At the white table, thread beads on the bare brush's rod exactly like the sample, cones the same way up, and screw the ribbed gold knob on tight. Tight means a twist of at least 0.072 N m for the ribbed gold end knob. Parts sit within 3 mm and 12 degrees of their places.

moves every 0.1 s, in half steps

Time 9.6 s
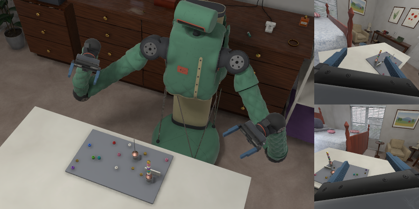C548 R412783541490510401405469507110e383893629 L577793456412513454454498589110e665897522

R503500503 L501500501
R503498503
R501494501e500490497 L503494503e496492498
R501486501e500484497 L503486503e496486498
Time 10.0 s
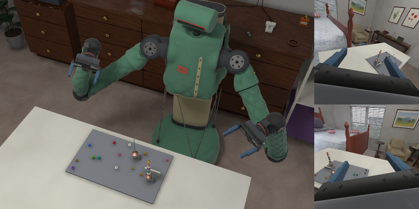C548 R412782541490511401405469507110e383892629 L577791456412513454454498589110e665897522

R503478503e500476497 L503478503e496478498
R503472503e500470497 L501474501e497472497
R501464501e500462497 L501466501e497464497
R500458503e499456499 L503460503e497458497
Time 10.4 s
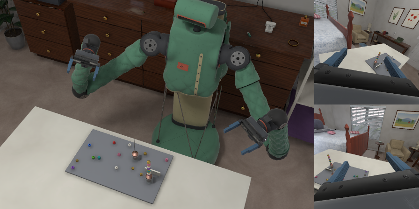C548 R412775541490510401405469507110e383886629 L577785456412513454454498589110e665891522

R501454504e497452497 L503454503e497454494
R503448503e492444494 L501446501e496446490
R504450502e495446494 L503450500e496450493
R501454501e497450497 L504454502e496454496
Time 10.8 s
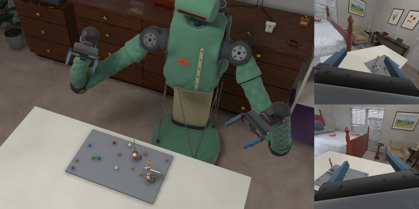C548 R412764541490511401405469507110e382876629 L577774456412513454454498589110e665880521

R501454501e497452497 L503456503e496454496
R503456503e497454497 L501456504e496456496
R503460503e500458497 L501460501e496458498
R503460503e501458499 L501460501e496456498
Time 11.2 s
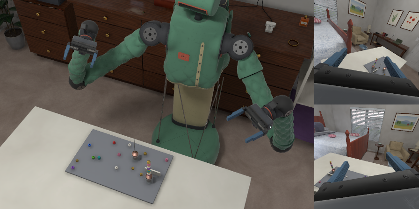C548 R412755541490511401405469507110e382866629 L577765456412513454454498589110e665871521

R503460503e500458497 L503460503e496458498
R503454503e496452496 L503454503e496454496
R501456501e499454496 L503456503e496454496
R501462501e500458497 L503462503e496460498
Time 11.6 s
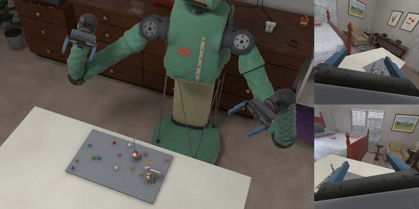C548 R412747541490511401405469507110e382857629 L577756456412513454454498589110e665862521

R503462503e500460497 L504462502e496460498
R503456503e497452497 L503458500e496456496
R503456503e499454496 L501458501e496456496
R503458503e500458497 L503460503e494458497
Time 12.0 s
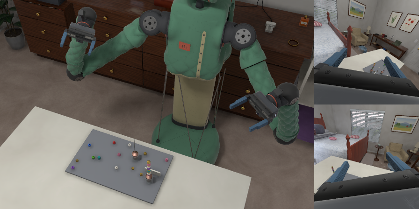C548 R412738541490511401405469507110e382848629 L577748456412513454454498589110e665853521

R503456503e500454497 L503456503e494454497
R503458503e500454497 L503458503e496454498
R501456504e499454496 L503456503e496454496
R503458503e499456496 L503460503e496458496
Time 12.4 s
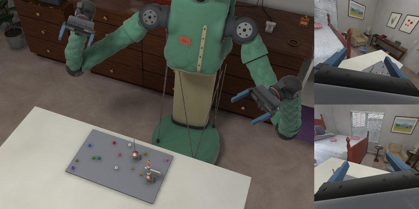C548 R412729541490511401405469507110e382839629 L577739456412513454454498589110e665844521

R501458501e499456496 L501458501e494456497
R501460501e500456497 L501460501e494456497
R503456503e499454496 L503456503e496454496
R503456503e497452497 L503456503e496454496
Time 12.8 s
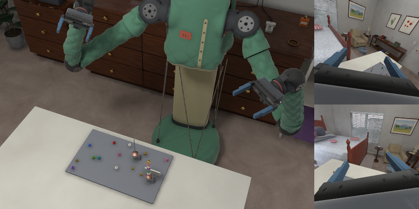C548 R412719541490511401405469507110e382830629 L577728456412513454454498589110e665835521

R503456503e499454496 L503456503e496456496
R503458503e500456497 L503458503e494456497
R503456503e500454497 L504458502e494456497
R503456503e500454497 L504458502e494454497
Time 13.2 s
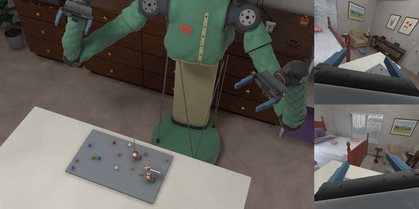C548 R412709541490510401405469507110e382821629 L577719456412513454454498589110e665826521

R503456503e500454497 L503458503e494454497
R503456503e499454496 L503456503e495454494
R501456504e499454496 L503456503e495454494
R501458504e499454496 L503458503e496454496
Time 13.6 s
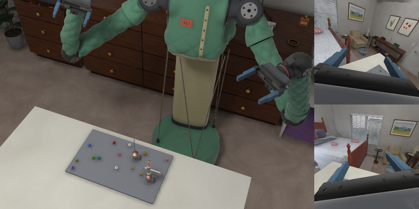C548 R412700541490511401405469507110e382811629 L577710456412513454454498589110e665816521

R503460503e500458497 L503460503e494458497
R503464503e503462497 L503464503e494460500
R503470503e507468499 L501470501e494466503
R503476503e506476497 L501478501e494474503
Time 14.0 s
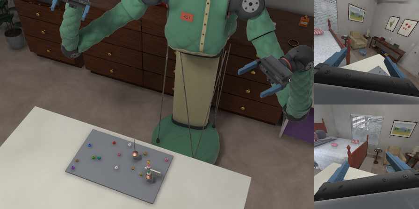C548 R412693541490511401405469507110e383804629 L577702456412513454454498589110e665808522

R503484503e502482496 L503486503e494482497
R501492501e499490496 L504494502e496490496
hold
hold
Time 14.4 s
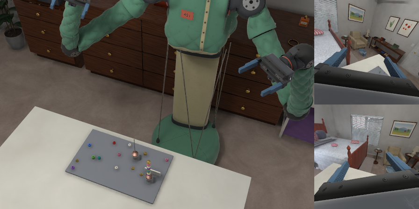C548 R412692541490511401405469507110e383802629 L577701455412513454454498589110e666806522

hold
hold
R509520497504498502496
R514544489510494502490
R520568481517490500500
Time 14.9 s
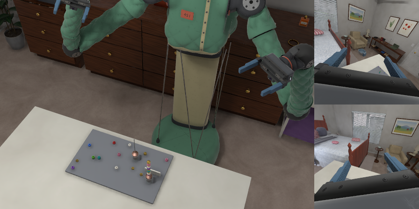C548 R414698539492515401405468502100e384804631 L577701456412513454454498589110e666806522

R523584475521488502493
R525596474524486502500
R526598472524486502492e515524522
R528600471527486502500e511520517
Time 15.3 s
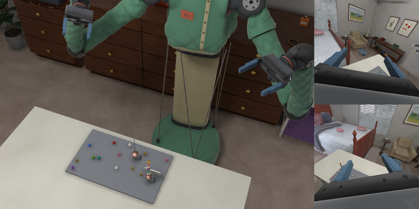C548 R418715534500530405406467489085e388810637 L577701456412513454454498589110e666806522

R528600471527484502493
R528600474527484502500 L503500503
R528602474525486501493
R526600472524486502500
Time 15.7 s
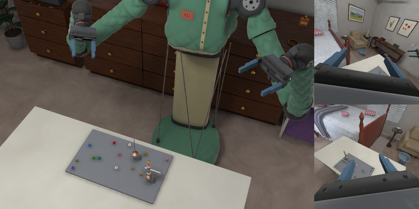C548 R424739526511549414409470472071e390813643 L577701456412513454454498589110e666806522

R528602471525486504493e506506503
R528602471527486502500e503504494
R529600473525484501493e502502493
R526598472524484502500e499500490
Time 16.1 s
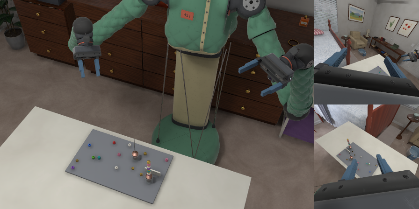C548 R430761520519564426413475456057e391815645 L577701456412513454454498589110e666806522

R526600472525486504492e500500483
R526600472525486504500e502500476
R528600474525486501493e504502472
R526600475525486501500e505504468
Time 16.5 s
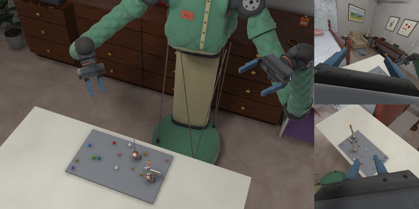C548 R434780514524576440418482445042e392816643 L577701456412513454453498589110e666806522

R525598474524486502493e510506461
R526596472524486502500e512508458
R526598472524486502495e515512455
R525600474521488502500e520516457
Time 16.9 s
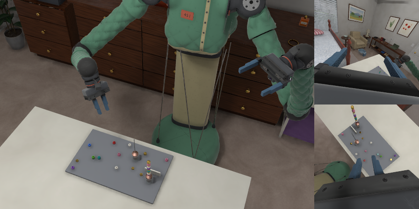C548 R440801508529586457425492434030e394818637 L577701456412513454453498588110e666806522

R523600475518490502500e522520462
R525602477513492502500e526522470
R525600479510494502497e530526477
R523602481507496502500e532528484
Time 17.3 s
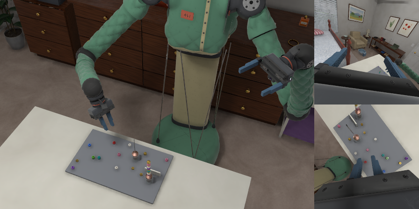C548 R445825501530590470430500429027e399822632 L577701456412513454454498589110e666806522

R522600479e534530490
R520602481e536530494
R522602482e536532494
R520596484e534528492
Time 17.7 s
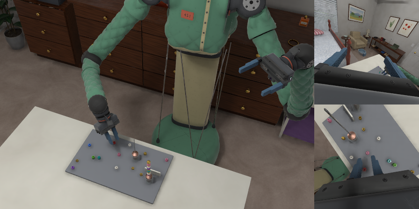C548 R450847497530591471430500429027e406829633 L577701456412513454453498589110e666806522

R517586484e533526488
R515564486
R513546490
R507522496
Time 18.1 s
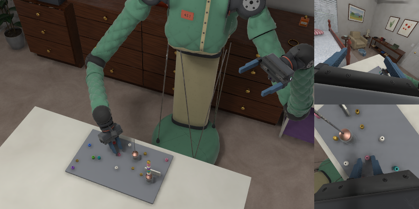C548 R453859494530591470430500429027e411833632 L577701456412513454454498589110e666806522

R503508500
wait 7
R500502503
hold
hold
R500500503
hold
R500502503
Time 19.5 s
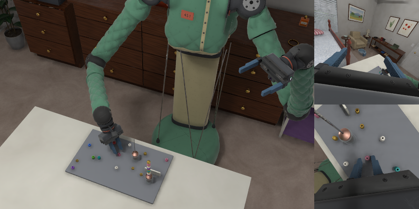C548 R453860494530591470430500429027e412833633 L577701456412513454454498589110e666806522

R503516500
R506528495
R507530493
R506522495
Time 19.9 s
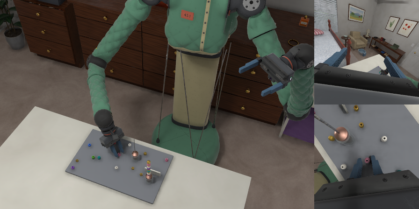C548 R454865493530591470430500429027e413834632 L577701456412513454454498589110e666806522

R503512500
R501504501
hold
R501500501500500500497
hold
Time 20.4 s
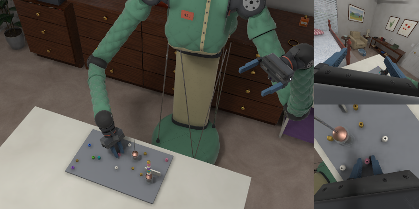C548 R454865492530591470430500429027e413834632 L577701456412513454454498589110e666806522

hold
R499502501500500500497
hold
R500500503500500500497
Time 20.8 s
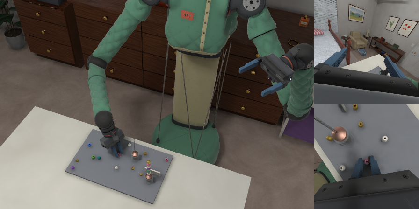C548 R454866492530591470430500429018e413834632 L577701456412513454454498589110e666806522

hold
R500500503500500500497
hold
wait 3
R496478504497498497500e500498492 L484510501506500503496
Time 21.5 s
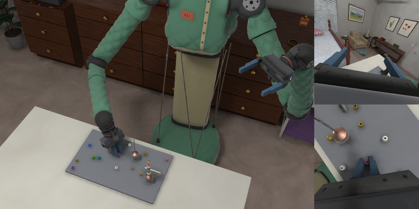C548 R454865492530591471430500429017e413834632 L577701456412513454454498589110e666806522

R490452504496498493500e493494493 L465520498514502506490
R490430493491496484500e493492487 L442532494522502509500
R496422476485492476500e499496479 L428538491528502512493
R502416465482490470500e507500469 L421544489532504514500
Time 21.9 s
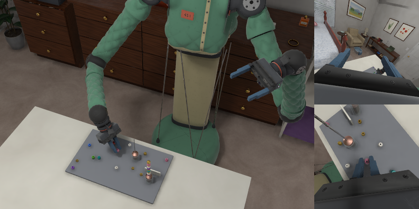C548 R453852490540585466432503426017e412833631 L566707454411514457455482588093e657810521

R504416463483490467500e512502464 L418546489532504514493
R505414462481490466500e518504461 L418548489532504514500
R505414462480490467500e520506457 L420546491532502514493
R507414461480492467500e523506451 L418548492535502514500
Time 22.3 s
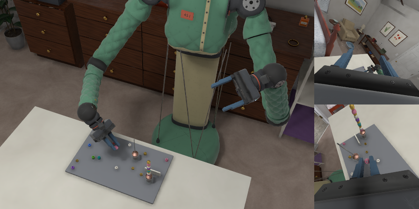C548 R454836483559570460438508422017e415834625 L551716451408515463460460582079e643816521

R505416462481492468500e527506447 L418546489535504514492
R505416462480490467500e531506440 L418548489534504515500
R504416460480490467500e534504437 L420548488532502514493
R507416461481490466500e536502433 L418548489532502514500
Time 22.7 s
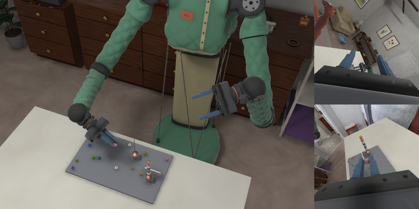C548 R455818474576548457446510416017e420836616 L533726448406514469467437570064e628822523

R507414461481490466500e537500429 L420546491532504514493
R507418463481490468500e540500429 L420550491534504515500
R507416463481492468500 L420548488534502515493
R505416462481492468500 L421546489532502514500
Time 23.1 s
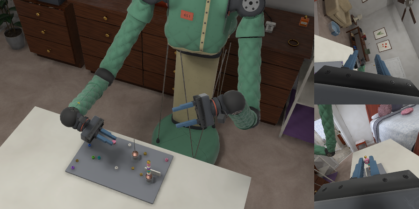C548 R455798465589518458456510411017e428836603 L513737445404510475478416550050e612827527

R505416462480490467500 L421546489532504514493
R505416462480490467500e549486418 L423546488532504514500e422510519
R507418463483490467500e553484417 L421548489535502514493e419510522
R508414462483490467500 L418548492535502514500e420508523
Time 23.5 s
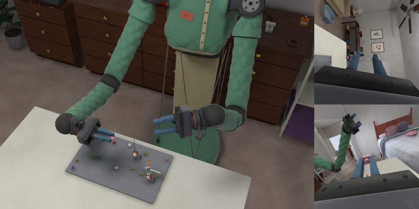C548 R456780456593491464465507407017e438834588 L495747442402506480488405528036e596831532

R505416462481492468500 L421548492532502514494e426504521
R507418463481492468500 L417546493531502512500e426498521
R505426468482492470500 L419538496527502511500e430494516
R506440475486494477500 L421528503520502509500e435490512
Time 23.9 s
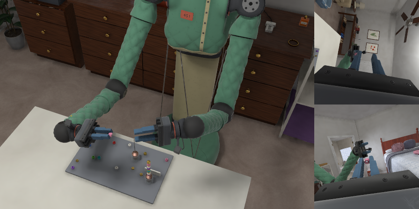C548 R456763448590465473472502404017e448829574 L477756440402502483497400506030e582832538

R505462485492496486500 L429518509511500506500e445490508
R503480494496498493500 L442508514506500503500
R504492499497500497500 L457502513503500500497
L479500509500500500497
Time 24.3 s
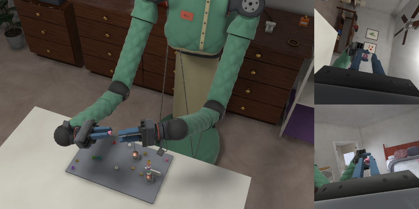C548 R456757445588458477474500403017e451827569 L464759442401500483500400500027e573831540

hold
hold
hold
hold
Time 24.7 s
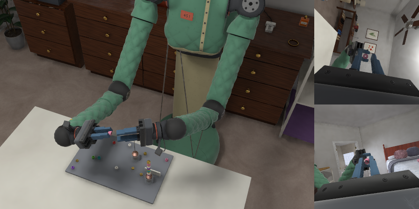C548 R457758445588458476474500403017e451827569 L463759442401500483500400500027e572831540

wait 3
L504500502
hold
R506500503 L506500503
R507500502 L507500504
hold
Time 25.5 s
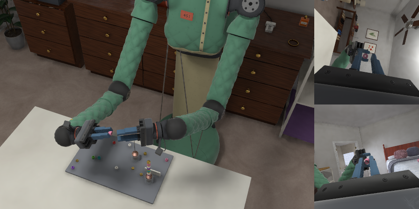C548 R457758445588458476474500403017e451827569 L463759442401500483500400501027e573831540

L504500502
R503500503
hold
L497500503
L483500508
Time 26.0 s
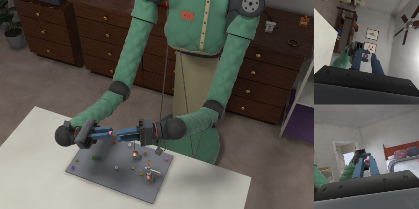C548 R457758445588458476474500403017e451827569 L462759442401500483500400501027e573831540

L474500511
L474500511
L483500508
hold
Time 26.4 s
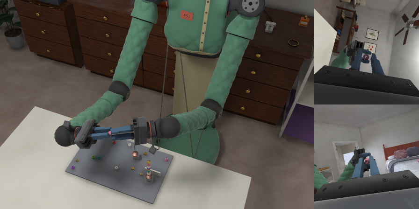C548 R457758445588458476474500403017e451827569 L457759444401500483500400501027e570830541

hold
L504500502500500500497
hold
L503500503500500500497
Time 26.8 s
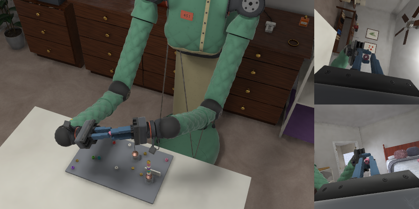C548 R457758445588458476474500403017e451827569 L457759444401500483500400501024e570830541

L503500503500500500497
L504500502500500500497
L504500502500500500497
L504500502500500500497
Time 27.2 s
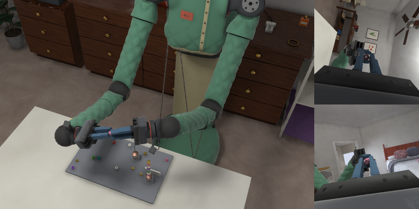C548 R457758445588458476474500403017e451827569 L457759444401500483500400500018e570830541

L503500503500500500497
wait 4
R504500502500500500511
hold
hold
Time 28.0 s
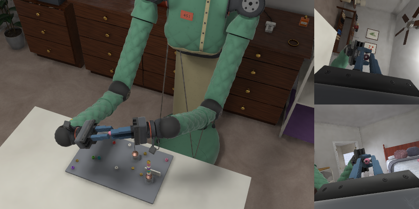C548 R457758445588458476474500403028e452827569 L457759444401500483500400500017e570830541

hold
R491498505 L514502500
R470498512 L534506498497500497500
R453504520504502502500 L547516503493502490500e533500485
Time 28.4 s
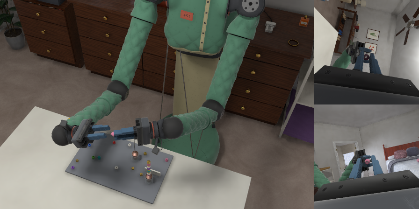C548 R453758447588458476474500404028e450827569 L461760443401502483498400502017e572831540

R448512524510508505500 L542532518488508478500e544500480
R453520528515514507500 L530544532484510471500
R467526529522520509500 L520550539481510468500
R479532528527522511500 L514548541481510468500
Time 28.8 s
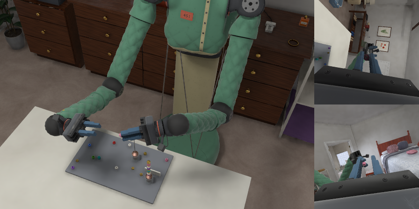C548 R444762452586467461463511408028e442830579 L467769450403520488478403514017e583832538

R484534526528522512500 L513550540481510468500
R484536526528524512500 L515550539481512468500
R482536528528524512500e464514561 L513552540481512468500
R482538528529524511500 L513550540481510468500
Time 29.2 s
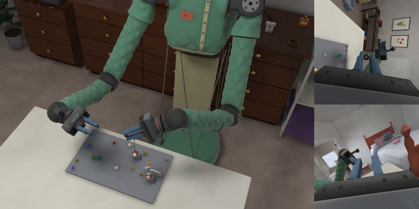C548 R439770457580484442446525420028e434835595 L469780458409541491459414530017e593832534

R482536528528524512500 L513550540481510468500
R482536531528522512500 L512548541481510468500e525486479
R481534532528522512500 L512552541481510466500e522486479
R479536531528524512500 L512552541481510466500
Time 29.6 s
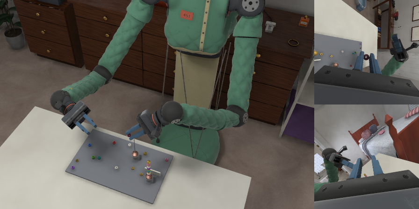C548 R435777463569505428431535436028e424836610 L471791466421560490442431544017e600830531

R481536529527524511500 L515550539481510468500
R482536531528524512500e462486544 L515550539481512468500
R481536532528522512500 L513550540482512470500
R481536532528522512500 L512550541483510467500
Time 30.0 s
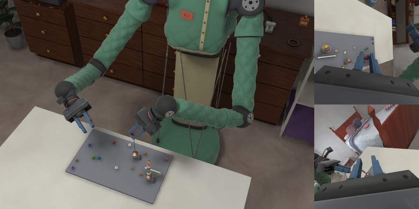C548 R431784469556523421420540455028e415833622 L473800473433573487434450556017e606828527

R479536533528522512500 L513552540483510467500
R479536533528524512500 L512550541481510468500
R481536535529524511500 L512550541481510468500
R481536535529522511500 L513550540482510470500e496488487
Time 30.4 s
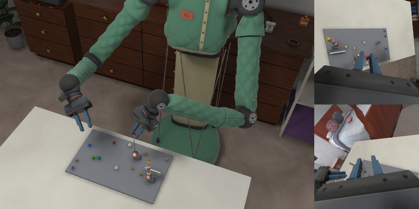C548 R426792475540544419411540477028e408830631 L475811482451585479429475566017e609825524

R479536536528522512500 L512550539482510470500e495484483
R479538536528524512500 L510546537484508471500e504466466
R478534538529524514500 L509534527486506477500e510448452
R479534536529522514500 L508522517492504486500e508456459
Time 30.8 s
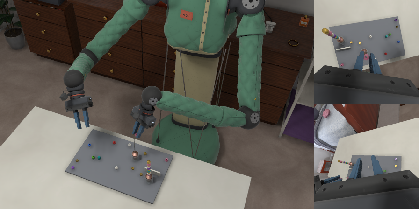C548 R421800483522562425406534501028e403826635 L476820489467590471430497572017e611819518

R479534539529524511500 Le502476476
R481534538529524511500
R479532539528522512500
R479532542528522512500
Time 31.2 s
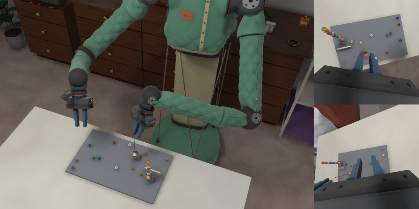C548 R415808492502579439406522526028e399822636 L477821490469591470431500572017e611816515

R480534540528522512500
R480532540529524514500e492488480
R480530540529524511500e486480480
R483528535525520509500e471464486
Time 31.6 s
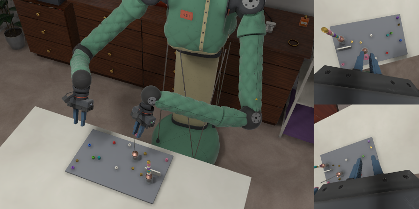C548 R411814499488589456410509542028e396819636 L477821490469591471431500572017e611816515

R486524529521516508500e458450490
R491514522514512506500e465456489
R497504511
hold
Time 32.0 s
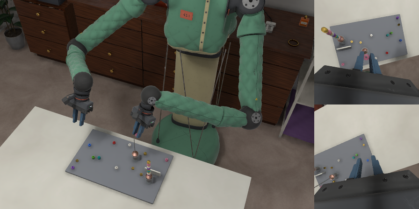C548 R408817503481592467414500551028e389811636 L477821490469591471431500572017e611816515

hold
hold
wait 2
R503500503501500501500
hold
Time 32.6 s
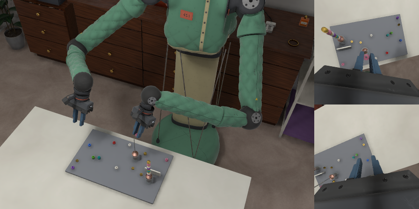C548 R408817503480592467414500551028e389811636 L477821490469591471431500572017e611816515

hold
L493504493
L485506487
R501500501 L486506488
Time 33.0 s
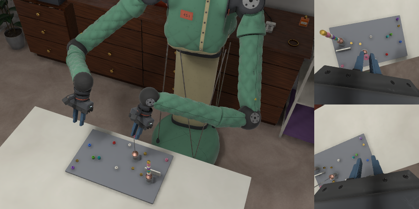C548 R408817503480592467414500551028e389811636 L474822488469591471431500572017e610815515

L493508493
L499508499
L501508501
L503508500
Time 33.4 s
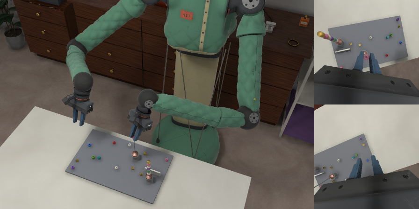C548 R408817503480592467414500551028e389811636 L473824487469591471431500572017e609815515

L503514500
L501528501
L503544503
L504562502
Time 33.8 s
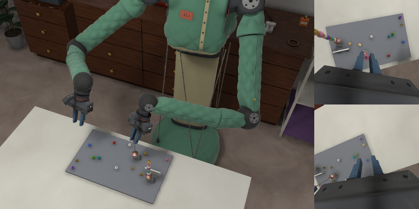C548 R408817503480592467414500551028e389811636 L473831487470591471431500572017e610817517

L504576502
L503580503
L501574501
L501560501
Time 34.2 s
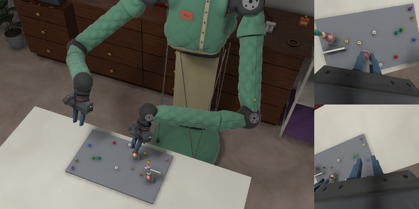C548 R408817503480592467414500551028e389811636 L473847487470591471431500572017e613822521

L503540500500500500511
L503522503
L503508503
hold
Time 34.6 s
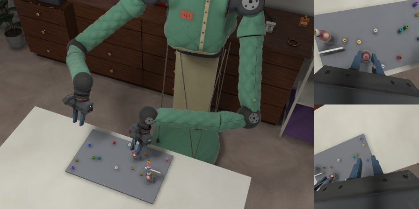C548 R408817503480592467414500551028e389811636 L473851487470591471431500572028e613824523

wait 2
L518496519e507508507
L529496539499502501500
L512504563499506501500
L485514577500510500497
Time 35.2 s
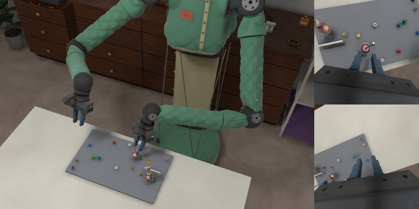C548 R408817503480592467414500551028e389811636 L476850494468590471432500574028e617826525

L465528580501514499500
L460534568500512500500
L468536544500508500500
L481532521
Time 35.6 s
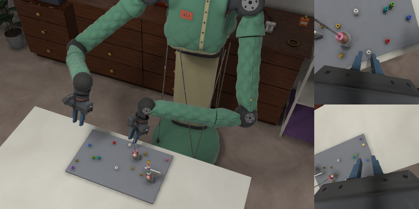C548 R408817503480592467414500551028e389811636 L469857508467591474438501579025e611830529

L491522505501502501500
hold
hold
hold
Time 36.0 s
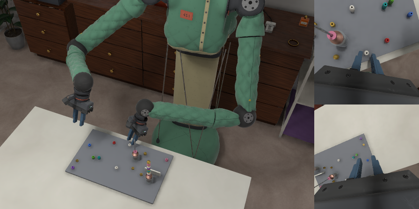C548 R408817503480592467414500551028e389811636 L467860508466591474439500579025e610830530

hold
hold
hold
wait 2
L497514497
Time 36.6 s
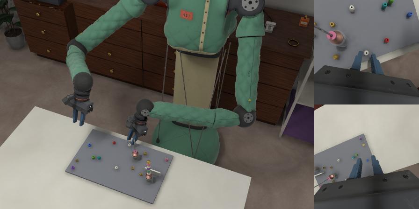C548 R408817503480592467414500551028e389811636 L467860508466591474439500579025e610830530

L495528494
L492530494
L495524494
L497514497
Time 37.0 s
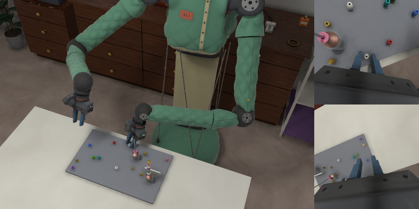C548 R408817503480592467414500551028e389811636 L465865507466591475439500579025e609831531

hold
hold
L503500503500500500497
hold
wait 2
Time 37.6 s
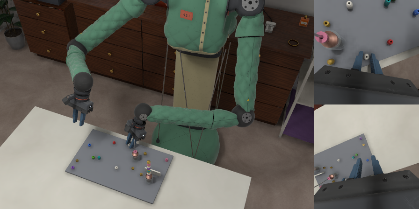C548 R408817503480592467414500551028e389811636 L465866507466591475439500579022e609831531

L503500500499500501497
hold
L501500501500500500497
L501500501
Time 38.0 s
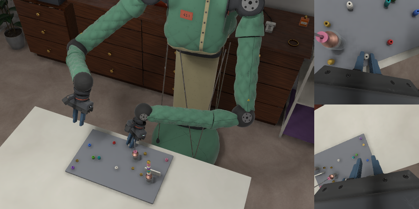C548 R408817503480592467414500551028e389811636 L465866507466590474439500579016e609831531

L501500501500500500497
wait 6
L501500501
hold
hold
hold
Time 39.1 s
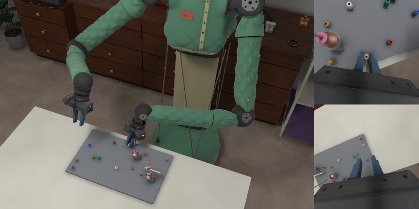C548 R408817503480592467414500551028e389811636 L465866507466591474439500579015e609831531

L510482505
L521460508
L535438500500498500500
L544426488500496500500
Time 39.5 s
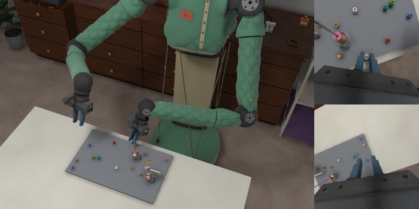C548 R408817503480592467414500551028e389811636 L470856507466591474438500579015e612830529

L545420474500494500500
L539414469500492500500
L528412460500492500500
L518414455500492500500
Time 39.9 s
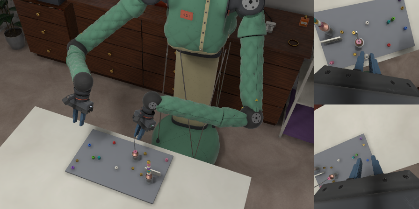C548 R408817503480592467414500551028e389811636 L477838499468590472434500575015e616824523

L508420454500492500500
L501426455500494500500
L498440463499496499500e471472475
L496462476499496499500
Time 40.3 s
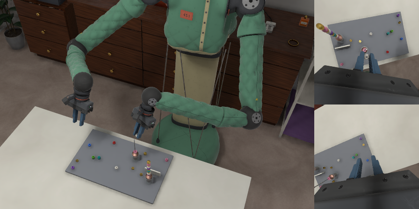C548 R408817503480592467414500551028e389811636 L477823491469591471431500573015e613817517

L499484490
hold
L503500500
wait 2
L503500503
hold
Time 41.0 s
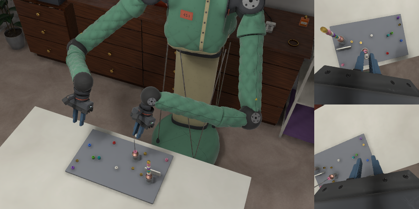C548 R408817503480592467414500551028e389811636 L476822489470590470431500572015e611816516

hold
hold
L495502494
L489506488
L488508490
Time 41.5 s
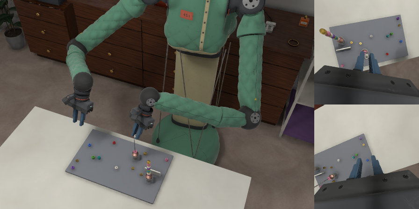C548 R408817503480592467414500551028e389811636 L475822489470590470431500572015e610816516

L495508494
L499506499
L503508500
L504510502
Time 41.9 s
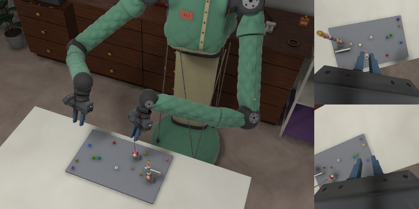C548 R408817503480592467414500551028e389811636 L474824487470591470431500572015e609816516

L504512502
L503524503
L501540501
L501556501
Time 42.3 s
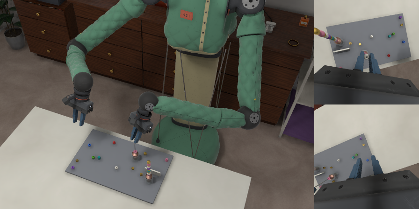C548 R408817503480592467414500551028e389811636 L474830487470591470431501572015e610818517

L503566503
L504572502
L503566500
L501552501
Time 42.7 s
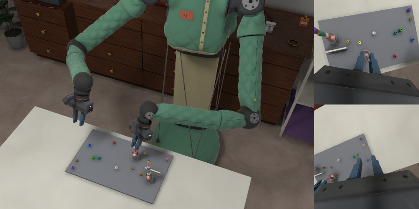C548 R408817503480592467414500551028e389811636 L474842487470591470431501572015e613822521

L501534501500500500512
L503520503
hold
hold
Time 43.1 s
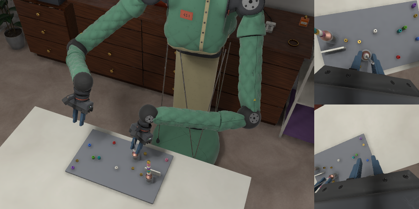C548 R408817503480592467414500551028e389811636 L474849487470591470431501572027e613823523

hold
hold
L518496516
L538494525500500503500
L559504507494496505497
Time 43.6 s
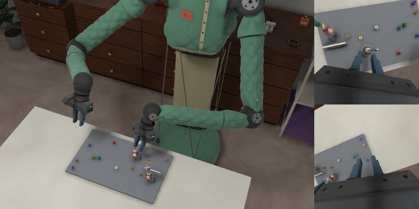C548 R408817503480592467414500551028e389811636 L477848490469590470431500572027e617824524

L567516475490492510500
L560526444487490512500
L536532425485490514500
L505534418485490514500
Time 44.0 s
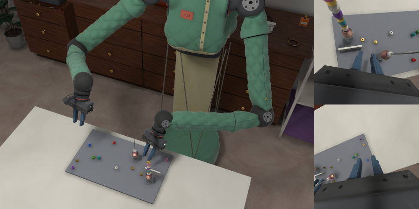C548 R408817503480592467414500551028e389811636 L488853477464584459425500567024e630825527

L484536427488492511500
L477532450493496507500
L484526471
L492516488499498501500
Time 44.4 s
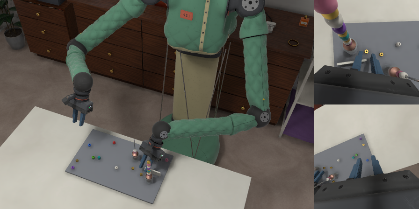C548 R408817503480592467414500551028e389811636 L484860468462581455424500565024e627827527

hold
hold
hold
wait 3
L497512494
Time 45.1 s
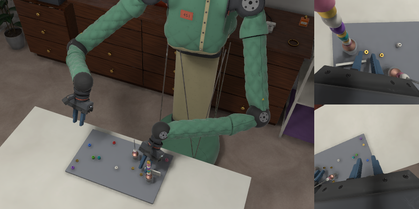C548 R408817503480592467414500551028e389811636 L484860467462581455423500564024e626827528

L490522487
L489526486
L492522488
L497512494
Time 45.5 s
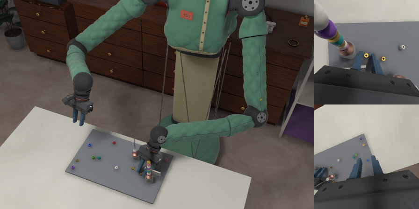C548 R408817503480592467414500551028e389811636 L482865465462581455423500564024e623827528

hold
hold
L503500503500500500497
hold
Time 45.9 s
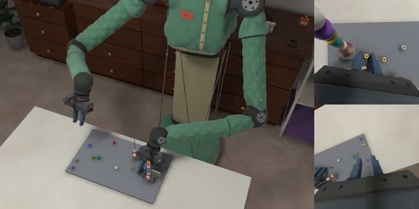C548 R408817503480592467414500551028e389811636 L482865464462581455423500564021e623827528

L501500501500500500497
hold
L501500501499500501497
hold
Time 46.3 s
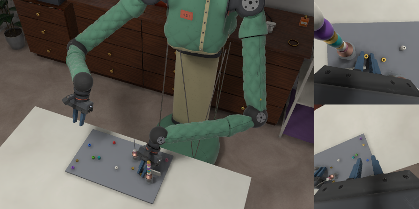C548 R408817503480592467414500551028e389811636 L481865464462580454423500564015e623828528

L503500503500500500497
hold
L501500501500500500497
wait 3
L510478510
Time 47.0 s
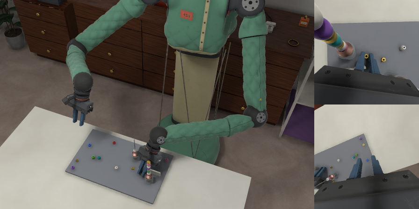C548 R408817503480592467414500551028e389811636 L481865464462580454423500564013e623828528

L516454517
L517424515
L510408510
L500398514500502500500
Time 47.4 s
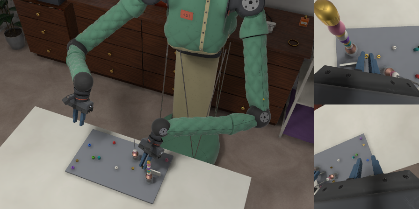C548 R408817503480592467414500551028e389811636 L484850467462580454423500564013e626825525

L495398524500504500500
L489406544500506500500
L483416563500508500500
L478434576500510500500
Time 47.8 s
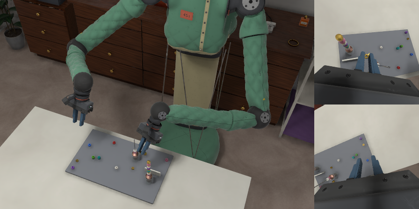C548 R408817503480592467414500551028e389811636 L482832474460580455425500567013e623820520

L478446579500512500500
L484466565500510500500
L487480548500506500500
L494494525
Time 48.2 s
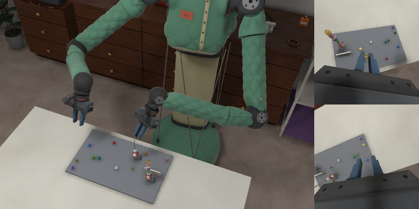C548 R408817503480592467414500551028e389811636 L477822489457580458431500572013e620820520

L500498508
hold
hold
hold
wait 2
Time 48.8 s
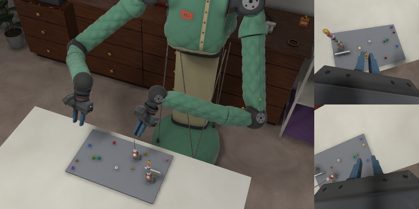C548 R408817503480592467414500551028e389811636 L477822490457580459431500572013e619820520

L493504493
L486506485
L489508486
L495508491
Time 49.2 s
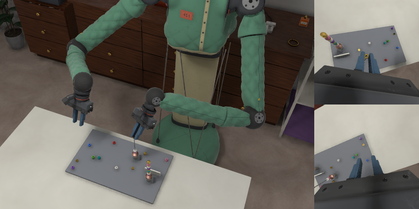C548 R408817503480592467414500551028e389811636 L474823487457580459431500572013e617820519

L499508499
L501506501
L503508503
L503512500
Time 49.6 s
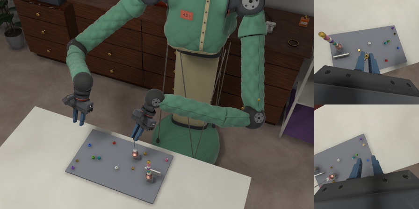C548 R408817503480592467414500551028e389811636 L474825487457580459431500572013e617820520

L501522501
L501534501
L503550503
L504560502
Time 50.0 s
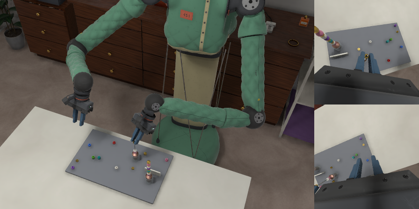C548 R408817503480592467414500551028e389811636 L474831487457580459431500572013e618822522

L504560502
L504556502
L501544501
L501530501500500500511
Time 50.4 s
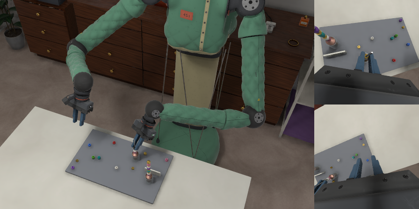C548 R408817503480592467414500551028e389811636 L474843487457580459431500572013e620826526

L503516503
hold
hold
hold
hold
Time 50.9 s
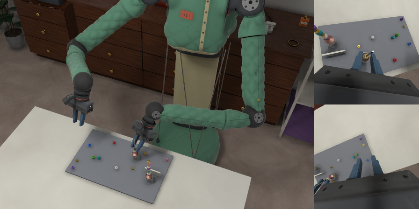C548 R408817503480592467414500551028e389811636 L474845487457580459431500572024e620826526

L518496519
L527494538500502500500
L498502557501506499500
L454512568501510499500
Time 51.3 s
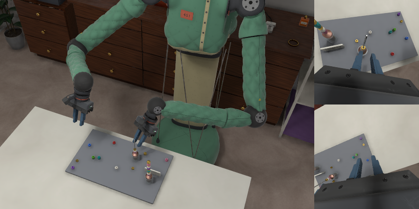C548 R409817503480592467414499551028e389811636 L474844496456581460433500574024e622828528

L420522561503514497500
L408524548503516497500
L403524526503516497500
L405526504502518496500
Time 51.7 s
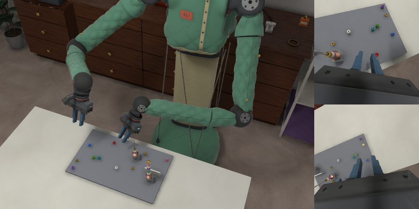C548 R408817503480592467414500551028e389811636 L457849504455582466440500580024e606829529

L407524475502518496500
L416522452503516497500
L427524440503512497500
L439528442501510499500
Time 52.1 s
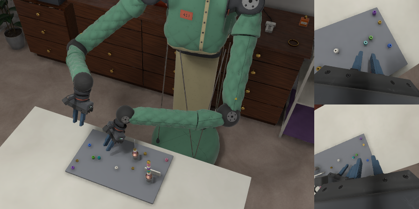C548 R408817503480592467414500551028e389811636 L436855494454585473451500587024e588823525

L456528456
L472526474501504501500
L489516488
hold
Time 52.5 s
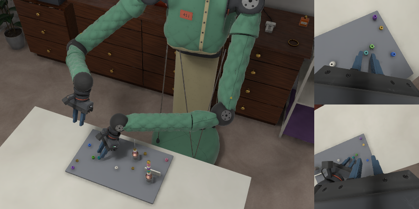C548 R408817503480592467414500551028e389811636 L431860489453585475453500588024e581820524

hold
hold
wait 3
L494514497
L489526491
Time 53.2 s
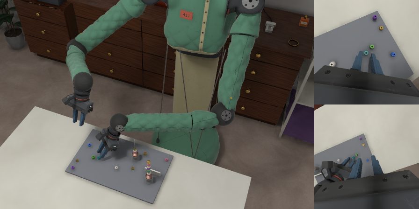C548 R408817503480592467414500551028e389811636 L430861488453585475453500588024e581820524

L487528493
L492520494
L497512497
hold
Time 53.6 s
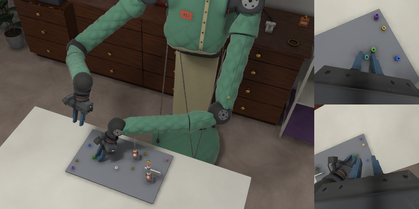C548 R408817503480592467414500551028e389811636 L428865487453585475453500588024e578820525

hold
L503500503500500500497
hold
L501500501
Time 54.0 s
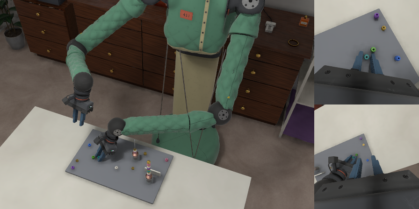C548 R408817503480592467414500551028e389811636 L428865487453585475453500588021e578820526

hold
L501498501500500500497
hold
L501500501499500501497
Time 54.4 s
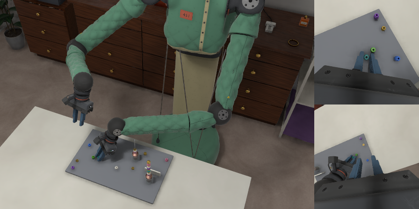C548 R408817503480592467414500551028e389811636 L428865487453585475453500588015e578820525

hold
L504500502500500500497
hold
hold
hold
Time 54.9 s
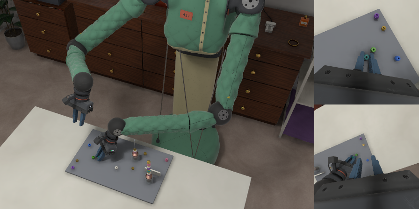C548 R408817503480592467414500551028e389811636 L428865487453585475453500588014e578820525

L511482506
L524460511500498500500
L537438509500496500500
L544428505500494500500
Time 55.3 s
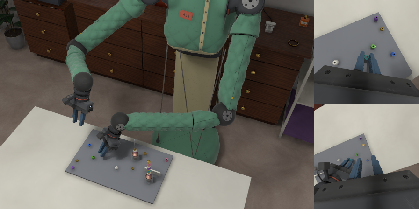C548 R408817503480592467414500551028e389811636 L432858488453585474452500588014e582820523

L547418503500494500500
L549416503500492500500
L552416503500490500500
L558418503500490500500
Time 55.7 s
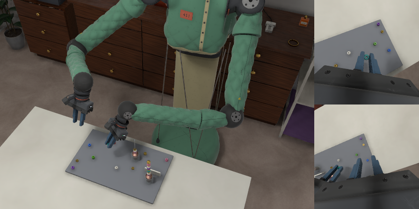C548 R408817503480592467414500551028e389811636 L442840489455585472446500584014e591817519

L564424503500490500500
L574434502500488500500
L582444502500486500500e545498493
L586456504501486499500
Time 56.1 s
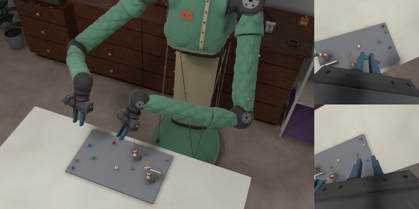C548 R408817503480592467414500551028e389811636 L459824489458584467438500579014e601816516

L589474504501486499500
L586486504500486500500
L566498503499488499500
L547502503499492499500
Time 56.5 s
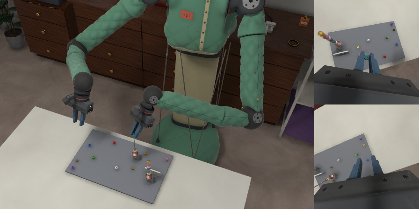C548 R408817503480592467414500551028e389811636 L474822490461584463432500573014e614817517

L523504501501496499500
L508502500
hold
hold
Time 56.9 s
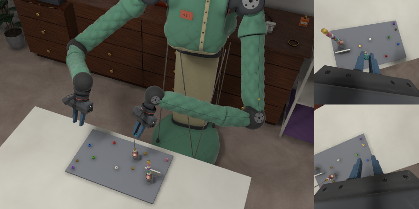C548 R408817503480592467414500551028e389811636 L476822490462585463431500572014e616818517

hold
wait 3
L495504494
L488506487
L488508487
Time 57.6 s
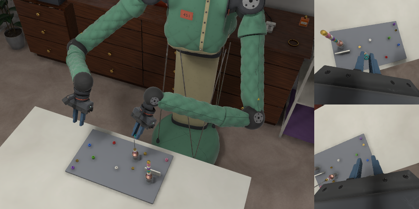C548 R408817503480592467414500551028e389811636 L475823488462585463431500572014e615817517

L493508493
L500510497
L503508500499500501500
L504508502
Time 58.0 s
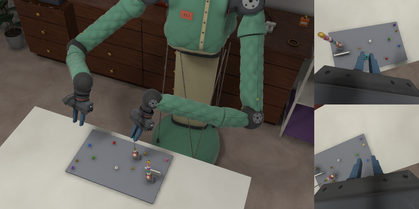C548 R408817503480592467414500551028e389811636 L473824487462585463431500572014e614817517

L501512501
L501528501
L501544501
L504562502
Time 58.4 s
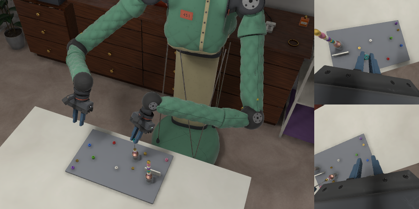C548 R408817503480592467414500551028e389811636 L473830487462585463431500572014e615819519

L503570503
L503562503
L503542500500500500512
L503522500
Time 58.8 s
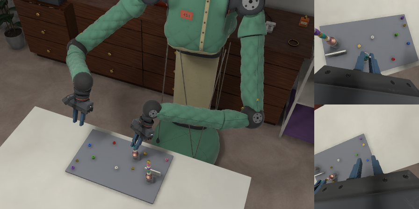C548 R408817503480592467414500551028e389811636 L473842486462585463431500572021e617823522

L503508503
hold
hold
hold
R502518493 L518496516
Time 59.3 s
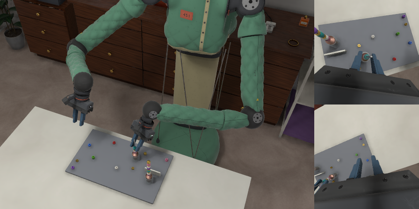C548 R408817503480592467414500551028e389811636 L473843487462585463431500572026e617823523

R499540484499498501497 L539492527500498500500
R496562476 L566482515501494499500
R495574472497498500500 L582470491503490497500
R495586466497498500500 L593464476506486497500
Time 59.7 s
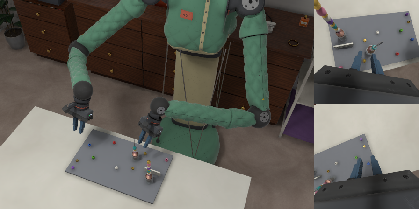C548 R407829498481592466413500550025e391814635 L486839489464586462428500569026e627823523

R494586464497498503500 L591466469507484496500
R492586466 L594464463507484496500
R494582467496498501500e530530480 L592464463506484495500
R494576470496498501497 L593462464506484495500
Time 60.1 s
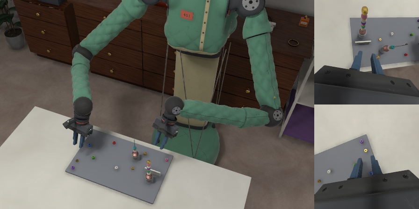C548 R405847491480591465413500549025e396819633 L504831481471588463420499561026e640819522

R494572473 L596462464506484495500
R494552479 L594462466507484496500
R496536487 L590464464507484496500
R497518494 L589464466506486495500
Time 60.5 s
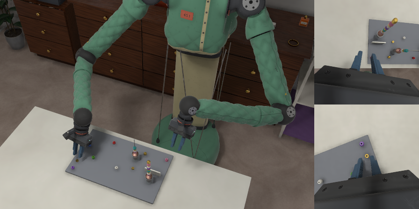C548 R404859486480591464412500548022e400822631 L524823474478591464414499551026e653813522

L583468468506486495500
L566476476504488496500
L544484486501492499500
L524492494
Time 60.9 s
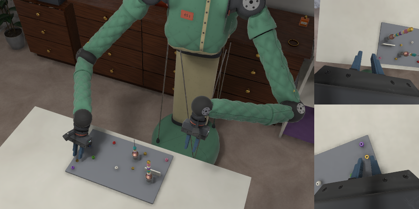C548 R403860485480591464412500548022e400823631 L538817468483592465410500544026e661808522

hold
hold
hold
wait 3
R499512496
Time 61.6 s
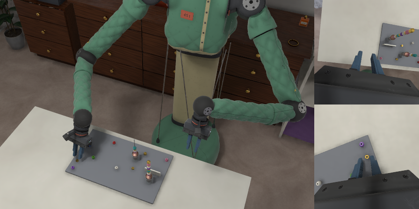C548 R403860485480591464412500548022e400823631 L539817468483592465410500543026e662808522

R496526490
R496528490 L501502501
R496522493
R497512497
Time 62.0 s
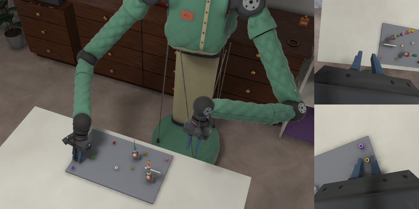C548 R402865483480591464412500548022e401824629 L538817468483592465410500543026e662808522

hold
hold
R503500503500500500497
hold
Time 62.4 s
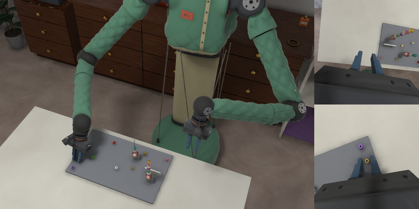C548 R402865483480591464412500548022e402824629 L539817468483592465410500543026e662808522

R501500501500500500497
hold
R501500501500500500497
hold
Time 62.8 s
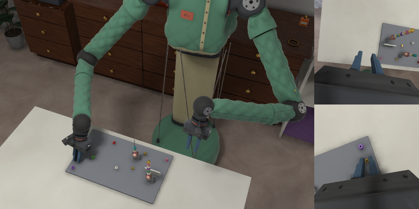C548 R402865483480591464412500548014e402824629 L539817468483592465410500543026e662808522

R501500501500500500497
hold
hold
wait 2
R511480509
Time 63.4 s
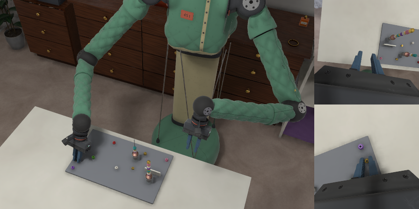C548 R402865483480591464412500548013e402824629 L539817468483592465410500543026e662808522

R524460516499498501500
R549448517499494501500
R575448515500490500500
R590448508500486500500
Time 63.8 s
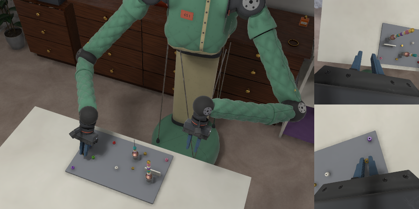C548 R414855486482591462410500543013e400823631 L539817468483592465410500543026e662808522

R595452507500486500500e515510472
R595454507501486499500e519512468
R596452508501486499500e519510465
R593450508500486500500
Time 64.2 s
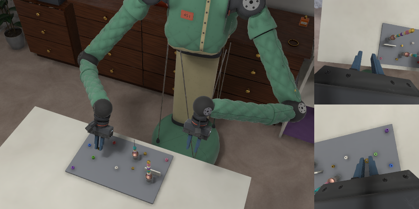C548 R433844487486591461406500534013e403824627 L539817468483592465410500543026e662808522

R595452510500486500500
R595452510500484500500
R593454508500486500500
R595452507500486500500
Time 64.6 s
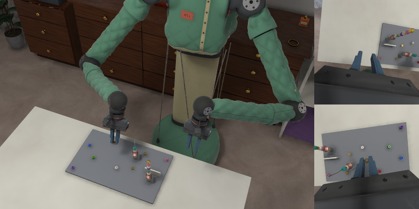C548 R453834489490591459403500524013e406825620 L539817468483592465410500543026e662808522

R596452508500486500500e502482441
R590454508500486500500e492470439
R582456508501486499500e483458436
R565468507501490499500e492468447
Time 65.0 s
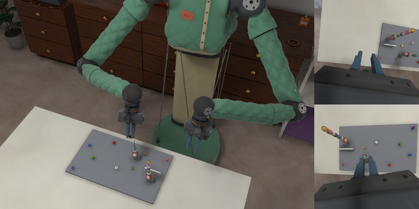C548 R471824490494591459401499514013e405821609 L539817468483592465410500543026e662808522

R544478505501494499500
R523490503
R508496503500498500500
hold
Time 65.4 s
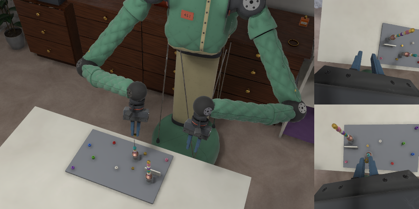C548 R475822491494591459401499512013e405819605 L539817468483592465410500543026e662808522

hold
hold
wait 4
R497502503
hold
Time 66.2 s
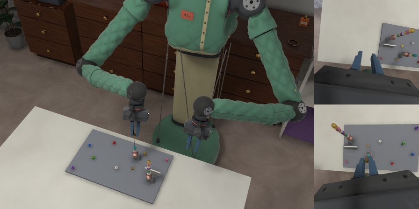C548 R475823491495591459401499512013e405819605 L539817468483592465410500543026e662808522

hold
R501500501
hold
R500500500
R499502490
R498504483
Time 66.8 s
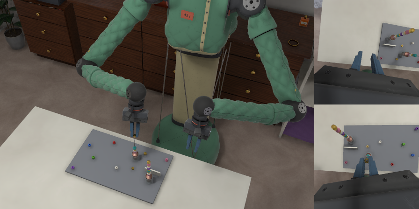C548 R475823489495591459401499512013e405818605 L539817468483592465410500543026e662808522

R499506484
R499506490
R500506497
R500508500
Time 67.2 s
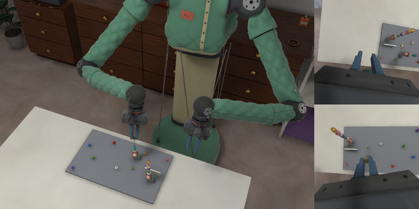C548 R474824487495591459401499512013e406819604 L539817468483592465410500543026e662808522

R501510501
R501514501
R500524503
R500536503
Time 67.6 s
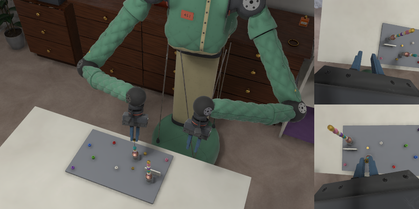C548 R474828487495591459401499512013e406819605 L539817468483592465410500543026e662808522

R500548503
R501554501
R501546501
R500534503499500499511
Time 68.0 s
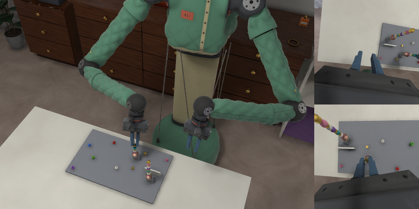C548 R474838487495591459401500512013e407822608 L539817468483592465410500543026e662808522

R500518503
R500506503500500500500
R501500501
hold
hold
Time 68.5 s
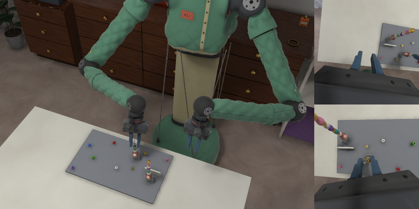C548 R474839487495591459401500512024e407822609 L539817468483592465410500543026e662808522

hold
R502496526
R496494548
R462504544500506500500
R422516525500512500500
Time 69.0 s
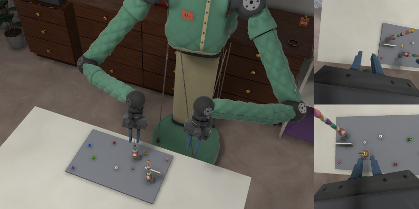C548 R471839494494591459401500513024e403821615 L539817468483592465410500543026e662808522

R399522510500514500500
R391524501499514501500
R395524494499514501500
R397524490499516501503
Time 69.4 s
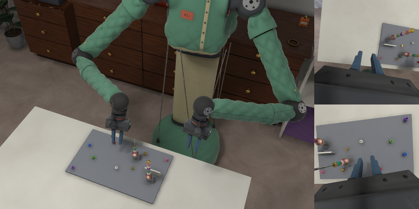C548 R449844494490591459403500524024e395816625 L539817468483592465410500543026e662808522

R397524484500516500500
R394522479499516501500
R400524473499516501500
R400524468499516501500
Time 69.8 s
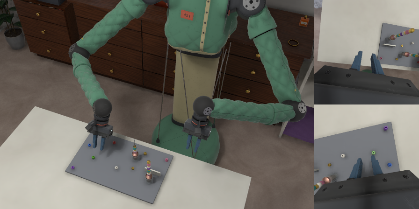C548 R427849489485591461406500535027e392813629 L539817468483592465410500543026e662808522

R405522463499514501500
R408522458499514501500
R416526458499512501500
R430530461499510501500
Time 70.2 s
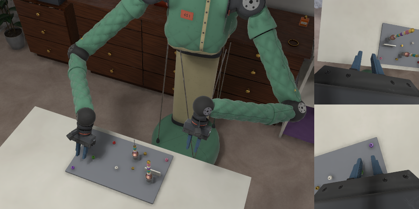C548 R407854480481590462410500544027e391812625 L538817468483592465410500543026e662808522

R450532468499508501500
R474530478
R493520490
R499506499
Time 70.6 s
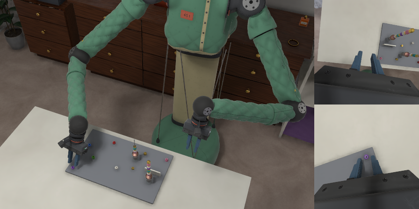C548 R399860475479590462412500547027e393813622 L538817468483592465410500543026e662808522

hold
hold
hold
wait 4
R503498500
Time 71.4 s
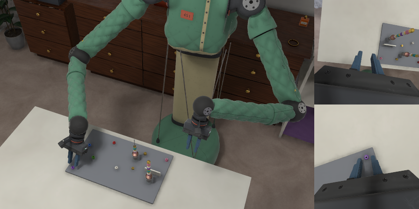C548 R400860475479590462412500547027e393813622 L539817468483592465410500543026e662808522

hold
R504498502
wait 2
R499512496
R495524489
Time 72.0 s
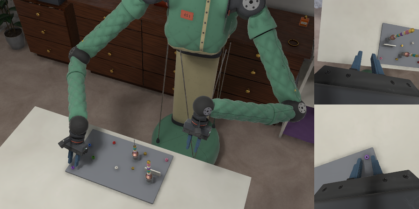C548 R400861474479590462412500547027e394813621 L539817468483592465410500543026e662808522

R495528489
R497522491
R500512497
hold
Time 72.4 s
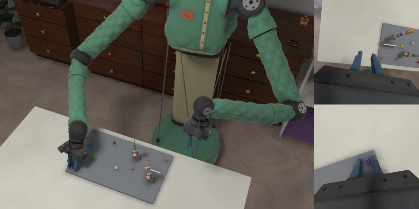C548 R398866472479590462412499547027e395814619 L538817468483592465410500543026e662808522

R501498501
R501500501500500500497
R501500501
R501500501500500500497
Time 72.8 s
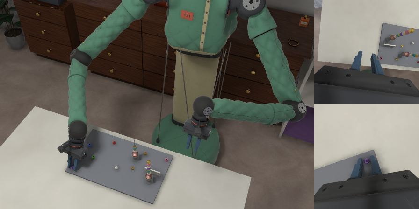C548 R398866472479590462412500547021e395814619 L539817468483592465410500543026e662808522

hold
R501498501500502500497
hold
R504500502500500500497
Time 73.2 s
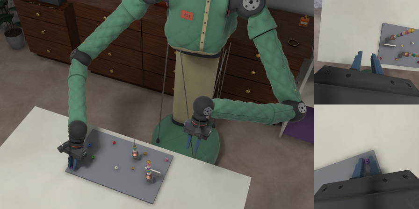C548 R398865472479590463412500548016e395814619 L539817468483592465410500543026e662808522

hold
R501500501500500500497
hold
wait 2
R512478510e504504496
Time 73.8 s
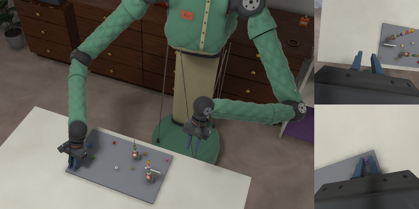C548 R399865472479590463412500548016e395814619 L539817468483592465410500543026e662808522

R526458519500498500500
R552448523500492500500
R577448523500488500500
R591450524500488500500
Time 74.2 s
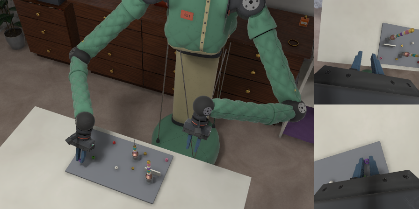C548 R409855476481590461410500543016e394813622 L539817468483592465410500543026e662808522

R596452522500488500500
R597454521500486500500
R598452520500486500500
R598452523500486500500
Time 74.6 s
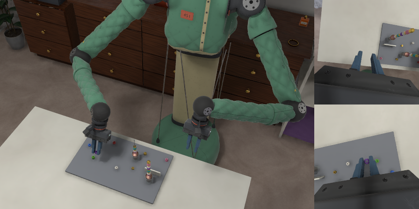C548 R431844481485590459406500534016e394814621 L539817468483592465410500543026e662808522

R598452523500486500500
R600450521500486500500
R598450520501486499500
R597452521501486499500
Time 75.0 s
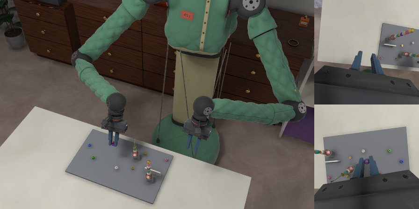C548 R449834485489590458403500525016e397815616 L539817468483592465410500543026e662808522

R594452521500486500500
R594454521500486500500
R589460521500488500500
R570472516501490499500
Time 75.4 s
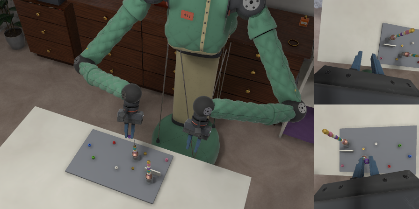C548 R471824490493590457401500514016e401817609 L539817468483592465410500543026e662808522

R549482511501492499500
R524494508
hold
hold
hold
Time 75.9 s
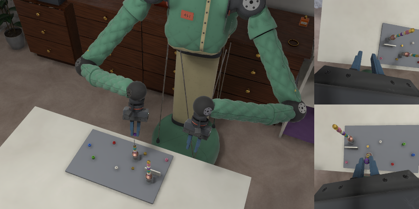C548 R475822491495590457401500512016e404818606 L539817468483592465410500543026e662808522

hold
hold
R501500501
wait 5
R500502503
hold
R500502503
hold
hold
R499502490
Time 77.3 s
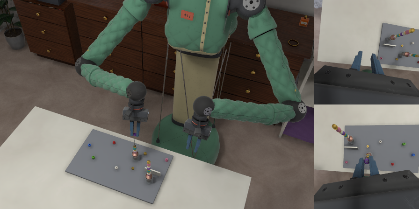C548 R475823491495590458401500512016e404818606 L539817468483592465410500543026e662808522

R498506480
R496508482
R497508489
R499506496
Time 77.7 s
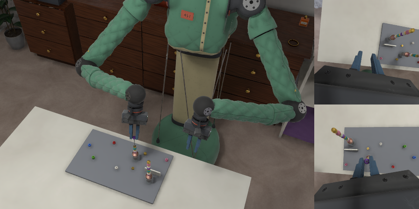C548 R474824487495590458401500512016e404818604 L539817468483592465410500543026e662808522

R501508501
R500510503
R501512501
R501522501e511510500
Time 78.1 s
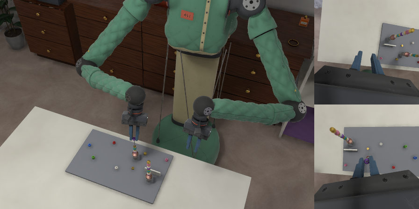C548 R474826487495590458401500512016e405818605 L539817468483592465410500543026e662808522

R501532501
R500542503
R500546503499500501500
R500542503
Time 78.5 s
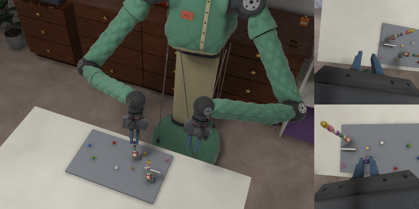C548 R474832487495590458401500512016e406821608 L539817468483592465410500543026e662808522

R500530503500500500511
R501514501
R501504501
hold
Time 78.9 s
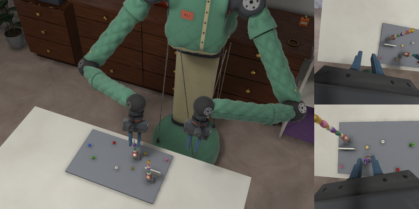C548 R474838487495590458401500512027e406822609 L539817468483592465410500543026e662808522

hold
hold
R502498526
R497496549
R466510557500496500500
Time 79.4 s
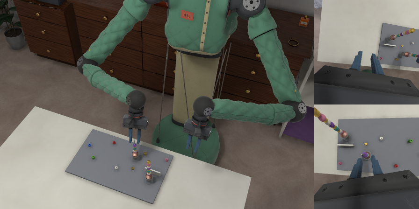C548 R473837493495590457401500512027e404821613 L539817468483592465410500543026e662808522

R431528546500492500500
R410544524503490500500
R410552498503490500500
R429554460503488500500
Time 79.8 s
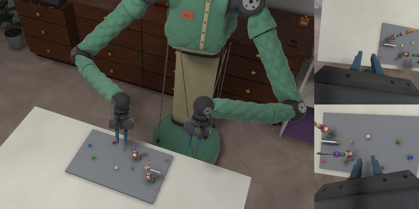C548 R458845496498591458400500505027e394815626 L539817468483592465410500543026e662808522

R457552431503488500500
R484548416503490500500
R499544418501494501500
R506540439500496500500
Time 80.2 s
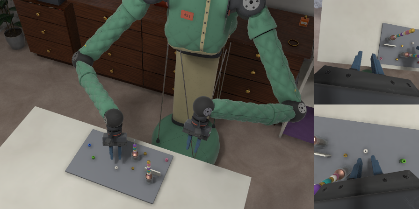C548 R452857478501592460400500498027e398816617 L539817467483592465410500543026e662808522

R507534463
R503518486
R503506497
hold
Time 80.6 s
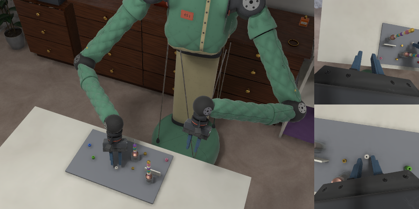C548 R452860475501592460400500497027e401818613 L539817468483592465410500543026e662808522

hold
hold
hold
hold
R500512494
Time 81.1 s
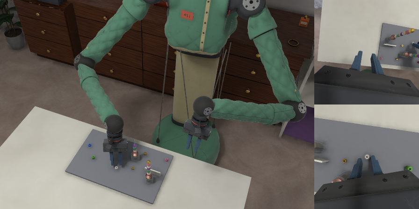C548 R452860475501592460400500497027e401818613 L539817468483592465410500543026e662808522

R500524486
R500526486
R500522492
R502512496
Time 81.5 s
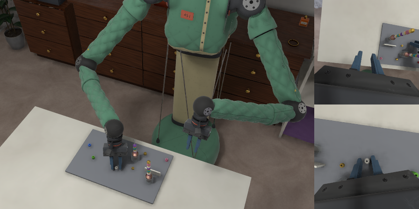C548 R452865472501592460400500497027e403819611 L539817468483592465410500543026e662808522

hold
R501500501
R500502503499500501497
hold
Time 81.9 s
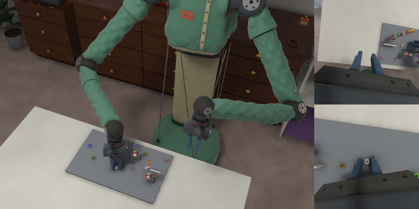C548 R452866472501591460400500497024e403820611 L539817468483592465410500543026e662808522

R501500501500500500500
R501500501500500500497
hold
R501500501500500500497
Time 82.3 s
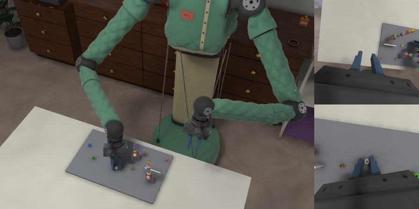C548 R452866472501591460400500497018e403820611 L539817468483592465410500543026e662808522

R501500501
R501500501500500500497
hold
R500500503500500500497
hold
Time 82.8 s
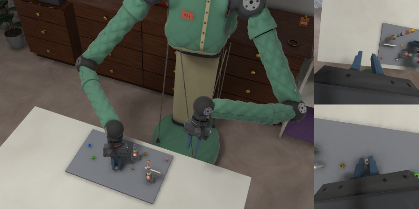C548 R452865472501592460400500497016e403820611 L539817468483592465410500543026e662808522

hold
hold
R501482510
R504460518
R506438527500502500500
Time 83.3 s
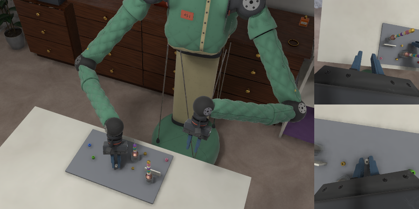C548 R452862474501592460400500497016e402818612 L539817468483592465410500543026e662808522

R509422533500504500500
R512416536500504500500
R515412536500504500500
R520414536500504500500
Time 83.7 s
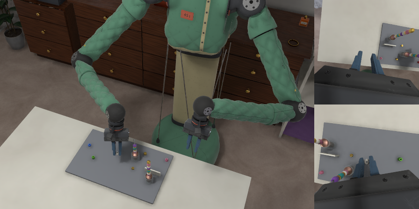C548 R454844481500591459400500500016e397814614 L539817468483592465410500543026e662808522

R527416538500506500500
R540418536500508500500
R550426532500510500500e518504467
R563448526501510499500 Le489504497
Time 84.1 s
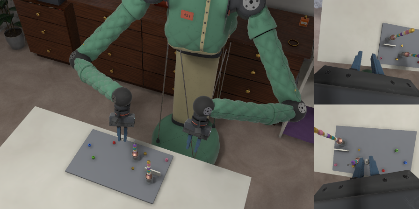C548 R462826488497591459400500506016e396812612 L539817468483592465410500543026e662808522

R570470519501510499500
R562488510501508501500
R545498504
R523502503500502500500
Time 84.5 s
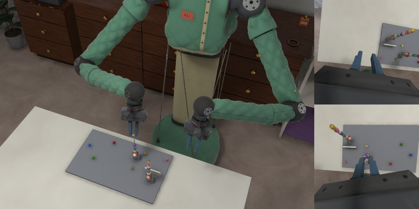C548 R473822490495591460401499511016e403816605 L539817468483592465410500543026e662809522

hold
R500502503
hold
hold
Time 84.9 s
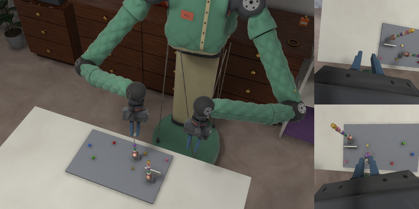C548 R475823491495592460401500512016e403817605 L539817468483592465410500543026e662809522

hold
hold
R499502490
R498504480
R498506480
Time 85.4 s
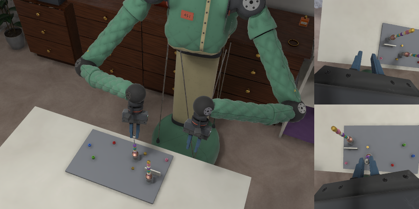C548 R474823488495592460401500512016e404817603 L539817468483592465410500543026e662809522

R500508489
R500508497
R501508501
R501510501
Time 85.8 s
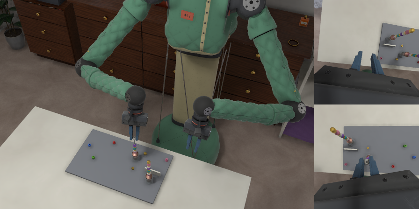C548 R474825486495592460401500512016e404817603 L539817468483592465410500543026e662809522

R501512501
R501526501
R500538503
R500540503
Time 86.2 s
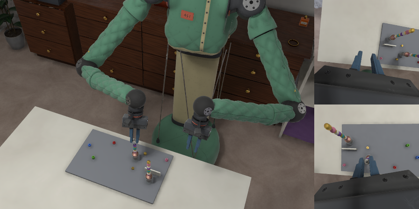C548 R474830486495592460401500512016e405818604 L539817468483592465410500543026e662809522

R500534503500500500511
R500522503
hold
hold
R501500501
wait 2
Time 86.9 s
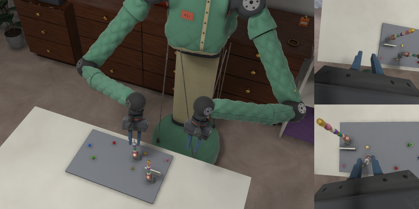C548 R474834486495592460401500512027e405819606 L539817468483592465410500543026e662809522

R504496524
R502494545499496499500
R485496545496486498500
R468500530494474497500
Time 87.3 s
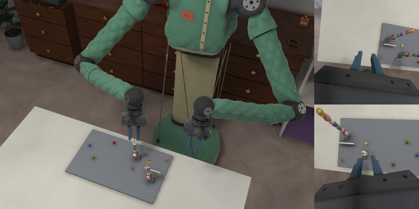C548 R473833493497591459400500507027e401818612 L539817468483592465410500543026e662809522

R461504515493468496500
R462506506493466496497
R465510500493464496500
R469510499492464494500
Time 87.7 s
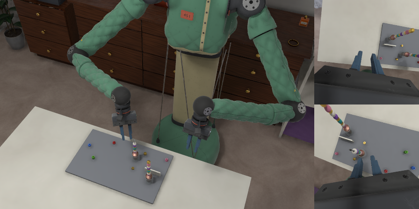C548 R465835494511589456402503483024e391811622 L539817468483592465410500543026e662809522

R472512496490464495500
R476514495490466495500
R480516491492466494500
R485518490493464496500
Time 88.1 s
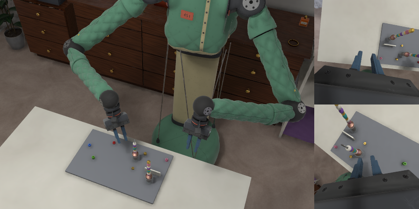C548 R459838492528585455411505455024e386805628 L539817468483592465410500543026e662809522

R490520487493464496500
R496522484493466496500
R499526482492466494500
R503528480490464495500
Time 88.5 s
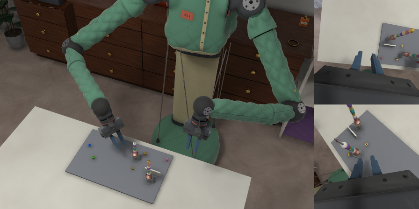C548 R458842489540582459424505436024e385803627 L538817468483592465410500543026e662809522

R511532476492466497500
R516534474493464496500
R521536469493464496500
R525538468493466496500
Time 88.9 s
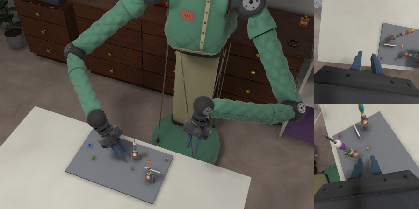C548 R461850482554578468446503416024e388806621 L538817468483592465410500543026e662809522

R532546467492468497500
R535546467492472497500
R532540475496482498500
R524532485499490499500
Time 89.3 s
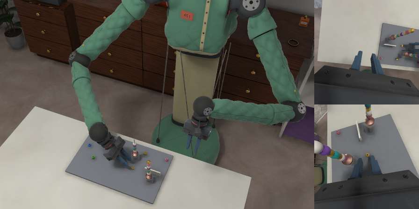C548 R468859476561575475461500408024e395812612 L539817468483592465410500543026e662809522

R514518495
hold
R501500501
hold
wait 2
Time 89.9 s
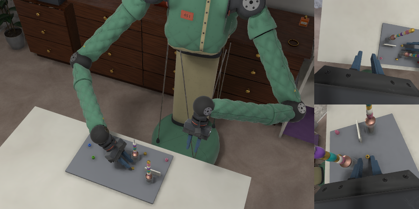C548 R469861475561575475462500407024e397813610 L539817468483592465410500543026e662809522

hold
R509510495
R517518489
R519520491
R514516495
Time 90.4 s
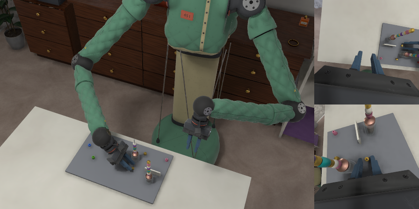C548 R471863474561575475462500407024e399814608 L539817468483592465410500543026e662809522

R510510499
hold
hold
R501500501499500501497
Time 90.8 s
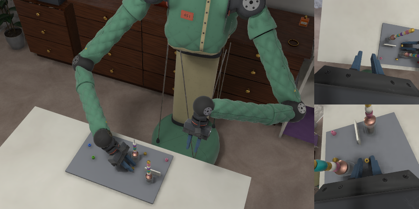C548 R472865473561575475462500408024e400815608 L539817468483592465410500543026e662809522

hold
hold
R501500501500500500497
hold
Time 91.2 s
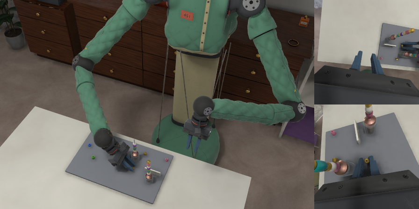C548 R472865473561575475462500407018e400815608 L539817468483592465410500543026e662809522

R501500501500500500497
hold
R500502503500500500497
hold
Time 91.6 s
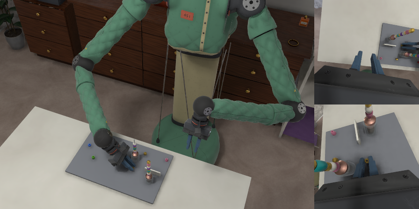C548 R472865473561575475462500407013e400815608 L539817468483592465410500543026e662809522

hold
R501500501
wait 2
R488480508500502500497
R476456515500506500500
R474428522500518500500
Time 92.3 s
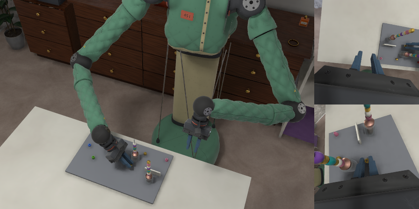C548 R470860474561575474460500408013e397813610 L539817468483592465410500543026e662809522

R479412528500528500500e468476536
R485406531500534500500
R491408531500538500500
R494416528499540499500
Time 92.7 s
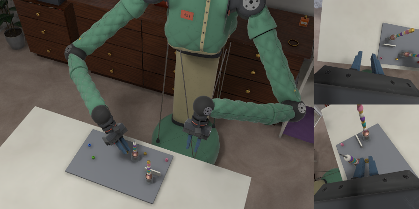C548 R466841480552575460439500421013e389807619 L539817468483592465410500543026e662808522

R499430525499538499500
R505444523500538500500
R509452521500538500500
R514460520500538500500
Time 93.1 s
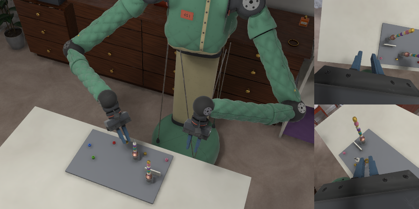C548 R466827486537575445418500443013e386805625 L539817468483592465410500543026e662808522

R516468520500538500500
R519476520500540500500
R522484518500540500500
R525490518500540500500
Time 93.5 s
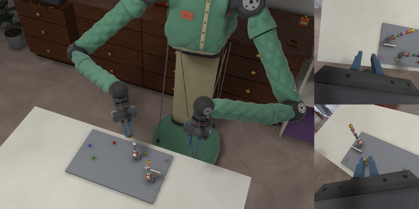C548 R470822489520575437405500469013e390811626 L539817468483592465410500543026e662808522

R526494516500538500500
R524500513499532501500
R520504509499524501500
R511502506500514500500
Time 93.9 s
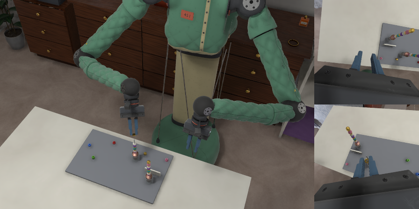C548 R474822491507575434401500490013e398819624 L539817468483592465410500543026e662808522

hold
hold
R501502501
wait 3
R503502489
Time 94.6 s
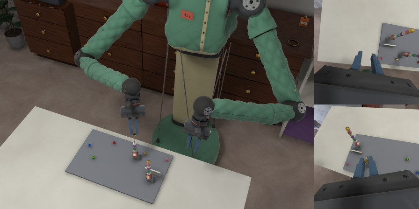C548 R474822491506575434400500491013e399820624 L539817468483592465410500543026e662808522

R505504479
R505506479
R502508487
R502508496
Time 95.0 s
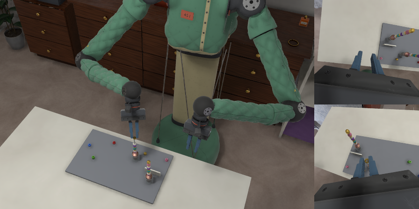C548 R475823487506575434400500491013e401821621 L539817468483592465410500543026e662808522

R501508501
R501510504
R501512504
R501518501
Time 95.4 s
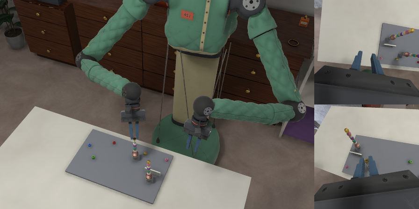C548 R475825487506575434400500491013e401821622 L539817468483592465410500543026e662808522

R501526501
R501526501
R501520501500500500511
R500512503
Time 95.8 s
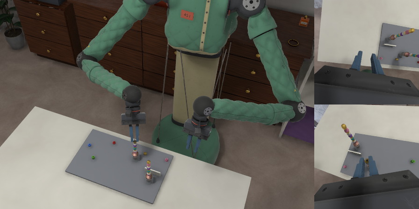C548 R475830487506575434400500491013e402823623 L539817468483592465410500543026e662808522

hold
hold
hold
hold
R501498521
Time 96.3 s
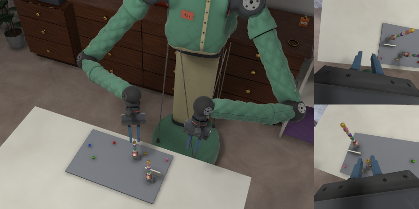C548 R475830487506575434400500491024e402823623 L539817468483592465410500543026e662808522

R505496540501500501500
R530502538507500502500
R562510519516500502503
R583526501521498502500
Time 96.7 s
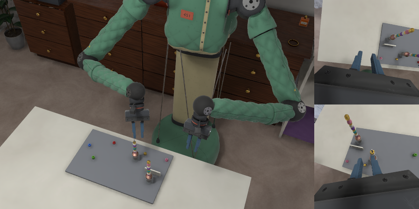C548 R479830493506577437400500491024e404824623 L539817468483592465410500543026e662808522

R589538490521498502500
R588550488521498502500
R582556491521498502500
R575564495518498502500
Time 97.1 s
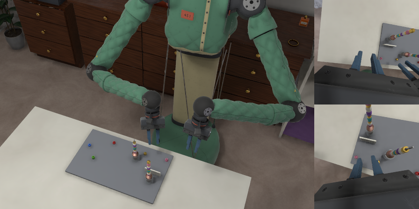C548 R499841491505587452401500489027e418831609 L539817467483592465410500543026e662808522

R567568495516500502500
R557572493516500502500
R544566488511500500500
R529556489506498500500
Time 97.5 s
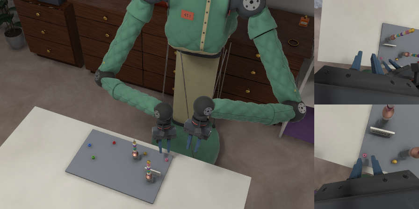C548 R510853489504592461401500489027e429836602 L539817468483592465410500543026e662808522

R513540490
R503520497500500500500
R500508500
R499502501
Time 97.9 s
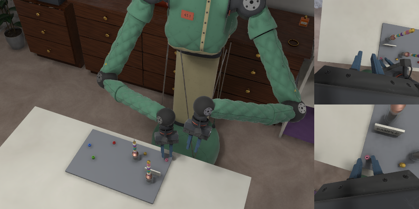C548 R513860487504592462401500489027e431837602 L539817468483592465410500543026e662808522

hold
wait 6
R497500503
hold
hold
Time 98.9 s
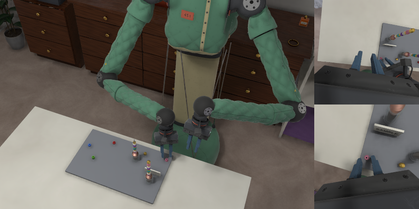C548 R513860487504592462401500489027e431837602 L539817468483592465410500543026e662808522

hold
R502514496
R500526489
R500528489
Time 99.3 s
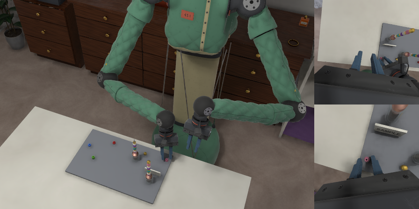C548 R513864485504592462401500489027e431837602 L539817468483592465410500543026e662808522

R500520492
R500512497
hold
hold
R500500503500500500497
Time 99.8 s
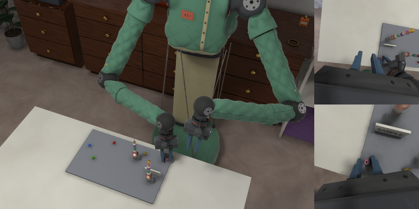C548 R513866485504592462401500489027e432837602 L539817468483592465410500543026e662808522

hold
R500500503500500500497
hold
R499502501500500500497
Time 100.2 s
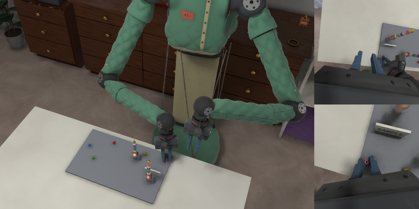C548 R513866485504593462401500489021e432837602 L539817468483592465410500543026e662808522

hold
R500500503500500500497
hold
R500500503500500500497
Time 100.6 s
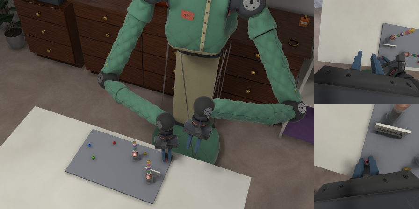C548 R513866485504593463401500489017e432837602 L539817468483592465410500543026e662808522

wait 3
R497482508
R491460514
R476438515500504500500
R460428513500508500500
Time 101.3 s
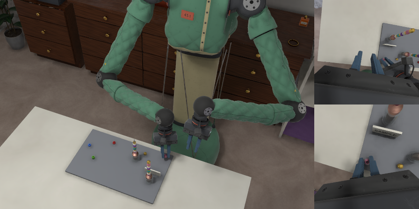C548 R511858487504593462401500490017e429836601 L539817468483592465410500543026e662808522

R449424510500510500500
R442422508500510500500
R436424508500510500500e441450481
R436430508500512500500e437446483
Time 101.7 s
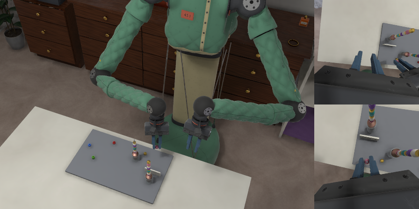C548 R499842488501593462400500497017e420829601 L539817468483592465410500543026e662808522

R428430508500514500500
R429438509500512500500
R426444509500512500500e439444497
R429454509500512500500e436438497
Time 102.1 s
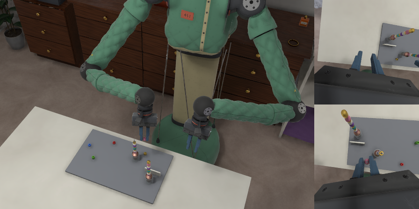C548 R484828490498592462400500506017e408820601 L539817468483592465410500543026e662809522

R440466507500512500500e456456500
R463480505500508500500
R482490504
hold
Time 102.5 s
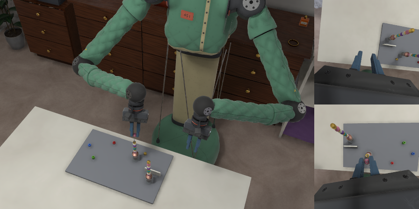C548 R475823490495592462401500512017e401813603 L539817468483592465410500543026e662809522

hold
hold
hold
hold
R501500501
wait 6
R503500503
hold
hold
hold
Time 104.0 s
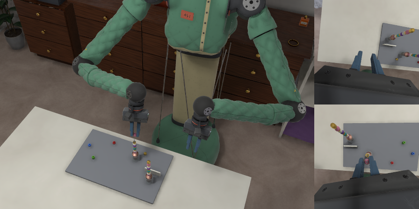C548 R475823490495592462401500512017e401813603 L539817468483592465410500543026e662809522

R499504490
R498506480
R499506482
R500508489
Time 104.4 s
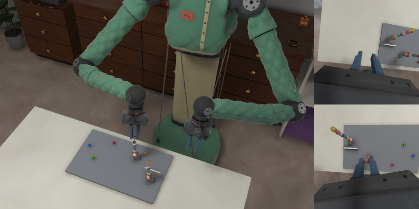C548 R475824487495592462401500512017e402813601 L539817468483592465410500543026e662809522

R499508496
R500508500
R500508503
R500512503
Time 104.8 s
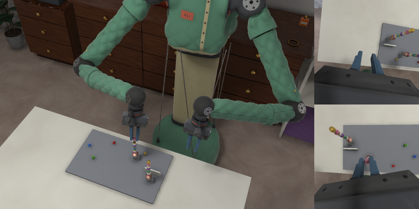C548 R475825486495592462401500512017e402814601 L539817468483592465410500543026e662809522

R500520503
R501526501500500500512
R501518501
hold
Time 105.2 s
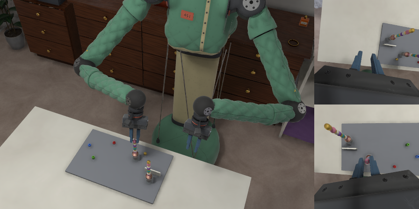C548 R475829486495592462401500512028e403815602 L539817468483592465410500543026e662809522

hold
hold
hold
R504496524 L488510508502508496500
R503494544499498499503 L476518515503518494500
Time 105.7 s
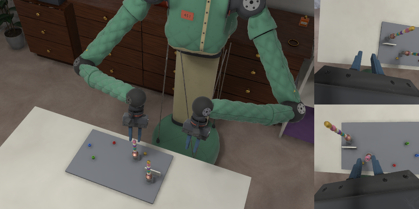C548 R475829489495592462401500512029e402815603 L537818468483593467412501547026e661809522

R500496541493488498500 L461526523504526493500
R495500527487476495507 L454534527505532490500
R491502514483470494500 L450538528506534489500
R490506504482470492500 L450536528505534490500
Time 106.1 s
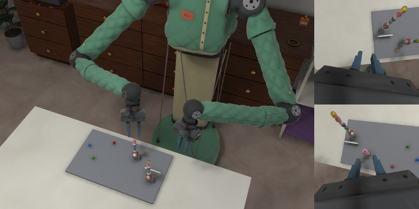C548 R474828494506588454400504495036e396813614 L527825474483595474425505566026e655809519

R491510503483470491500 L450536528505534490500
R491512503483468491505 L448538530506536492500
R491516503483468494500 L451536527507534490500
R491518503482468492500 L451538530506536489500
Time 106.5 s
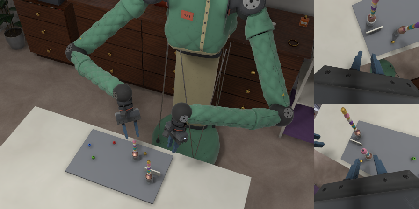C548 R472831494522582447404507472041e389809624 L516833479485597483444506583026e646809515

R493520504482468492500 L451538530505536490500
R490522504482468492503 L450536528505534490500
R493526504483470491500 L453534526505534490500
R491528503483470491500 L451538527507536490500e439502488
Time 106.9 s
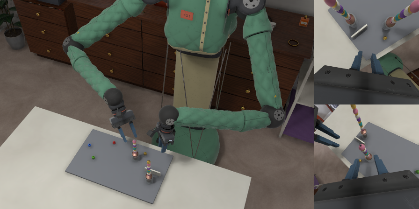C548 R469836494539573444414508450044e384805633 L505841485489599489468507595026e635808512

R491532503483470494500 L453538528507536490500e439502491
R493534504483468494500 L451536530505534490500e437500491
R491538505482468492500 L453536528505534490500
R493540504482470492500 L454538527506534492500
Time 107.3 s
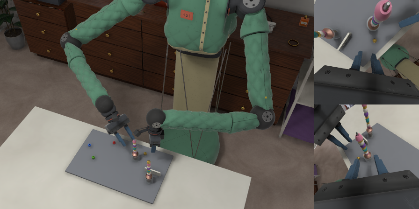C548 R467843495553565445426505433044e381801638 L496848490494600495491504599026e623809510

R500542497483472494500 L455544526506534492500
R510542490486474494500 L458548523503530492500
R522536485490482495500 L471546516503520494500
R527524482494490497500 L486538511503512497500
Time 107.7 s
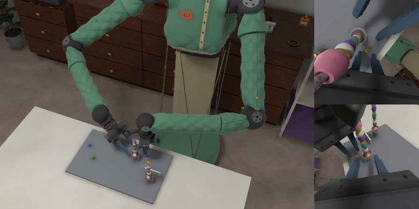C548 R469852492566556450439500420044e384804636 L487858494500600500512500599026e613809510

R520510489 L498524507
R510502496
hold
hold
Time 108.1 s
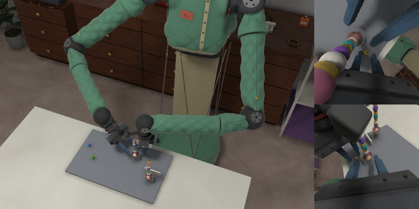C548 R471852491567556450440500420044e386806634 L486860495500600500514500599026e612809510

hold
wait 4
L501500501
hold
hold
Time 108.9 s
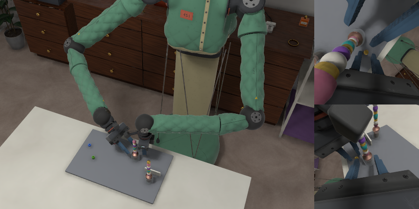C548 R471852491567556450440500420044e386806634 L486860495500600500514500599026e612809510

R504500502
hold
hold
L503514500
R501500501 L501528499
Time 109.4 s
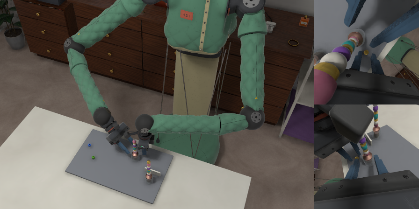C548 R471852491567556450440500420044e386806634 L486861495500600500514500599026e612809510

L503532500
L503524500
L503514500
hold
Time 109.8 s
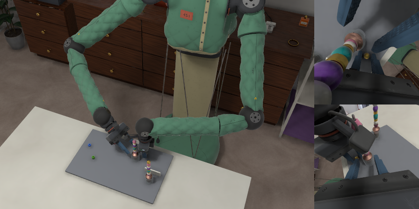C548 R471852491567556450440500420044e386806634 L486866494500600500514500599026e612811511

hold
L504500502500500500486
hold
L501500501
hold
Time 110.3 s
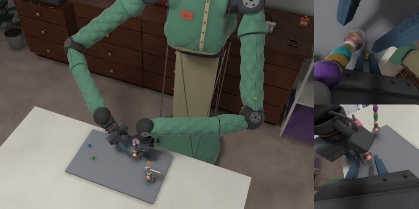C548 R471852491567556450440500420044e386806634 L486866494500600500514500599015e612811511

hold
hold
L503476500499498501496
L503450500499496501500e493490490
L503424500500490500500e490484487
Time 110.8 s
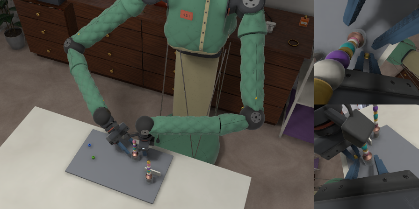C548 R471852491567556450440500420044e386806634 L486861494499600500512500599015e612810510

L503408503501484499500
L503398503500478500500
L503396503500474500500
L501398501500472500500e484440460
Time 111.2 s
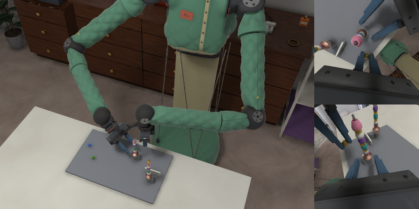C548 R471852491567556450440500420044e386806634 L486843494499600500500500600015e611805507

L497406500501472499500e487406440
L492422494500468500500e485402443
L486448494500464500500e480430464
L485468493500464500500e474464484
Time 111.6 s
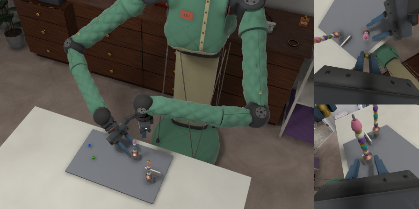C548 R471852491567556450440500420044e386806634 L485825493500600499477501597015e609788497

L480480491501464501500
L479490490501464501500
L478496488500464500500e469486493
L478504488500464500500e471470486
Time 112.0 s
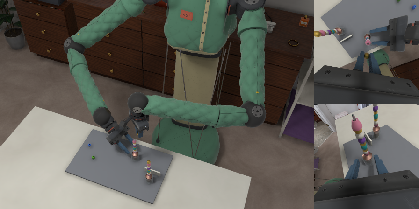C548 R471852491567556450440500420044e386806634 L480821491500600500453500588015e604786496

L478506488500464500500e471478492
L482508490500470500500e472498502
L487508493499472501500
L494504497499448501500
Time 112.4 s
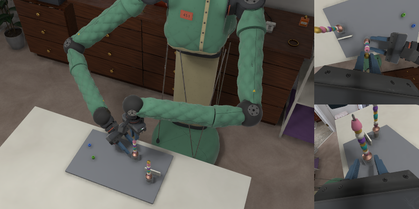C548 R471852491567556450440500420044e386806634 L475823488500600500431500572015e600785496

L500500500500418500500
L503500503500404500500
L503500503500400500500
L503502503500400500500e481544526
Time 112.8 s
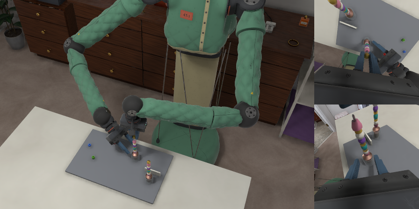C548 R471852491567556450440500420044e386806634 L475823488500600500401500516015e599792499

L503502500500400500500
L503502500500400500500
L501500501500402500500
L503500503500402500500
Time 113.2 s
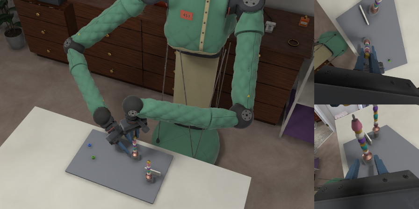C548 R471852491567556450440500420044e386806634 L475823488499600500416500445015e596801506

L504500502499400499500e471544536
L503502503500400500500
L503502503500408500500
L503500503500440500500
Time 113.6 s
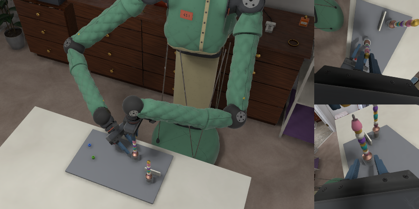C548 R471852491567556450440500420044e386806634 L475823488499600500473500404015e591811514

L503500500499476499500
hold
hold
hold
hold
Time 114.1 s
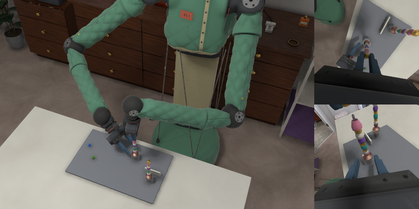C548 R471852491567556450440500420044e386806634 L475823488500600500483500401015e590812515

hold
R510502493 L500502503e495490494
R519506485 L499506501e499484487
R525506482 L500508500e500480483
R522506485 L503508500e502482484
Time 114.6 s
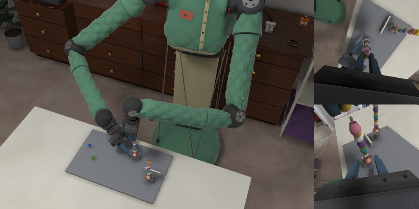C548 R473853488567556450440500420044e388808631 L474824488500600500483500401015e591810513

R517504489 L501506501e499486490
R514504492 L501506501
R511502497 L501508504
L503508503
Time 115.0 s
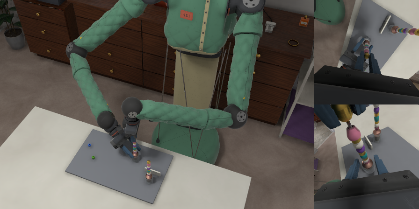C548 R476854486567556450440500420044e389810629 L474826488500600500483500401015e592809512

L503508503
L501506501
hold
hold
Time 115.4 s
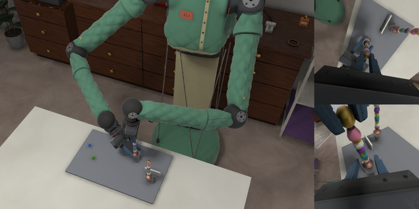C548 R476854486567556450440500420044e389810629 L474827488500600500483500401015e592810512

R501500501500500500479
hold
hold
hold
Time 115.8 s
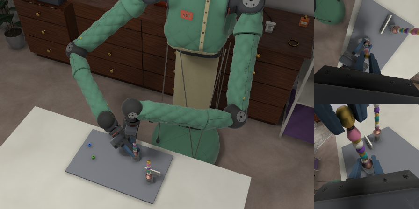C548 R476854486567556450440500420030e389810629 L474827488500600500483500401015e592810512

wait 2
R503500500500500503490 L504502502
hold
R503500500500500500500 L504502502
hold
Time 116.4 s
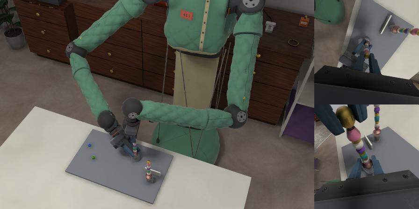C548 R476854486566556450440500420030e389810629 L474827488500600500483500401015e593810512

hold
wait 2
L504502502500546500500
L504502502500594500500
L504502502500612500500
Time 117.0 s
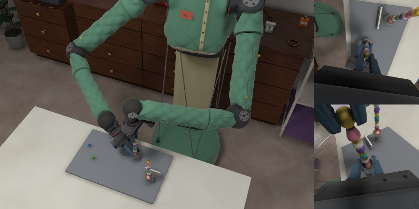C548 R476854486566556450440500420030e389810629 L474827488500600500443500418015e595805508

L504502502500612500500
R503500503 L503500500500614500500
L503500500500612500500e505452470
L503500500500614500500
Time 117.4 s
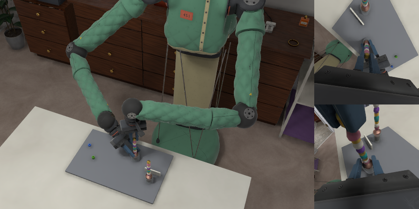C548 R476854486566556451440501420030e389810629 L474827488500600500401500486015e598794501

L503500503500614500500
L504500502500614500500
L503500500499612501500
L503500500499616501500
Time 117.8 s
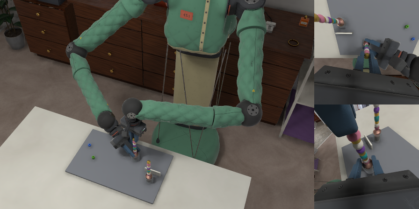C548 R476854486566556451440501420030e389810629 L474827488500600500423500564015e600784495

L501500501500614500500e496462484
L501500501500612500500
L501500501500612500500
L503500500500614500500
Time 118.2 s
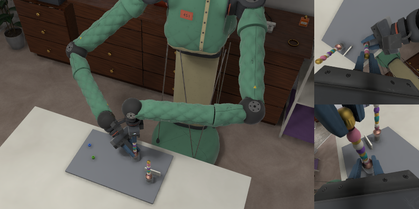C548 R476854486566556450440500420030e389810629 L474827488500600500496500600015e601776492

L504500502500616500500
L504500502500614500500
L503498500500614500500
L501498501500614500500
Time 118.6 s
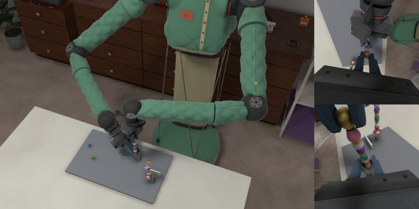C548 R476854486566556450440500420030e389810629 L474827488500600500571500570015e601767489

L501498501499610501500e492480494
L503498503499614501500
L504500502500616500500
L504498502500616500500
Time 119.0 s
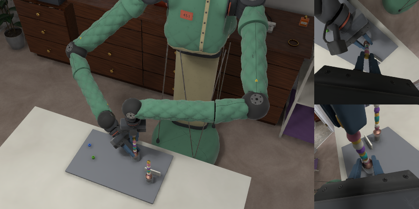C548 R476854486566556450440500420030e389810629 L474827488500600500600500494015e601762487

L503500503500614500500
L501498501500614500500
L503500503499614499500
L504498502500612500500
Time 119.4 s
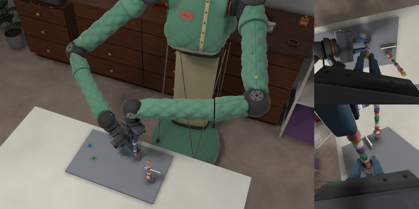C548 R476854486566556450440500420030e389810629 L474827488500600500563500422015e600756486

L504500502500608500500
L503498500500566500500
hold
L501500501499504501500
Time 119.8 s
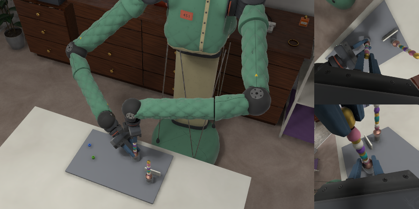C548 R476854486566556450440500420030e389810629 L474827488500600500528500404015e599753485

L503500503
hold
L503498503500500500510
L501498501500500500507
hold
L504500502
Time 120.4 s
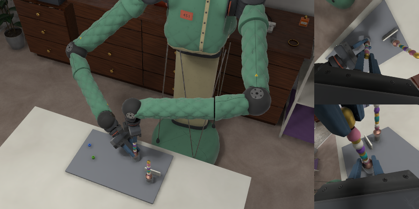C548 R476854486566556450440500420030e389810629 L474827488500600500527500404015e600753485

hold
hold
L501500501500492500500
L501500501500454500500
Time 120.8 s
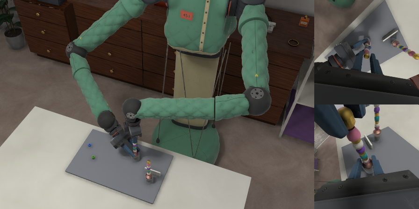C548 R476854486566556450440500420030e389810629 L474827488500600500529500404022e600753485

L503500503500412500500
L504500502500392500500
L504500502500388500500
L501500501501386501500
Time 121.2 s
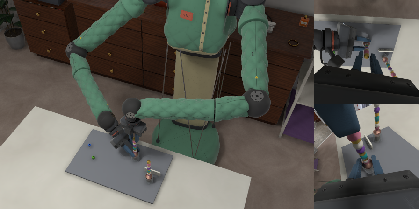C548 R476854486566556450440500420030e389810629 L474827488500600500585500447022e600756486

L503502503501388501500e497534508
L504500502500386500500
L503502503500386500500
L501500501500386500500
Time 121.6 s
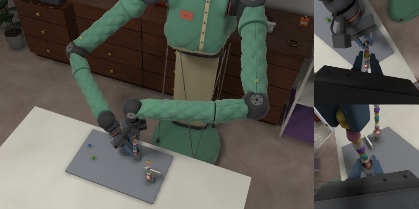C548 R476854486566556450440500420030e389810629 L474827488500600500596500528022e601763488

L501502501500388500500
L503500503500388500500e493538513
L504500502500388500500
L504502502500386500500
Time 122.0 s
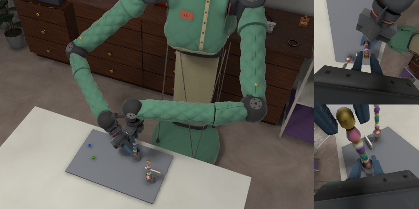C548 R476854486566556450440500420030e389810629 L474827488500600500535500594022e601770490

L503500500499384501500
L503502503499384501500
L501500501500386500500
L503502503500388500500
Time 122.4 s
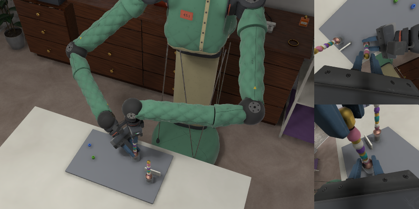C548 R476854486566556450440500420030e389810629 L474827488500600500453500588022e601777492

L501500501500388500500e488544519
L503500503500388500500
L503500503500388500500
L501500501500388500500
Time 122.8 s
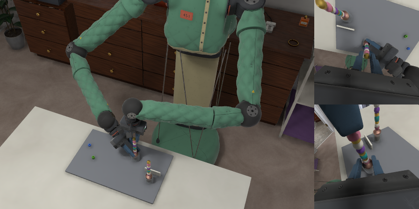C548 R476854486566556450440500420030e389810629 L474827488500600500403500526022e600786496

L501502501500386500500
L503502500500386500500e481548529
L504502502500384500500
L503502503500386500500
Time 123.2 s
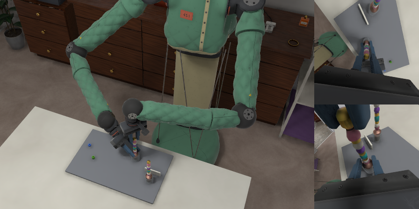C548 R476854486566556450440500420030e389810629 L474827488500600500411500454022e598797503

L503500503500388500500
L503500503500386500500
L503500500499394499500e471546536
L501500501499434499500
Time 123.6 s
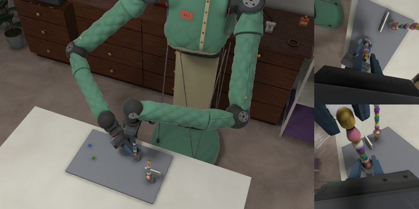C548 R476854486566556450440500420030e389810629 L474827488500600500479500402022e594807510

L503502503500476500500
hold
L504502502500500500491
L503500500
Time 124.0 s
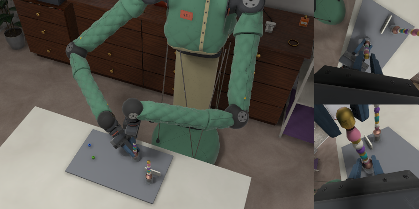C548 R476854486566556450440500420030e389810629 L474827488500600500483500401022e593809511

hold
hold
L503500503500508500496
L503500503499546501500
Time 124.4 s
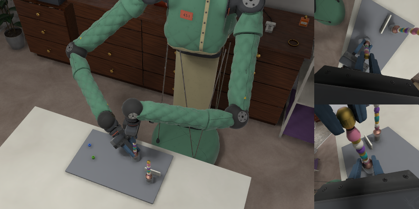C548 R476854486566556450440500420030e389810629 L474827488500600500477500403015e593808511

L501500501499588501500
L503500500500610500500
L501500501500614500500
L503500503500616500500
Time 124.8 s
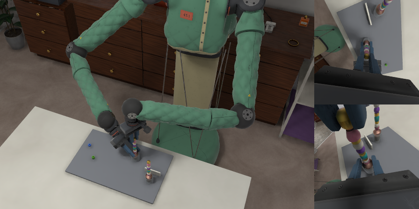C548 R476854486566556450440500420030e389810629 L474827488500600500415500448015e597798503

L504500502500612500500
L504500502500612500500e504454475
L504500502500614500500
L503500503500614500500
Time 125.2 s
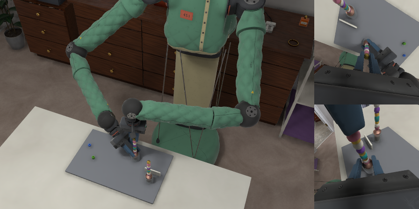C548 R476854486566556450440500420030e389810629 L474827488500600500404500528015e599788498

L501500501499614501500
L501500501499612501500
L504498502500612500500
L504498502500612500500e495466486
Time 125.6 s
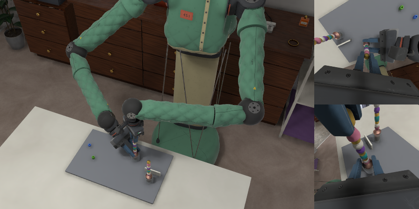C548 R476854486566556450440500420030e389810629 L474827488500600500456500590015e601778493

L503498500500612500500
L501500501500614500500
L501498501500612500500
L504498502499612501500
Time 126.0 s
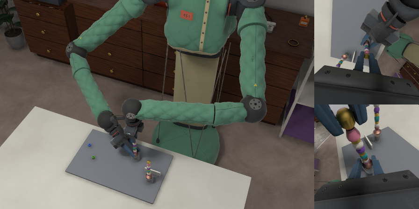C548 R476854486566556450440500420030e389810629 L474827488500600500537500593015e601771490

L504498502499612501500
L503498500500612500500
L501498501500614500500
L501500501500614500500
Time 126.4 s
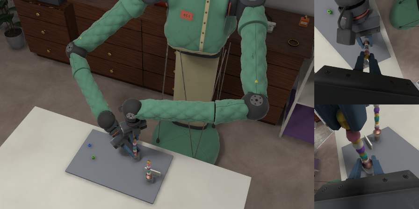C548 R476854486566556451440500420030e389810629 L474827488500600500593500536015e601763488

L503498503499614501500
L503498503499616501500
L503498500500614500500
L501500501499614499500e487486498
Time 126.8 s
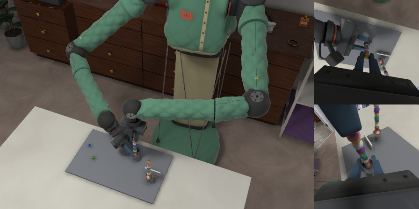C548 R476854486566556450440500420030e389810629 L474827488500600500589500454015e600757486

L501498501499612501500
L503500503500612500500
L503498500500606500500
L503498500500568500500
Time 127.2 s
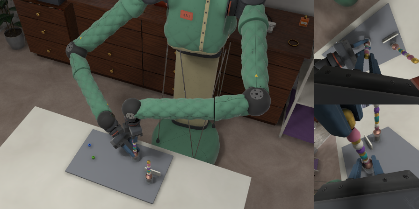C548 R476854486566556450440500420030e389810629 L474827488500600500538500407015e599753486

L503498500499526501500
hold
hold
L501500501500500500510
L501500501500500500507
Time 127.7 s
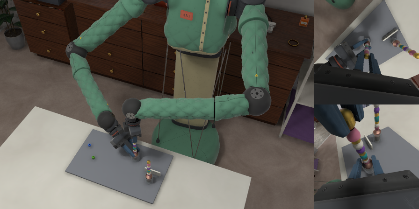C548 R476854486566556451440500420030e389810629 L474827488500600500527500404015e600753485

hold
hold
L504500502500492500500
L504500502500454500500
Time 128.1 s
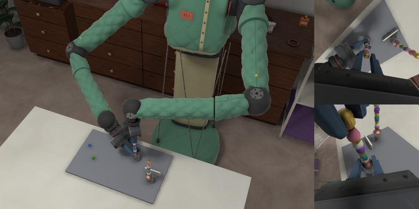C548 R476854486566556450440500420030e389810629 L474827488500600500527500404022e599753485

L503500503500412500500
L503502503500390500500
L503500503500386500500
L503500503500388500500
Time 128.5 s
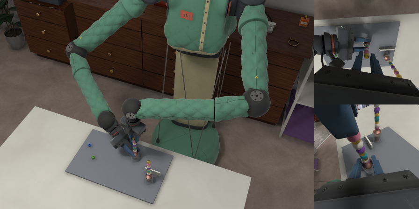C548 R476854486566556450440500420030e389810629 L474827488500600500585500448022e600757486

L504500502500388500500
L503500500500386500500
L501502501500386500500
L503502503499384501500
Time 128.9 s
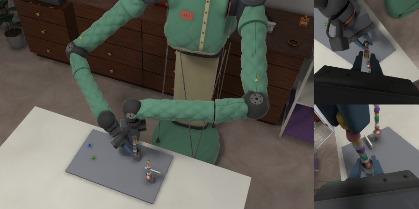C548 R476854486566556450440500420030e389810629 L474827488500600500596500527022e600762487

L503500500499386501500
L503500503501386501500e495540513
L503500503500386500500
L503502503500388500500
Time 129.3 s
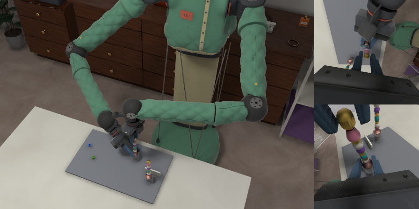C548 R476854486566556450440500420030e389810629 L474827488500600500545500590022e601769490

L501500501500386500500
L501500501500388500500
L504500502500388500500
L504502502500388500500e491542517
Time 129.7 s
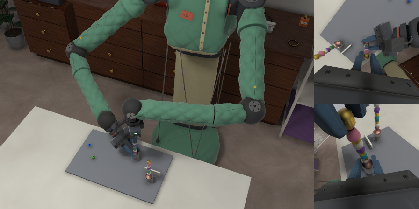C548 R476854486566556450440500420030e389810629 L474827488500600500464500593022e601776492

L504502502500384500500
L501502501500384500500
L501500501499386499500
L503500503499388499500
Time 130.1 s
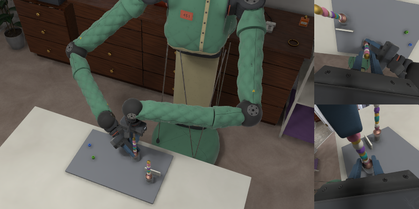C548 R476854486566556450440500420030e389810629 L474827488500600501411500545022e600785496

L503500503499386501500e484548526
L503500503500388500500
L503502503500386500500
L503502500500384500500
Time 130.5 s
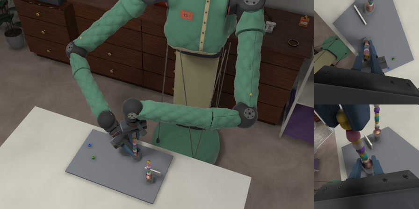C548 R476854486566556450440500420030e389810629 L474827488500600500406500465022e598795502

L501502501500384500500
L501500501500386500500
L503500503500396500500e474546536
L504502502500434500500
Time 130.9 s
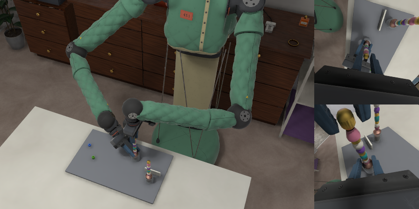C548 R476854486566556450440500420030e389810629 L474827488500600500472500404022e595806509

L503502503499474499500
hold
L501500501500502500490
L503500500
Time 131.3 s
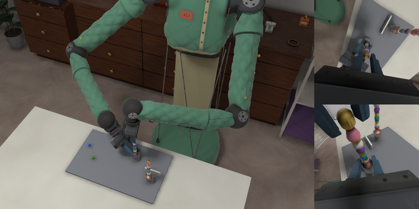C548 R476854486566556450440500420030e389810629 L474827488500600500483500401019e594807510

hold
hold
L503500503500508500500
L503500503500546500496
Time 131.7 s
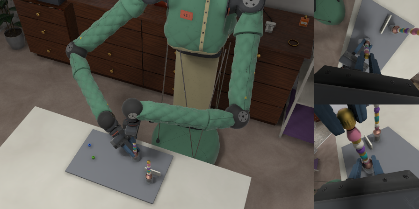C548 R476854486566556450440500420030e389810629 L474827488500600500482500402015e594807510

L503500503499588501500
L503500500500608500500
L503500500500614500500
L503500500500614500500
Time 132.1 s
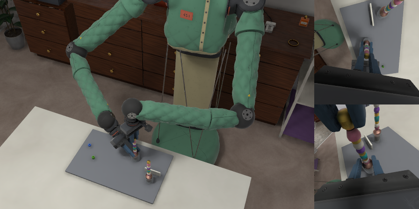C548 R476854486566556450440500420030e389810629 L474827488500600500421500438015e597797503

L504500502499616501500e505454473
L503500503499612501500
L503500503500614500500
L501500501500616500500
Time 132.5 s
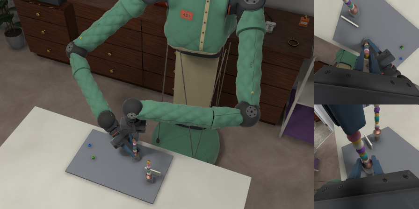C548 R476854486566556450440500420030e389810629 L474827488500600500400500507015e600787497

L501500501500614500500
L504500502500614500500
L504500502500612500500
L504500502499612501500
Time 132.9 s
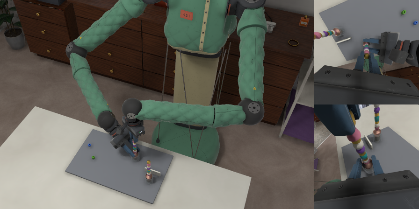C548 R476854486566556450440500420030e389810629 L474827488500600500447500585015e601778493

L501500501499614501500e493468487
L501500501500614500500
L501500501500614500500
L504500502500612500500
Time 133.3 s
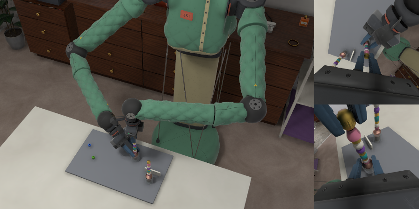C548 R476854486566556450440500420030e389810629 L474827488500600500517500598015e601770490

L504498502499612501500
L504498502499614501500
L501498501500614500500
L501498501499616499500
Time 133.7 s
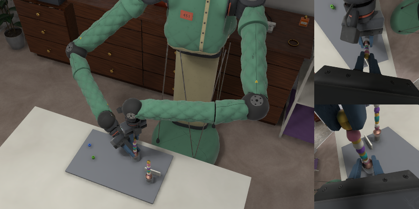C548 R476854486566556450440500420030e389810629 L474827488500600500589500546015e601763488

L501498501500616500500
L504500502499616501500
L504500502499614501500
L504498502500614500500
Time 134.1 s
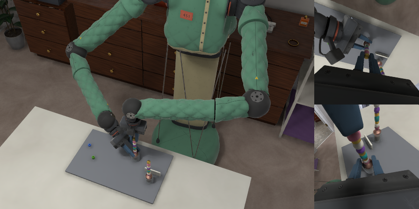C548 R476854486566556450440500420030e389810629 L474827488500600500596500473015e600757486

L501498501500612500500
L501500501499612499500
L501498501499606499500e489490500
L501498501500568500500
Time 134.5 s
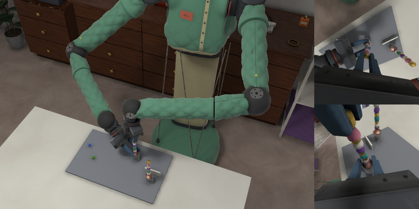C548 R476854486567556450440500420030e389810629 L474827488500600500538500408015e599752485

L504500502499526501500
L504500502
L503500500500500500500
L501498501
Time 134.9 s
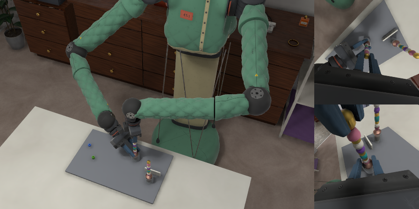C548 R476854486566556450440500420030e389810629 L474827488500600500527500404015e599753485

hold
hold
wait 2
L504498502
hold
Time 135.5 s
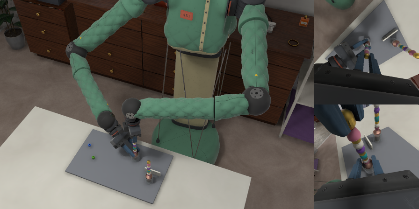C548 R476854486566556450440500420030e389810629 L474827488500600500527500404015e599752485

hold
hold
L503498503500500500510
L503498503500500500507
hold
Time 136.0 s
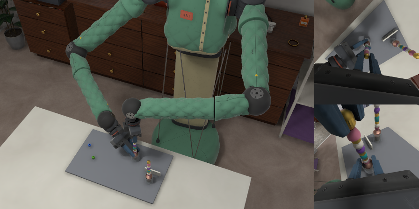C548 R476854486566556450440500420030e389810629 L474827488500600500527500404016e599752485

hold
L503500500500476500500
L503502500500432500500
L503502503500400500500
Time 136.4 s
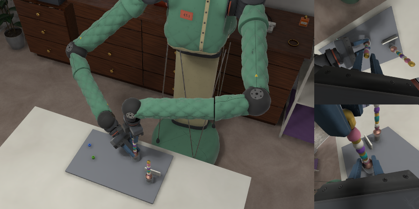C548 R476854486566556450440500420030e389810629 L474827488500600500556500417022e600753486

L503500503500386500500
L503498503501388501500
L504502502500388500500
L504502502500386500500
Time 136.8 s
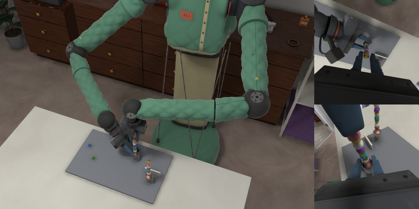C548 R476854486566556450440500420030e389810629 L475827488500600500597500475022e600758487

L501500501499386501500
L503502503499384501500
L501500501500386500500
L501500501500388500500
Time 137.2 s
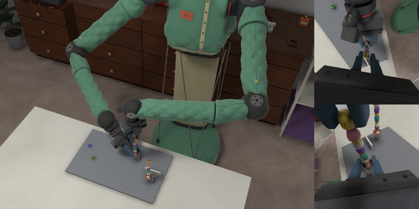C548 R476854486566556450440500420030e389810629 L474827488500600500583500555022e601764488

L503500503500384500500
L504500502500386500500
L504500502499388501500e494540514
L503502503500386500500
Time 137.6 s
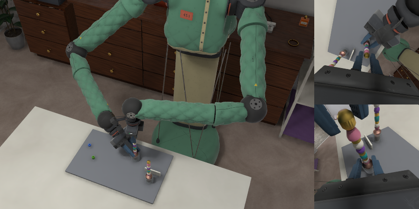C548 R476854486566556450440500420030e389810629 L475826488500600500504500600022e601771490

L501502501500388500500
L503500500500386500500
L503502503499384501500
L501500501499386501500
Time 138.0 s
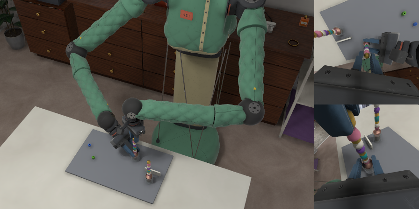C548 R476854486566556450440500420030e389810629 L474827488500600500428500570022e601779493

L503502503500386500500
L504500502500388500500
L503500503500388500500e484546524
L501500501500386500500
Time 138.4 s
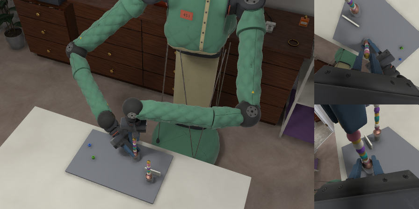C548 R476854486566556450440500420030e389810629 L475826488500600500400500504022e600788497

L501502501500388500500
L503500500500386500500
L503502503500386500500
L503500503500386500500
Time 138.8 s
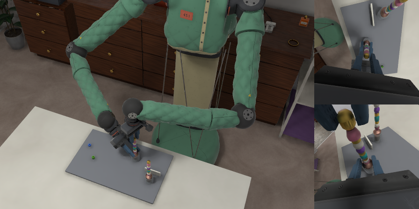C548 R476854486566556450440500420030e389810629 L474827488500600500430500429022e598798503

L503500503500388500500
L504502502500410500500e475542532
L501502501500456500500
L501500501
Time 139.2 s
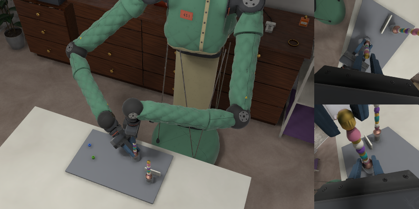C548 R476854486566556450440500420030e389810629 L474827488500600500483500401022e595806509

L503500500
L504502502499500499490
hold
hold
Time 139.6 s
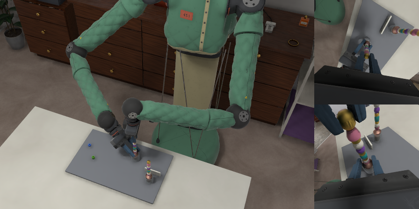C548 R476854486566556450440500420030e389810629 L474827488500600500483500401015e594806509

hold
L501500501500526500500
L501498501500570500496
L503500500500602500500
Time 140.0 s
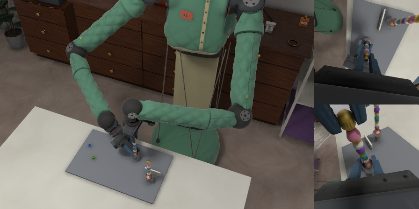C548 R476854486566556450440500420030e389810629 L474827488501600500452500412015e595803507

L504500502500610500500
L504498502500612500500
L503498503501612501500
L501498501501614501500
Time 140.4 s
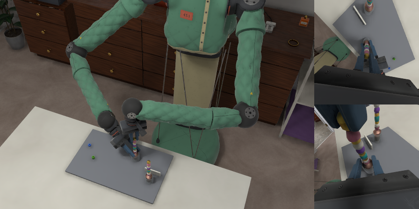C548 R476854486566556450440500420030e389810629 L474827488500600500403500476015e599792500

L504498502499612501500
L504498502499612501500e501460480
L503498503500616500500
L503498503500616500500
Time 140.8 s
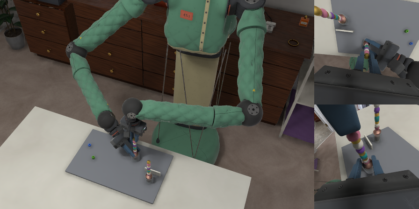C548 R476854486566556450440500420030e389810629 L474827488500600500412500547015e600783495

L501498501500612500500
L503498500500614500500
L504498502500612500500
L504500502500614500500
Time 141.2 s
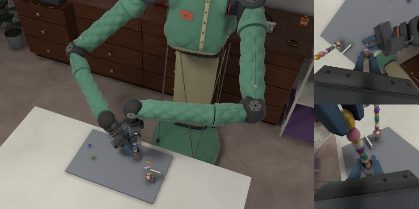C548 R476854486566556450440500420030e389810629 L474827488500600500475500597015e601774491

L503500503500614500500
L501498501500612500500
L501498501499612501500
L503498500499614501500e493476493
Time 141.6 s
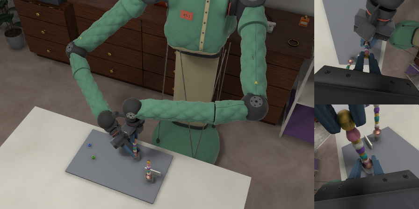C548 R476854486566556450440500420030e389810629 L474827488500600500564500577015e601766489

L504498502500614500500
L504498502500614500500
L501498501500616500500
L501500501500614500500
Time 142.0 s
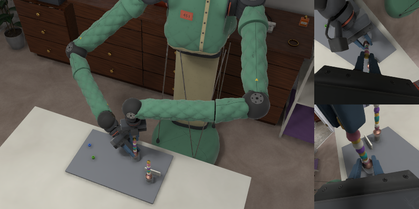C548 R476854486566556451440500420030e389810629 L474827488500600500600500504015e601760487

L501498501500614500500
L503500503499612501500
L503498500499614501500
L503498500500614500500
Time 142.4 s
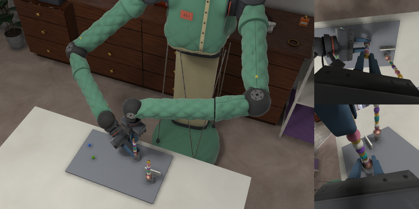C548 R476854486566556451440500420030e389810629 L474827488500600500570500429015e600755486

L503498500500614500500
L501498501499588501500
L503500503499544501500
hold
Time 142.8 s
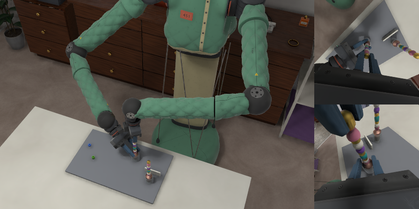C548 R476854486566556450440500420030e389810629 L474827488500600500527500404015e599751485

hold
hold
L503498500500500500510
L501498501500500500507
hold
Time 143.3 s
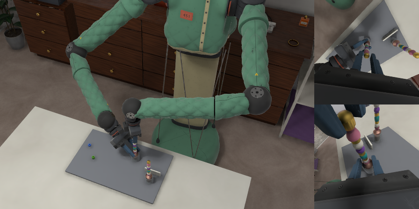C548 R476854486566556450440500420030e389810629 L474827488500600500527500404022e599751485

hold
L504502502500474500500
L504502502500430500500
L504500502500398500500
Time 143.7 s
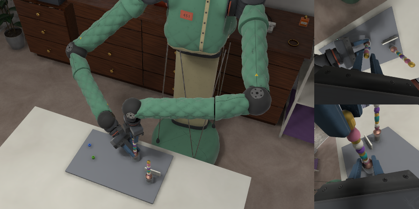C548 R476854486566556450440500420030e389810629 L475827488500600500548500412022e600752485

L501500501500388500500
L501502501500386500500
L503500503500386500500e497534508
L503500503500384500500
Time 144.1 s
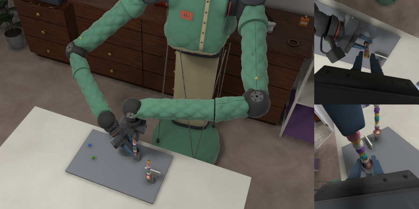C548 R476854486566556450440500420030e389810629 L474827488500600500599500486022e600757486

L504502502500386500500
L501500501500386500500
L503500500500386500500
L501500501499384501500
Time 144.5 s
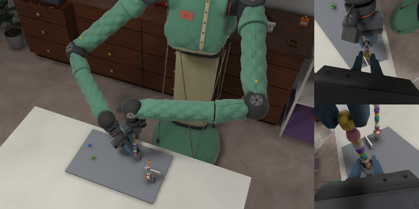C548 R476854486566556450440500420030e389810629 L474826488500600500577500564022e600763488

L503502503499384501500
L503500503500386500500
L504500502500386500500
L504502502500388500500
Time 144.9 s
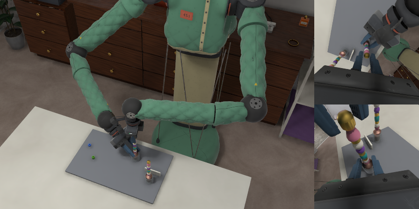C548 R476854486566556450440500420030e389810629 L475827488500600500505500600022e601769490

L503500500499386501500e493542515
L501502501500384500500
L503502503500384500500
L503500503500388500500
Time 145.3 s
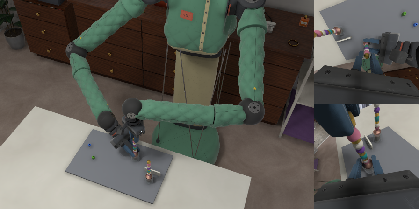C548 R476854486566556450440500420030e389810629 L474827488500600500428500570022e601778493

L503500503500388500500
L501500501500388500500
L501502501500388500500
L503500503500388500500e484546524
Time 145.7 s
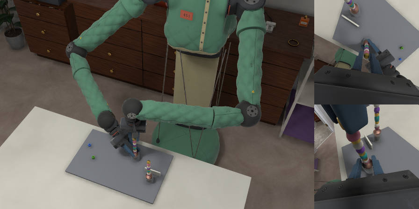C548 R476854486566556450440500420030e389810629 L474827488500600500400500494022e600786497

L503502503500388500500
L503502500499388499500
L503500500499384499500
L503500503500384500500
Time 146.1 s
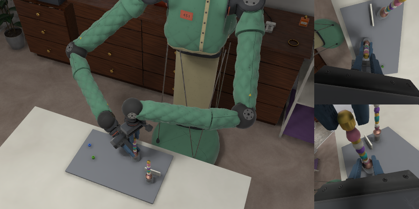C548 R476854486566556450440500420030e389810629 L474826488500600500429500430022e598796502

L503502503500384500500e475552538
L504500502500410500500
L503500503500456500500
L501500501
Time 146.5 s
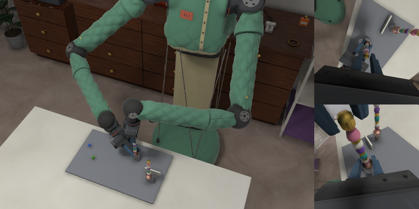C548 R476854486566556450440500420030e389810629 L474826488500600500483500401022e595805508

hold
L503502500500500500478
hold
L503500503
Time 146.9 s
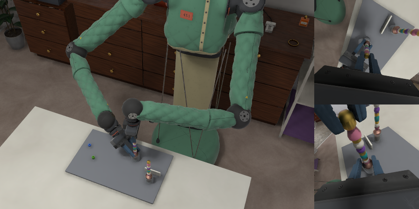C548 R476854486566556451440500420030e389810629 L474827488500600500483500401015e595805508

hold
L503500503499526501500
L503500503499570501500
L503500500500602500500
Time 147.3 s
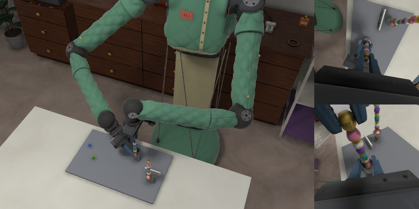C548 R476854486566556450440500420030e389810629 L474827488500600500453500412015e596802506

L503500500499612499500
L503500500499614499500
L503500503500616500500
L504500502500614500500
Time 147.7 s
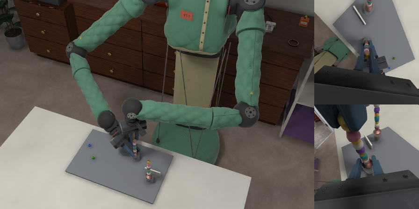C548 R476854486566556450440500420030e389810629 L474827488500600500403500477015e599791499

L504500502499612501500e502458479
L504500502500612500500
L503500503500614500500
L501500501500614500500
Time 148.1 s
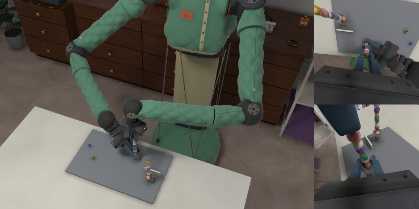C548 R476854486566556450440500420030e389810629 L474827488500600500417500556015e600781494

L503500503500614500500
L503498503500612500500
L504498502499614501500
L503500500500612500500e495468489
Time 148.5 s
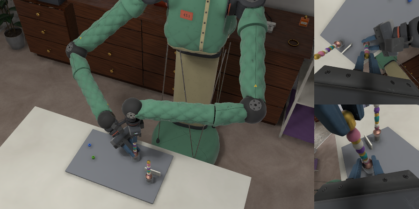C548 R476854486566556450440500420030e389810629 L474827488500600500485500599015e601773491

L503498500500616500500
L503498503500616500500
L503498503500616500500
L503500503500614500500
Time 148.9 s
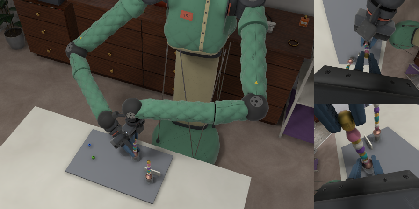C548 R476854486566556450440500420030e389810629 L474827488500600500555500584015e601766488

L501500501500616500500
L503498500500616500500
L504498502500616500500
L504498502500616500500
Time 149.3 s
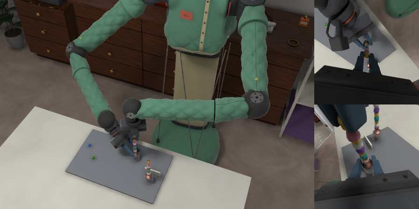C548 R476854486566556450440500420030e389810629 L474827488500600500599500516016e600759487

L503500503500616500500
L501500501500614500500
L501500501500614500500
L503500503500614500500
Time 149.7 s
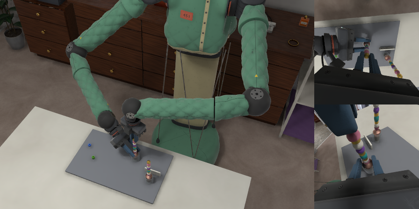C548 R476854486566556450439500420030e389810629 L474827488500600500578500438015e600754486

L504500502500616500500
L504500502500590500500
L501498501500546500500
hold
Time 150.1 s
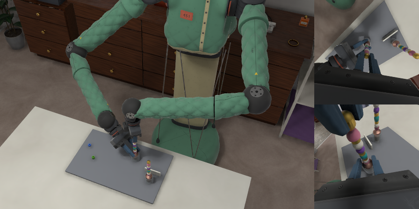C548 R476854486566556450440500420030e389810629 L474827488500600500527500404014e599750485

hold
hold
R504502502499500501518 L504500502499500501516
hold
hold
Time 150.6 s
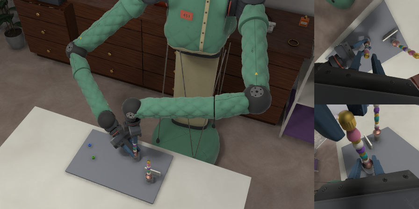C548 R476854486566556450440500420042e389810629 L475827488500600500527500404030e599750485

R501500501
R493496507 L501492501500498500500
R478490518 L503476503500492500500
R467482529 L511458503500482500500
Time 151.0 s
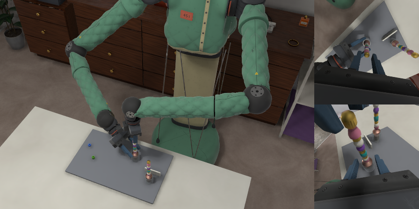C548 R474853488566556450440499420048e388808631 L474824488500600500530500405030e599749485

R461472534 L525446506500474500500e521488496
R464456532 L548448510500472500500
R470440526 L572462515500472500500
R477430522 L589472515501472501500
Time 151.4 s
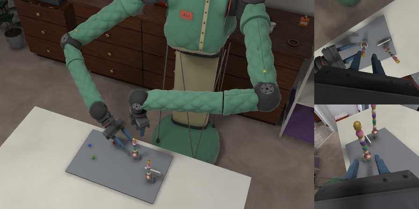C548 R467846494566556450440499420048e381801638 L481815489500600499546499411030e610745484

R481428518 L594478515501472501500
R484436515 L592480515501474499500
R488452514 L582482516501478499500
R491468508 L569486515500480500500
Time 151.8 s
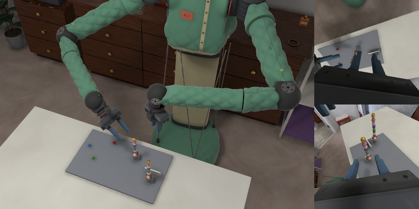C548 R462830497566556450440499420048e376793641 L502809493500600500564500423030e628744484

L549490511500486500500
L528494506501492499500
R501502501 L514498503
hold
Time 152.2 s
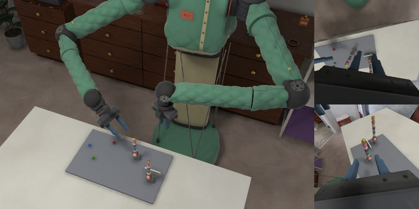C548 R461829498566556450440499420048e376792642 L509808494500600500569500428030e634743485

hold
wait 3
L501502501
hold
L504502502
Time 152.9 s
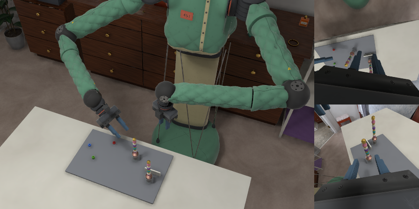C548 R461829498566556450440499420048e376792642 L509808494500600500569500428030e634743485

L504502502
hold
hold
hold
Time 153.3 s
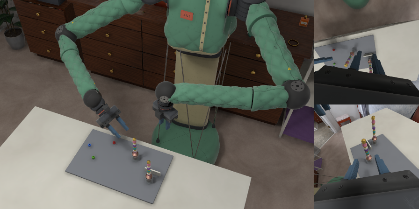C548 R461829498566556450440499420048e376792642 L509808494500600500569500428030e635743485

hold
hold
hold
hold
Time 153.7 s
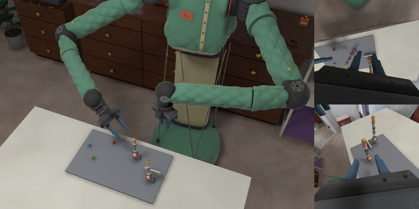C548 R461829498566556450440499420048e376792642 L509808494500600500569500428030e635743485

done
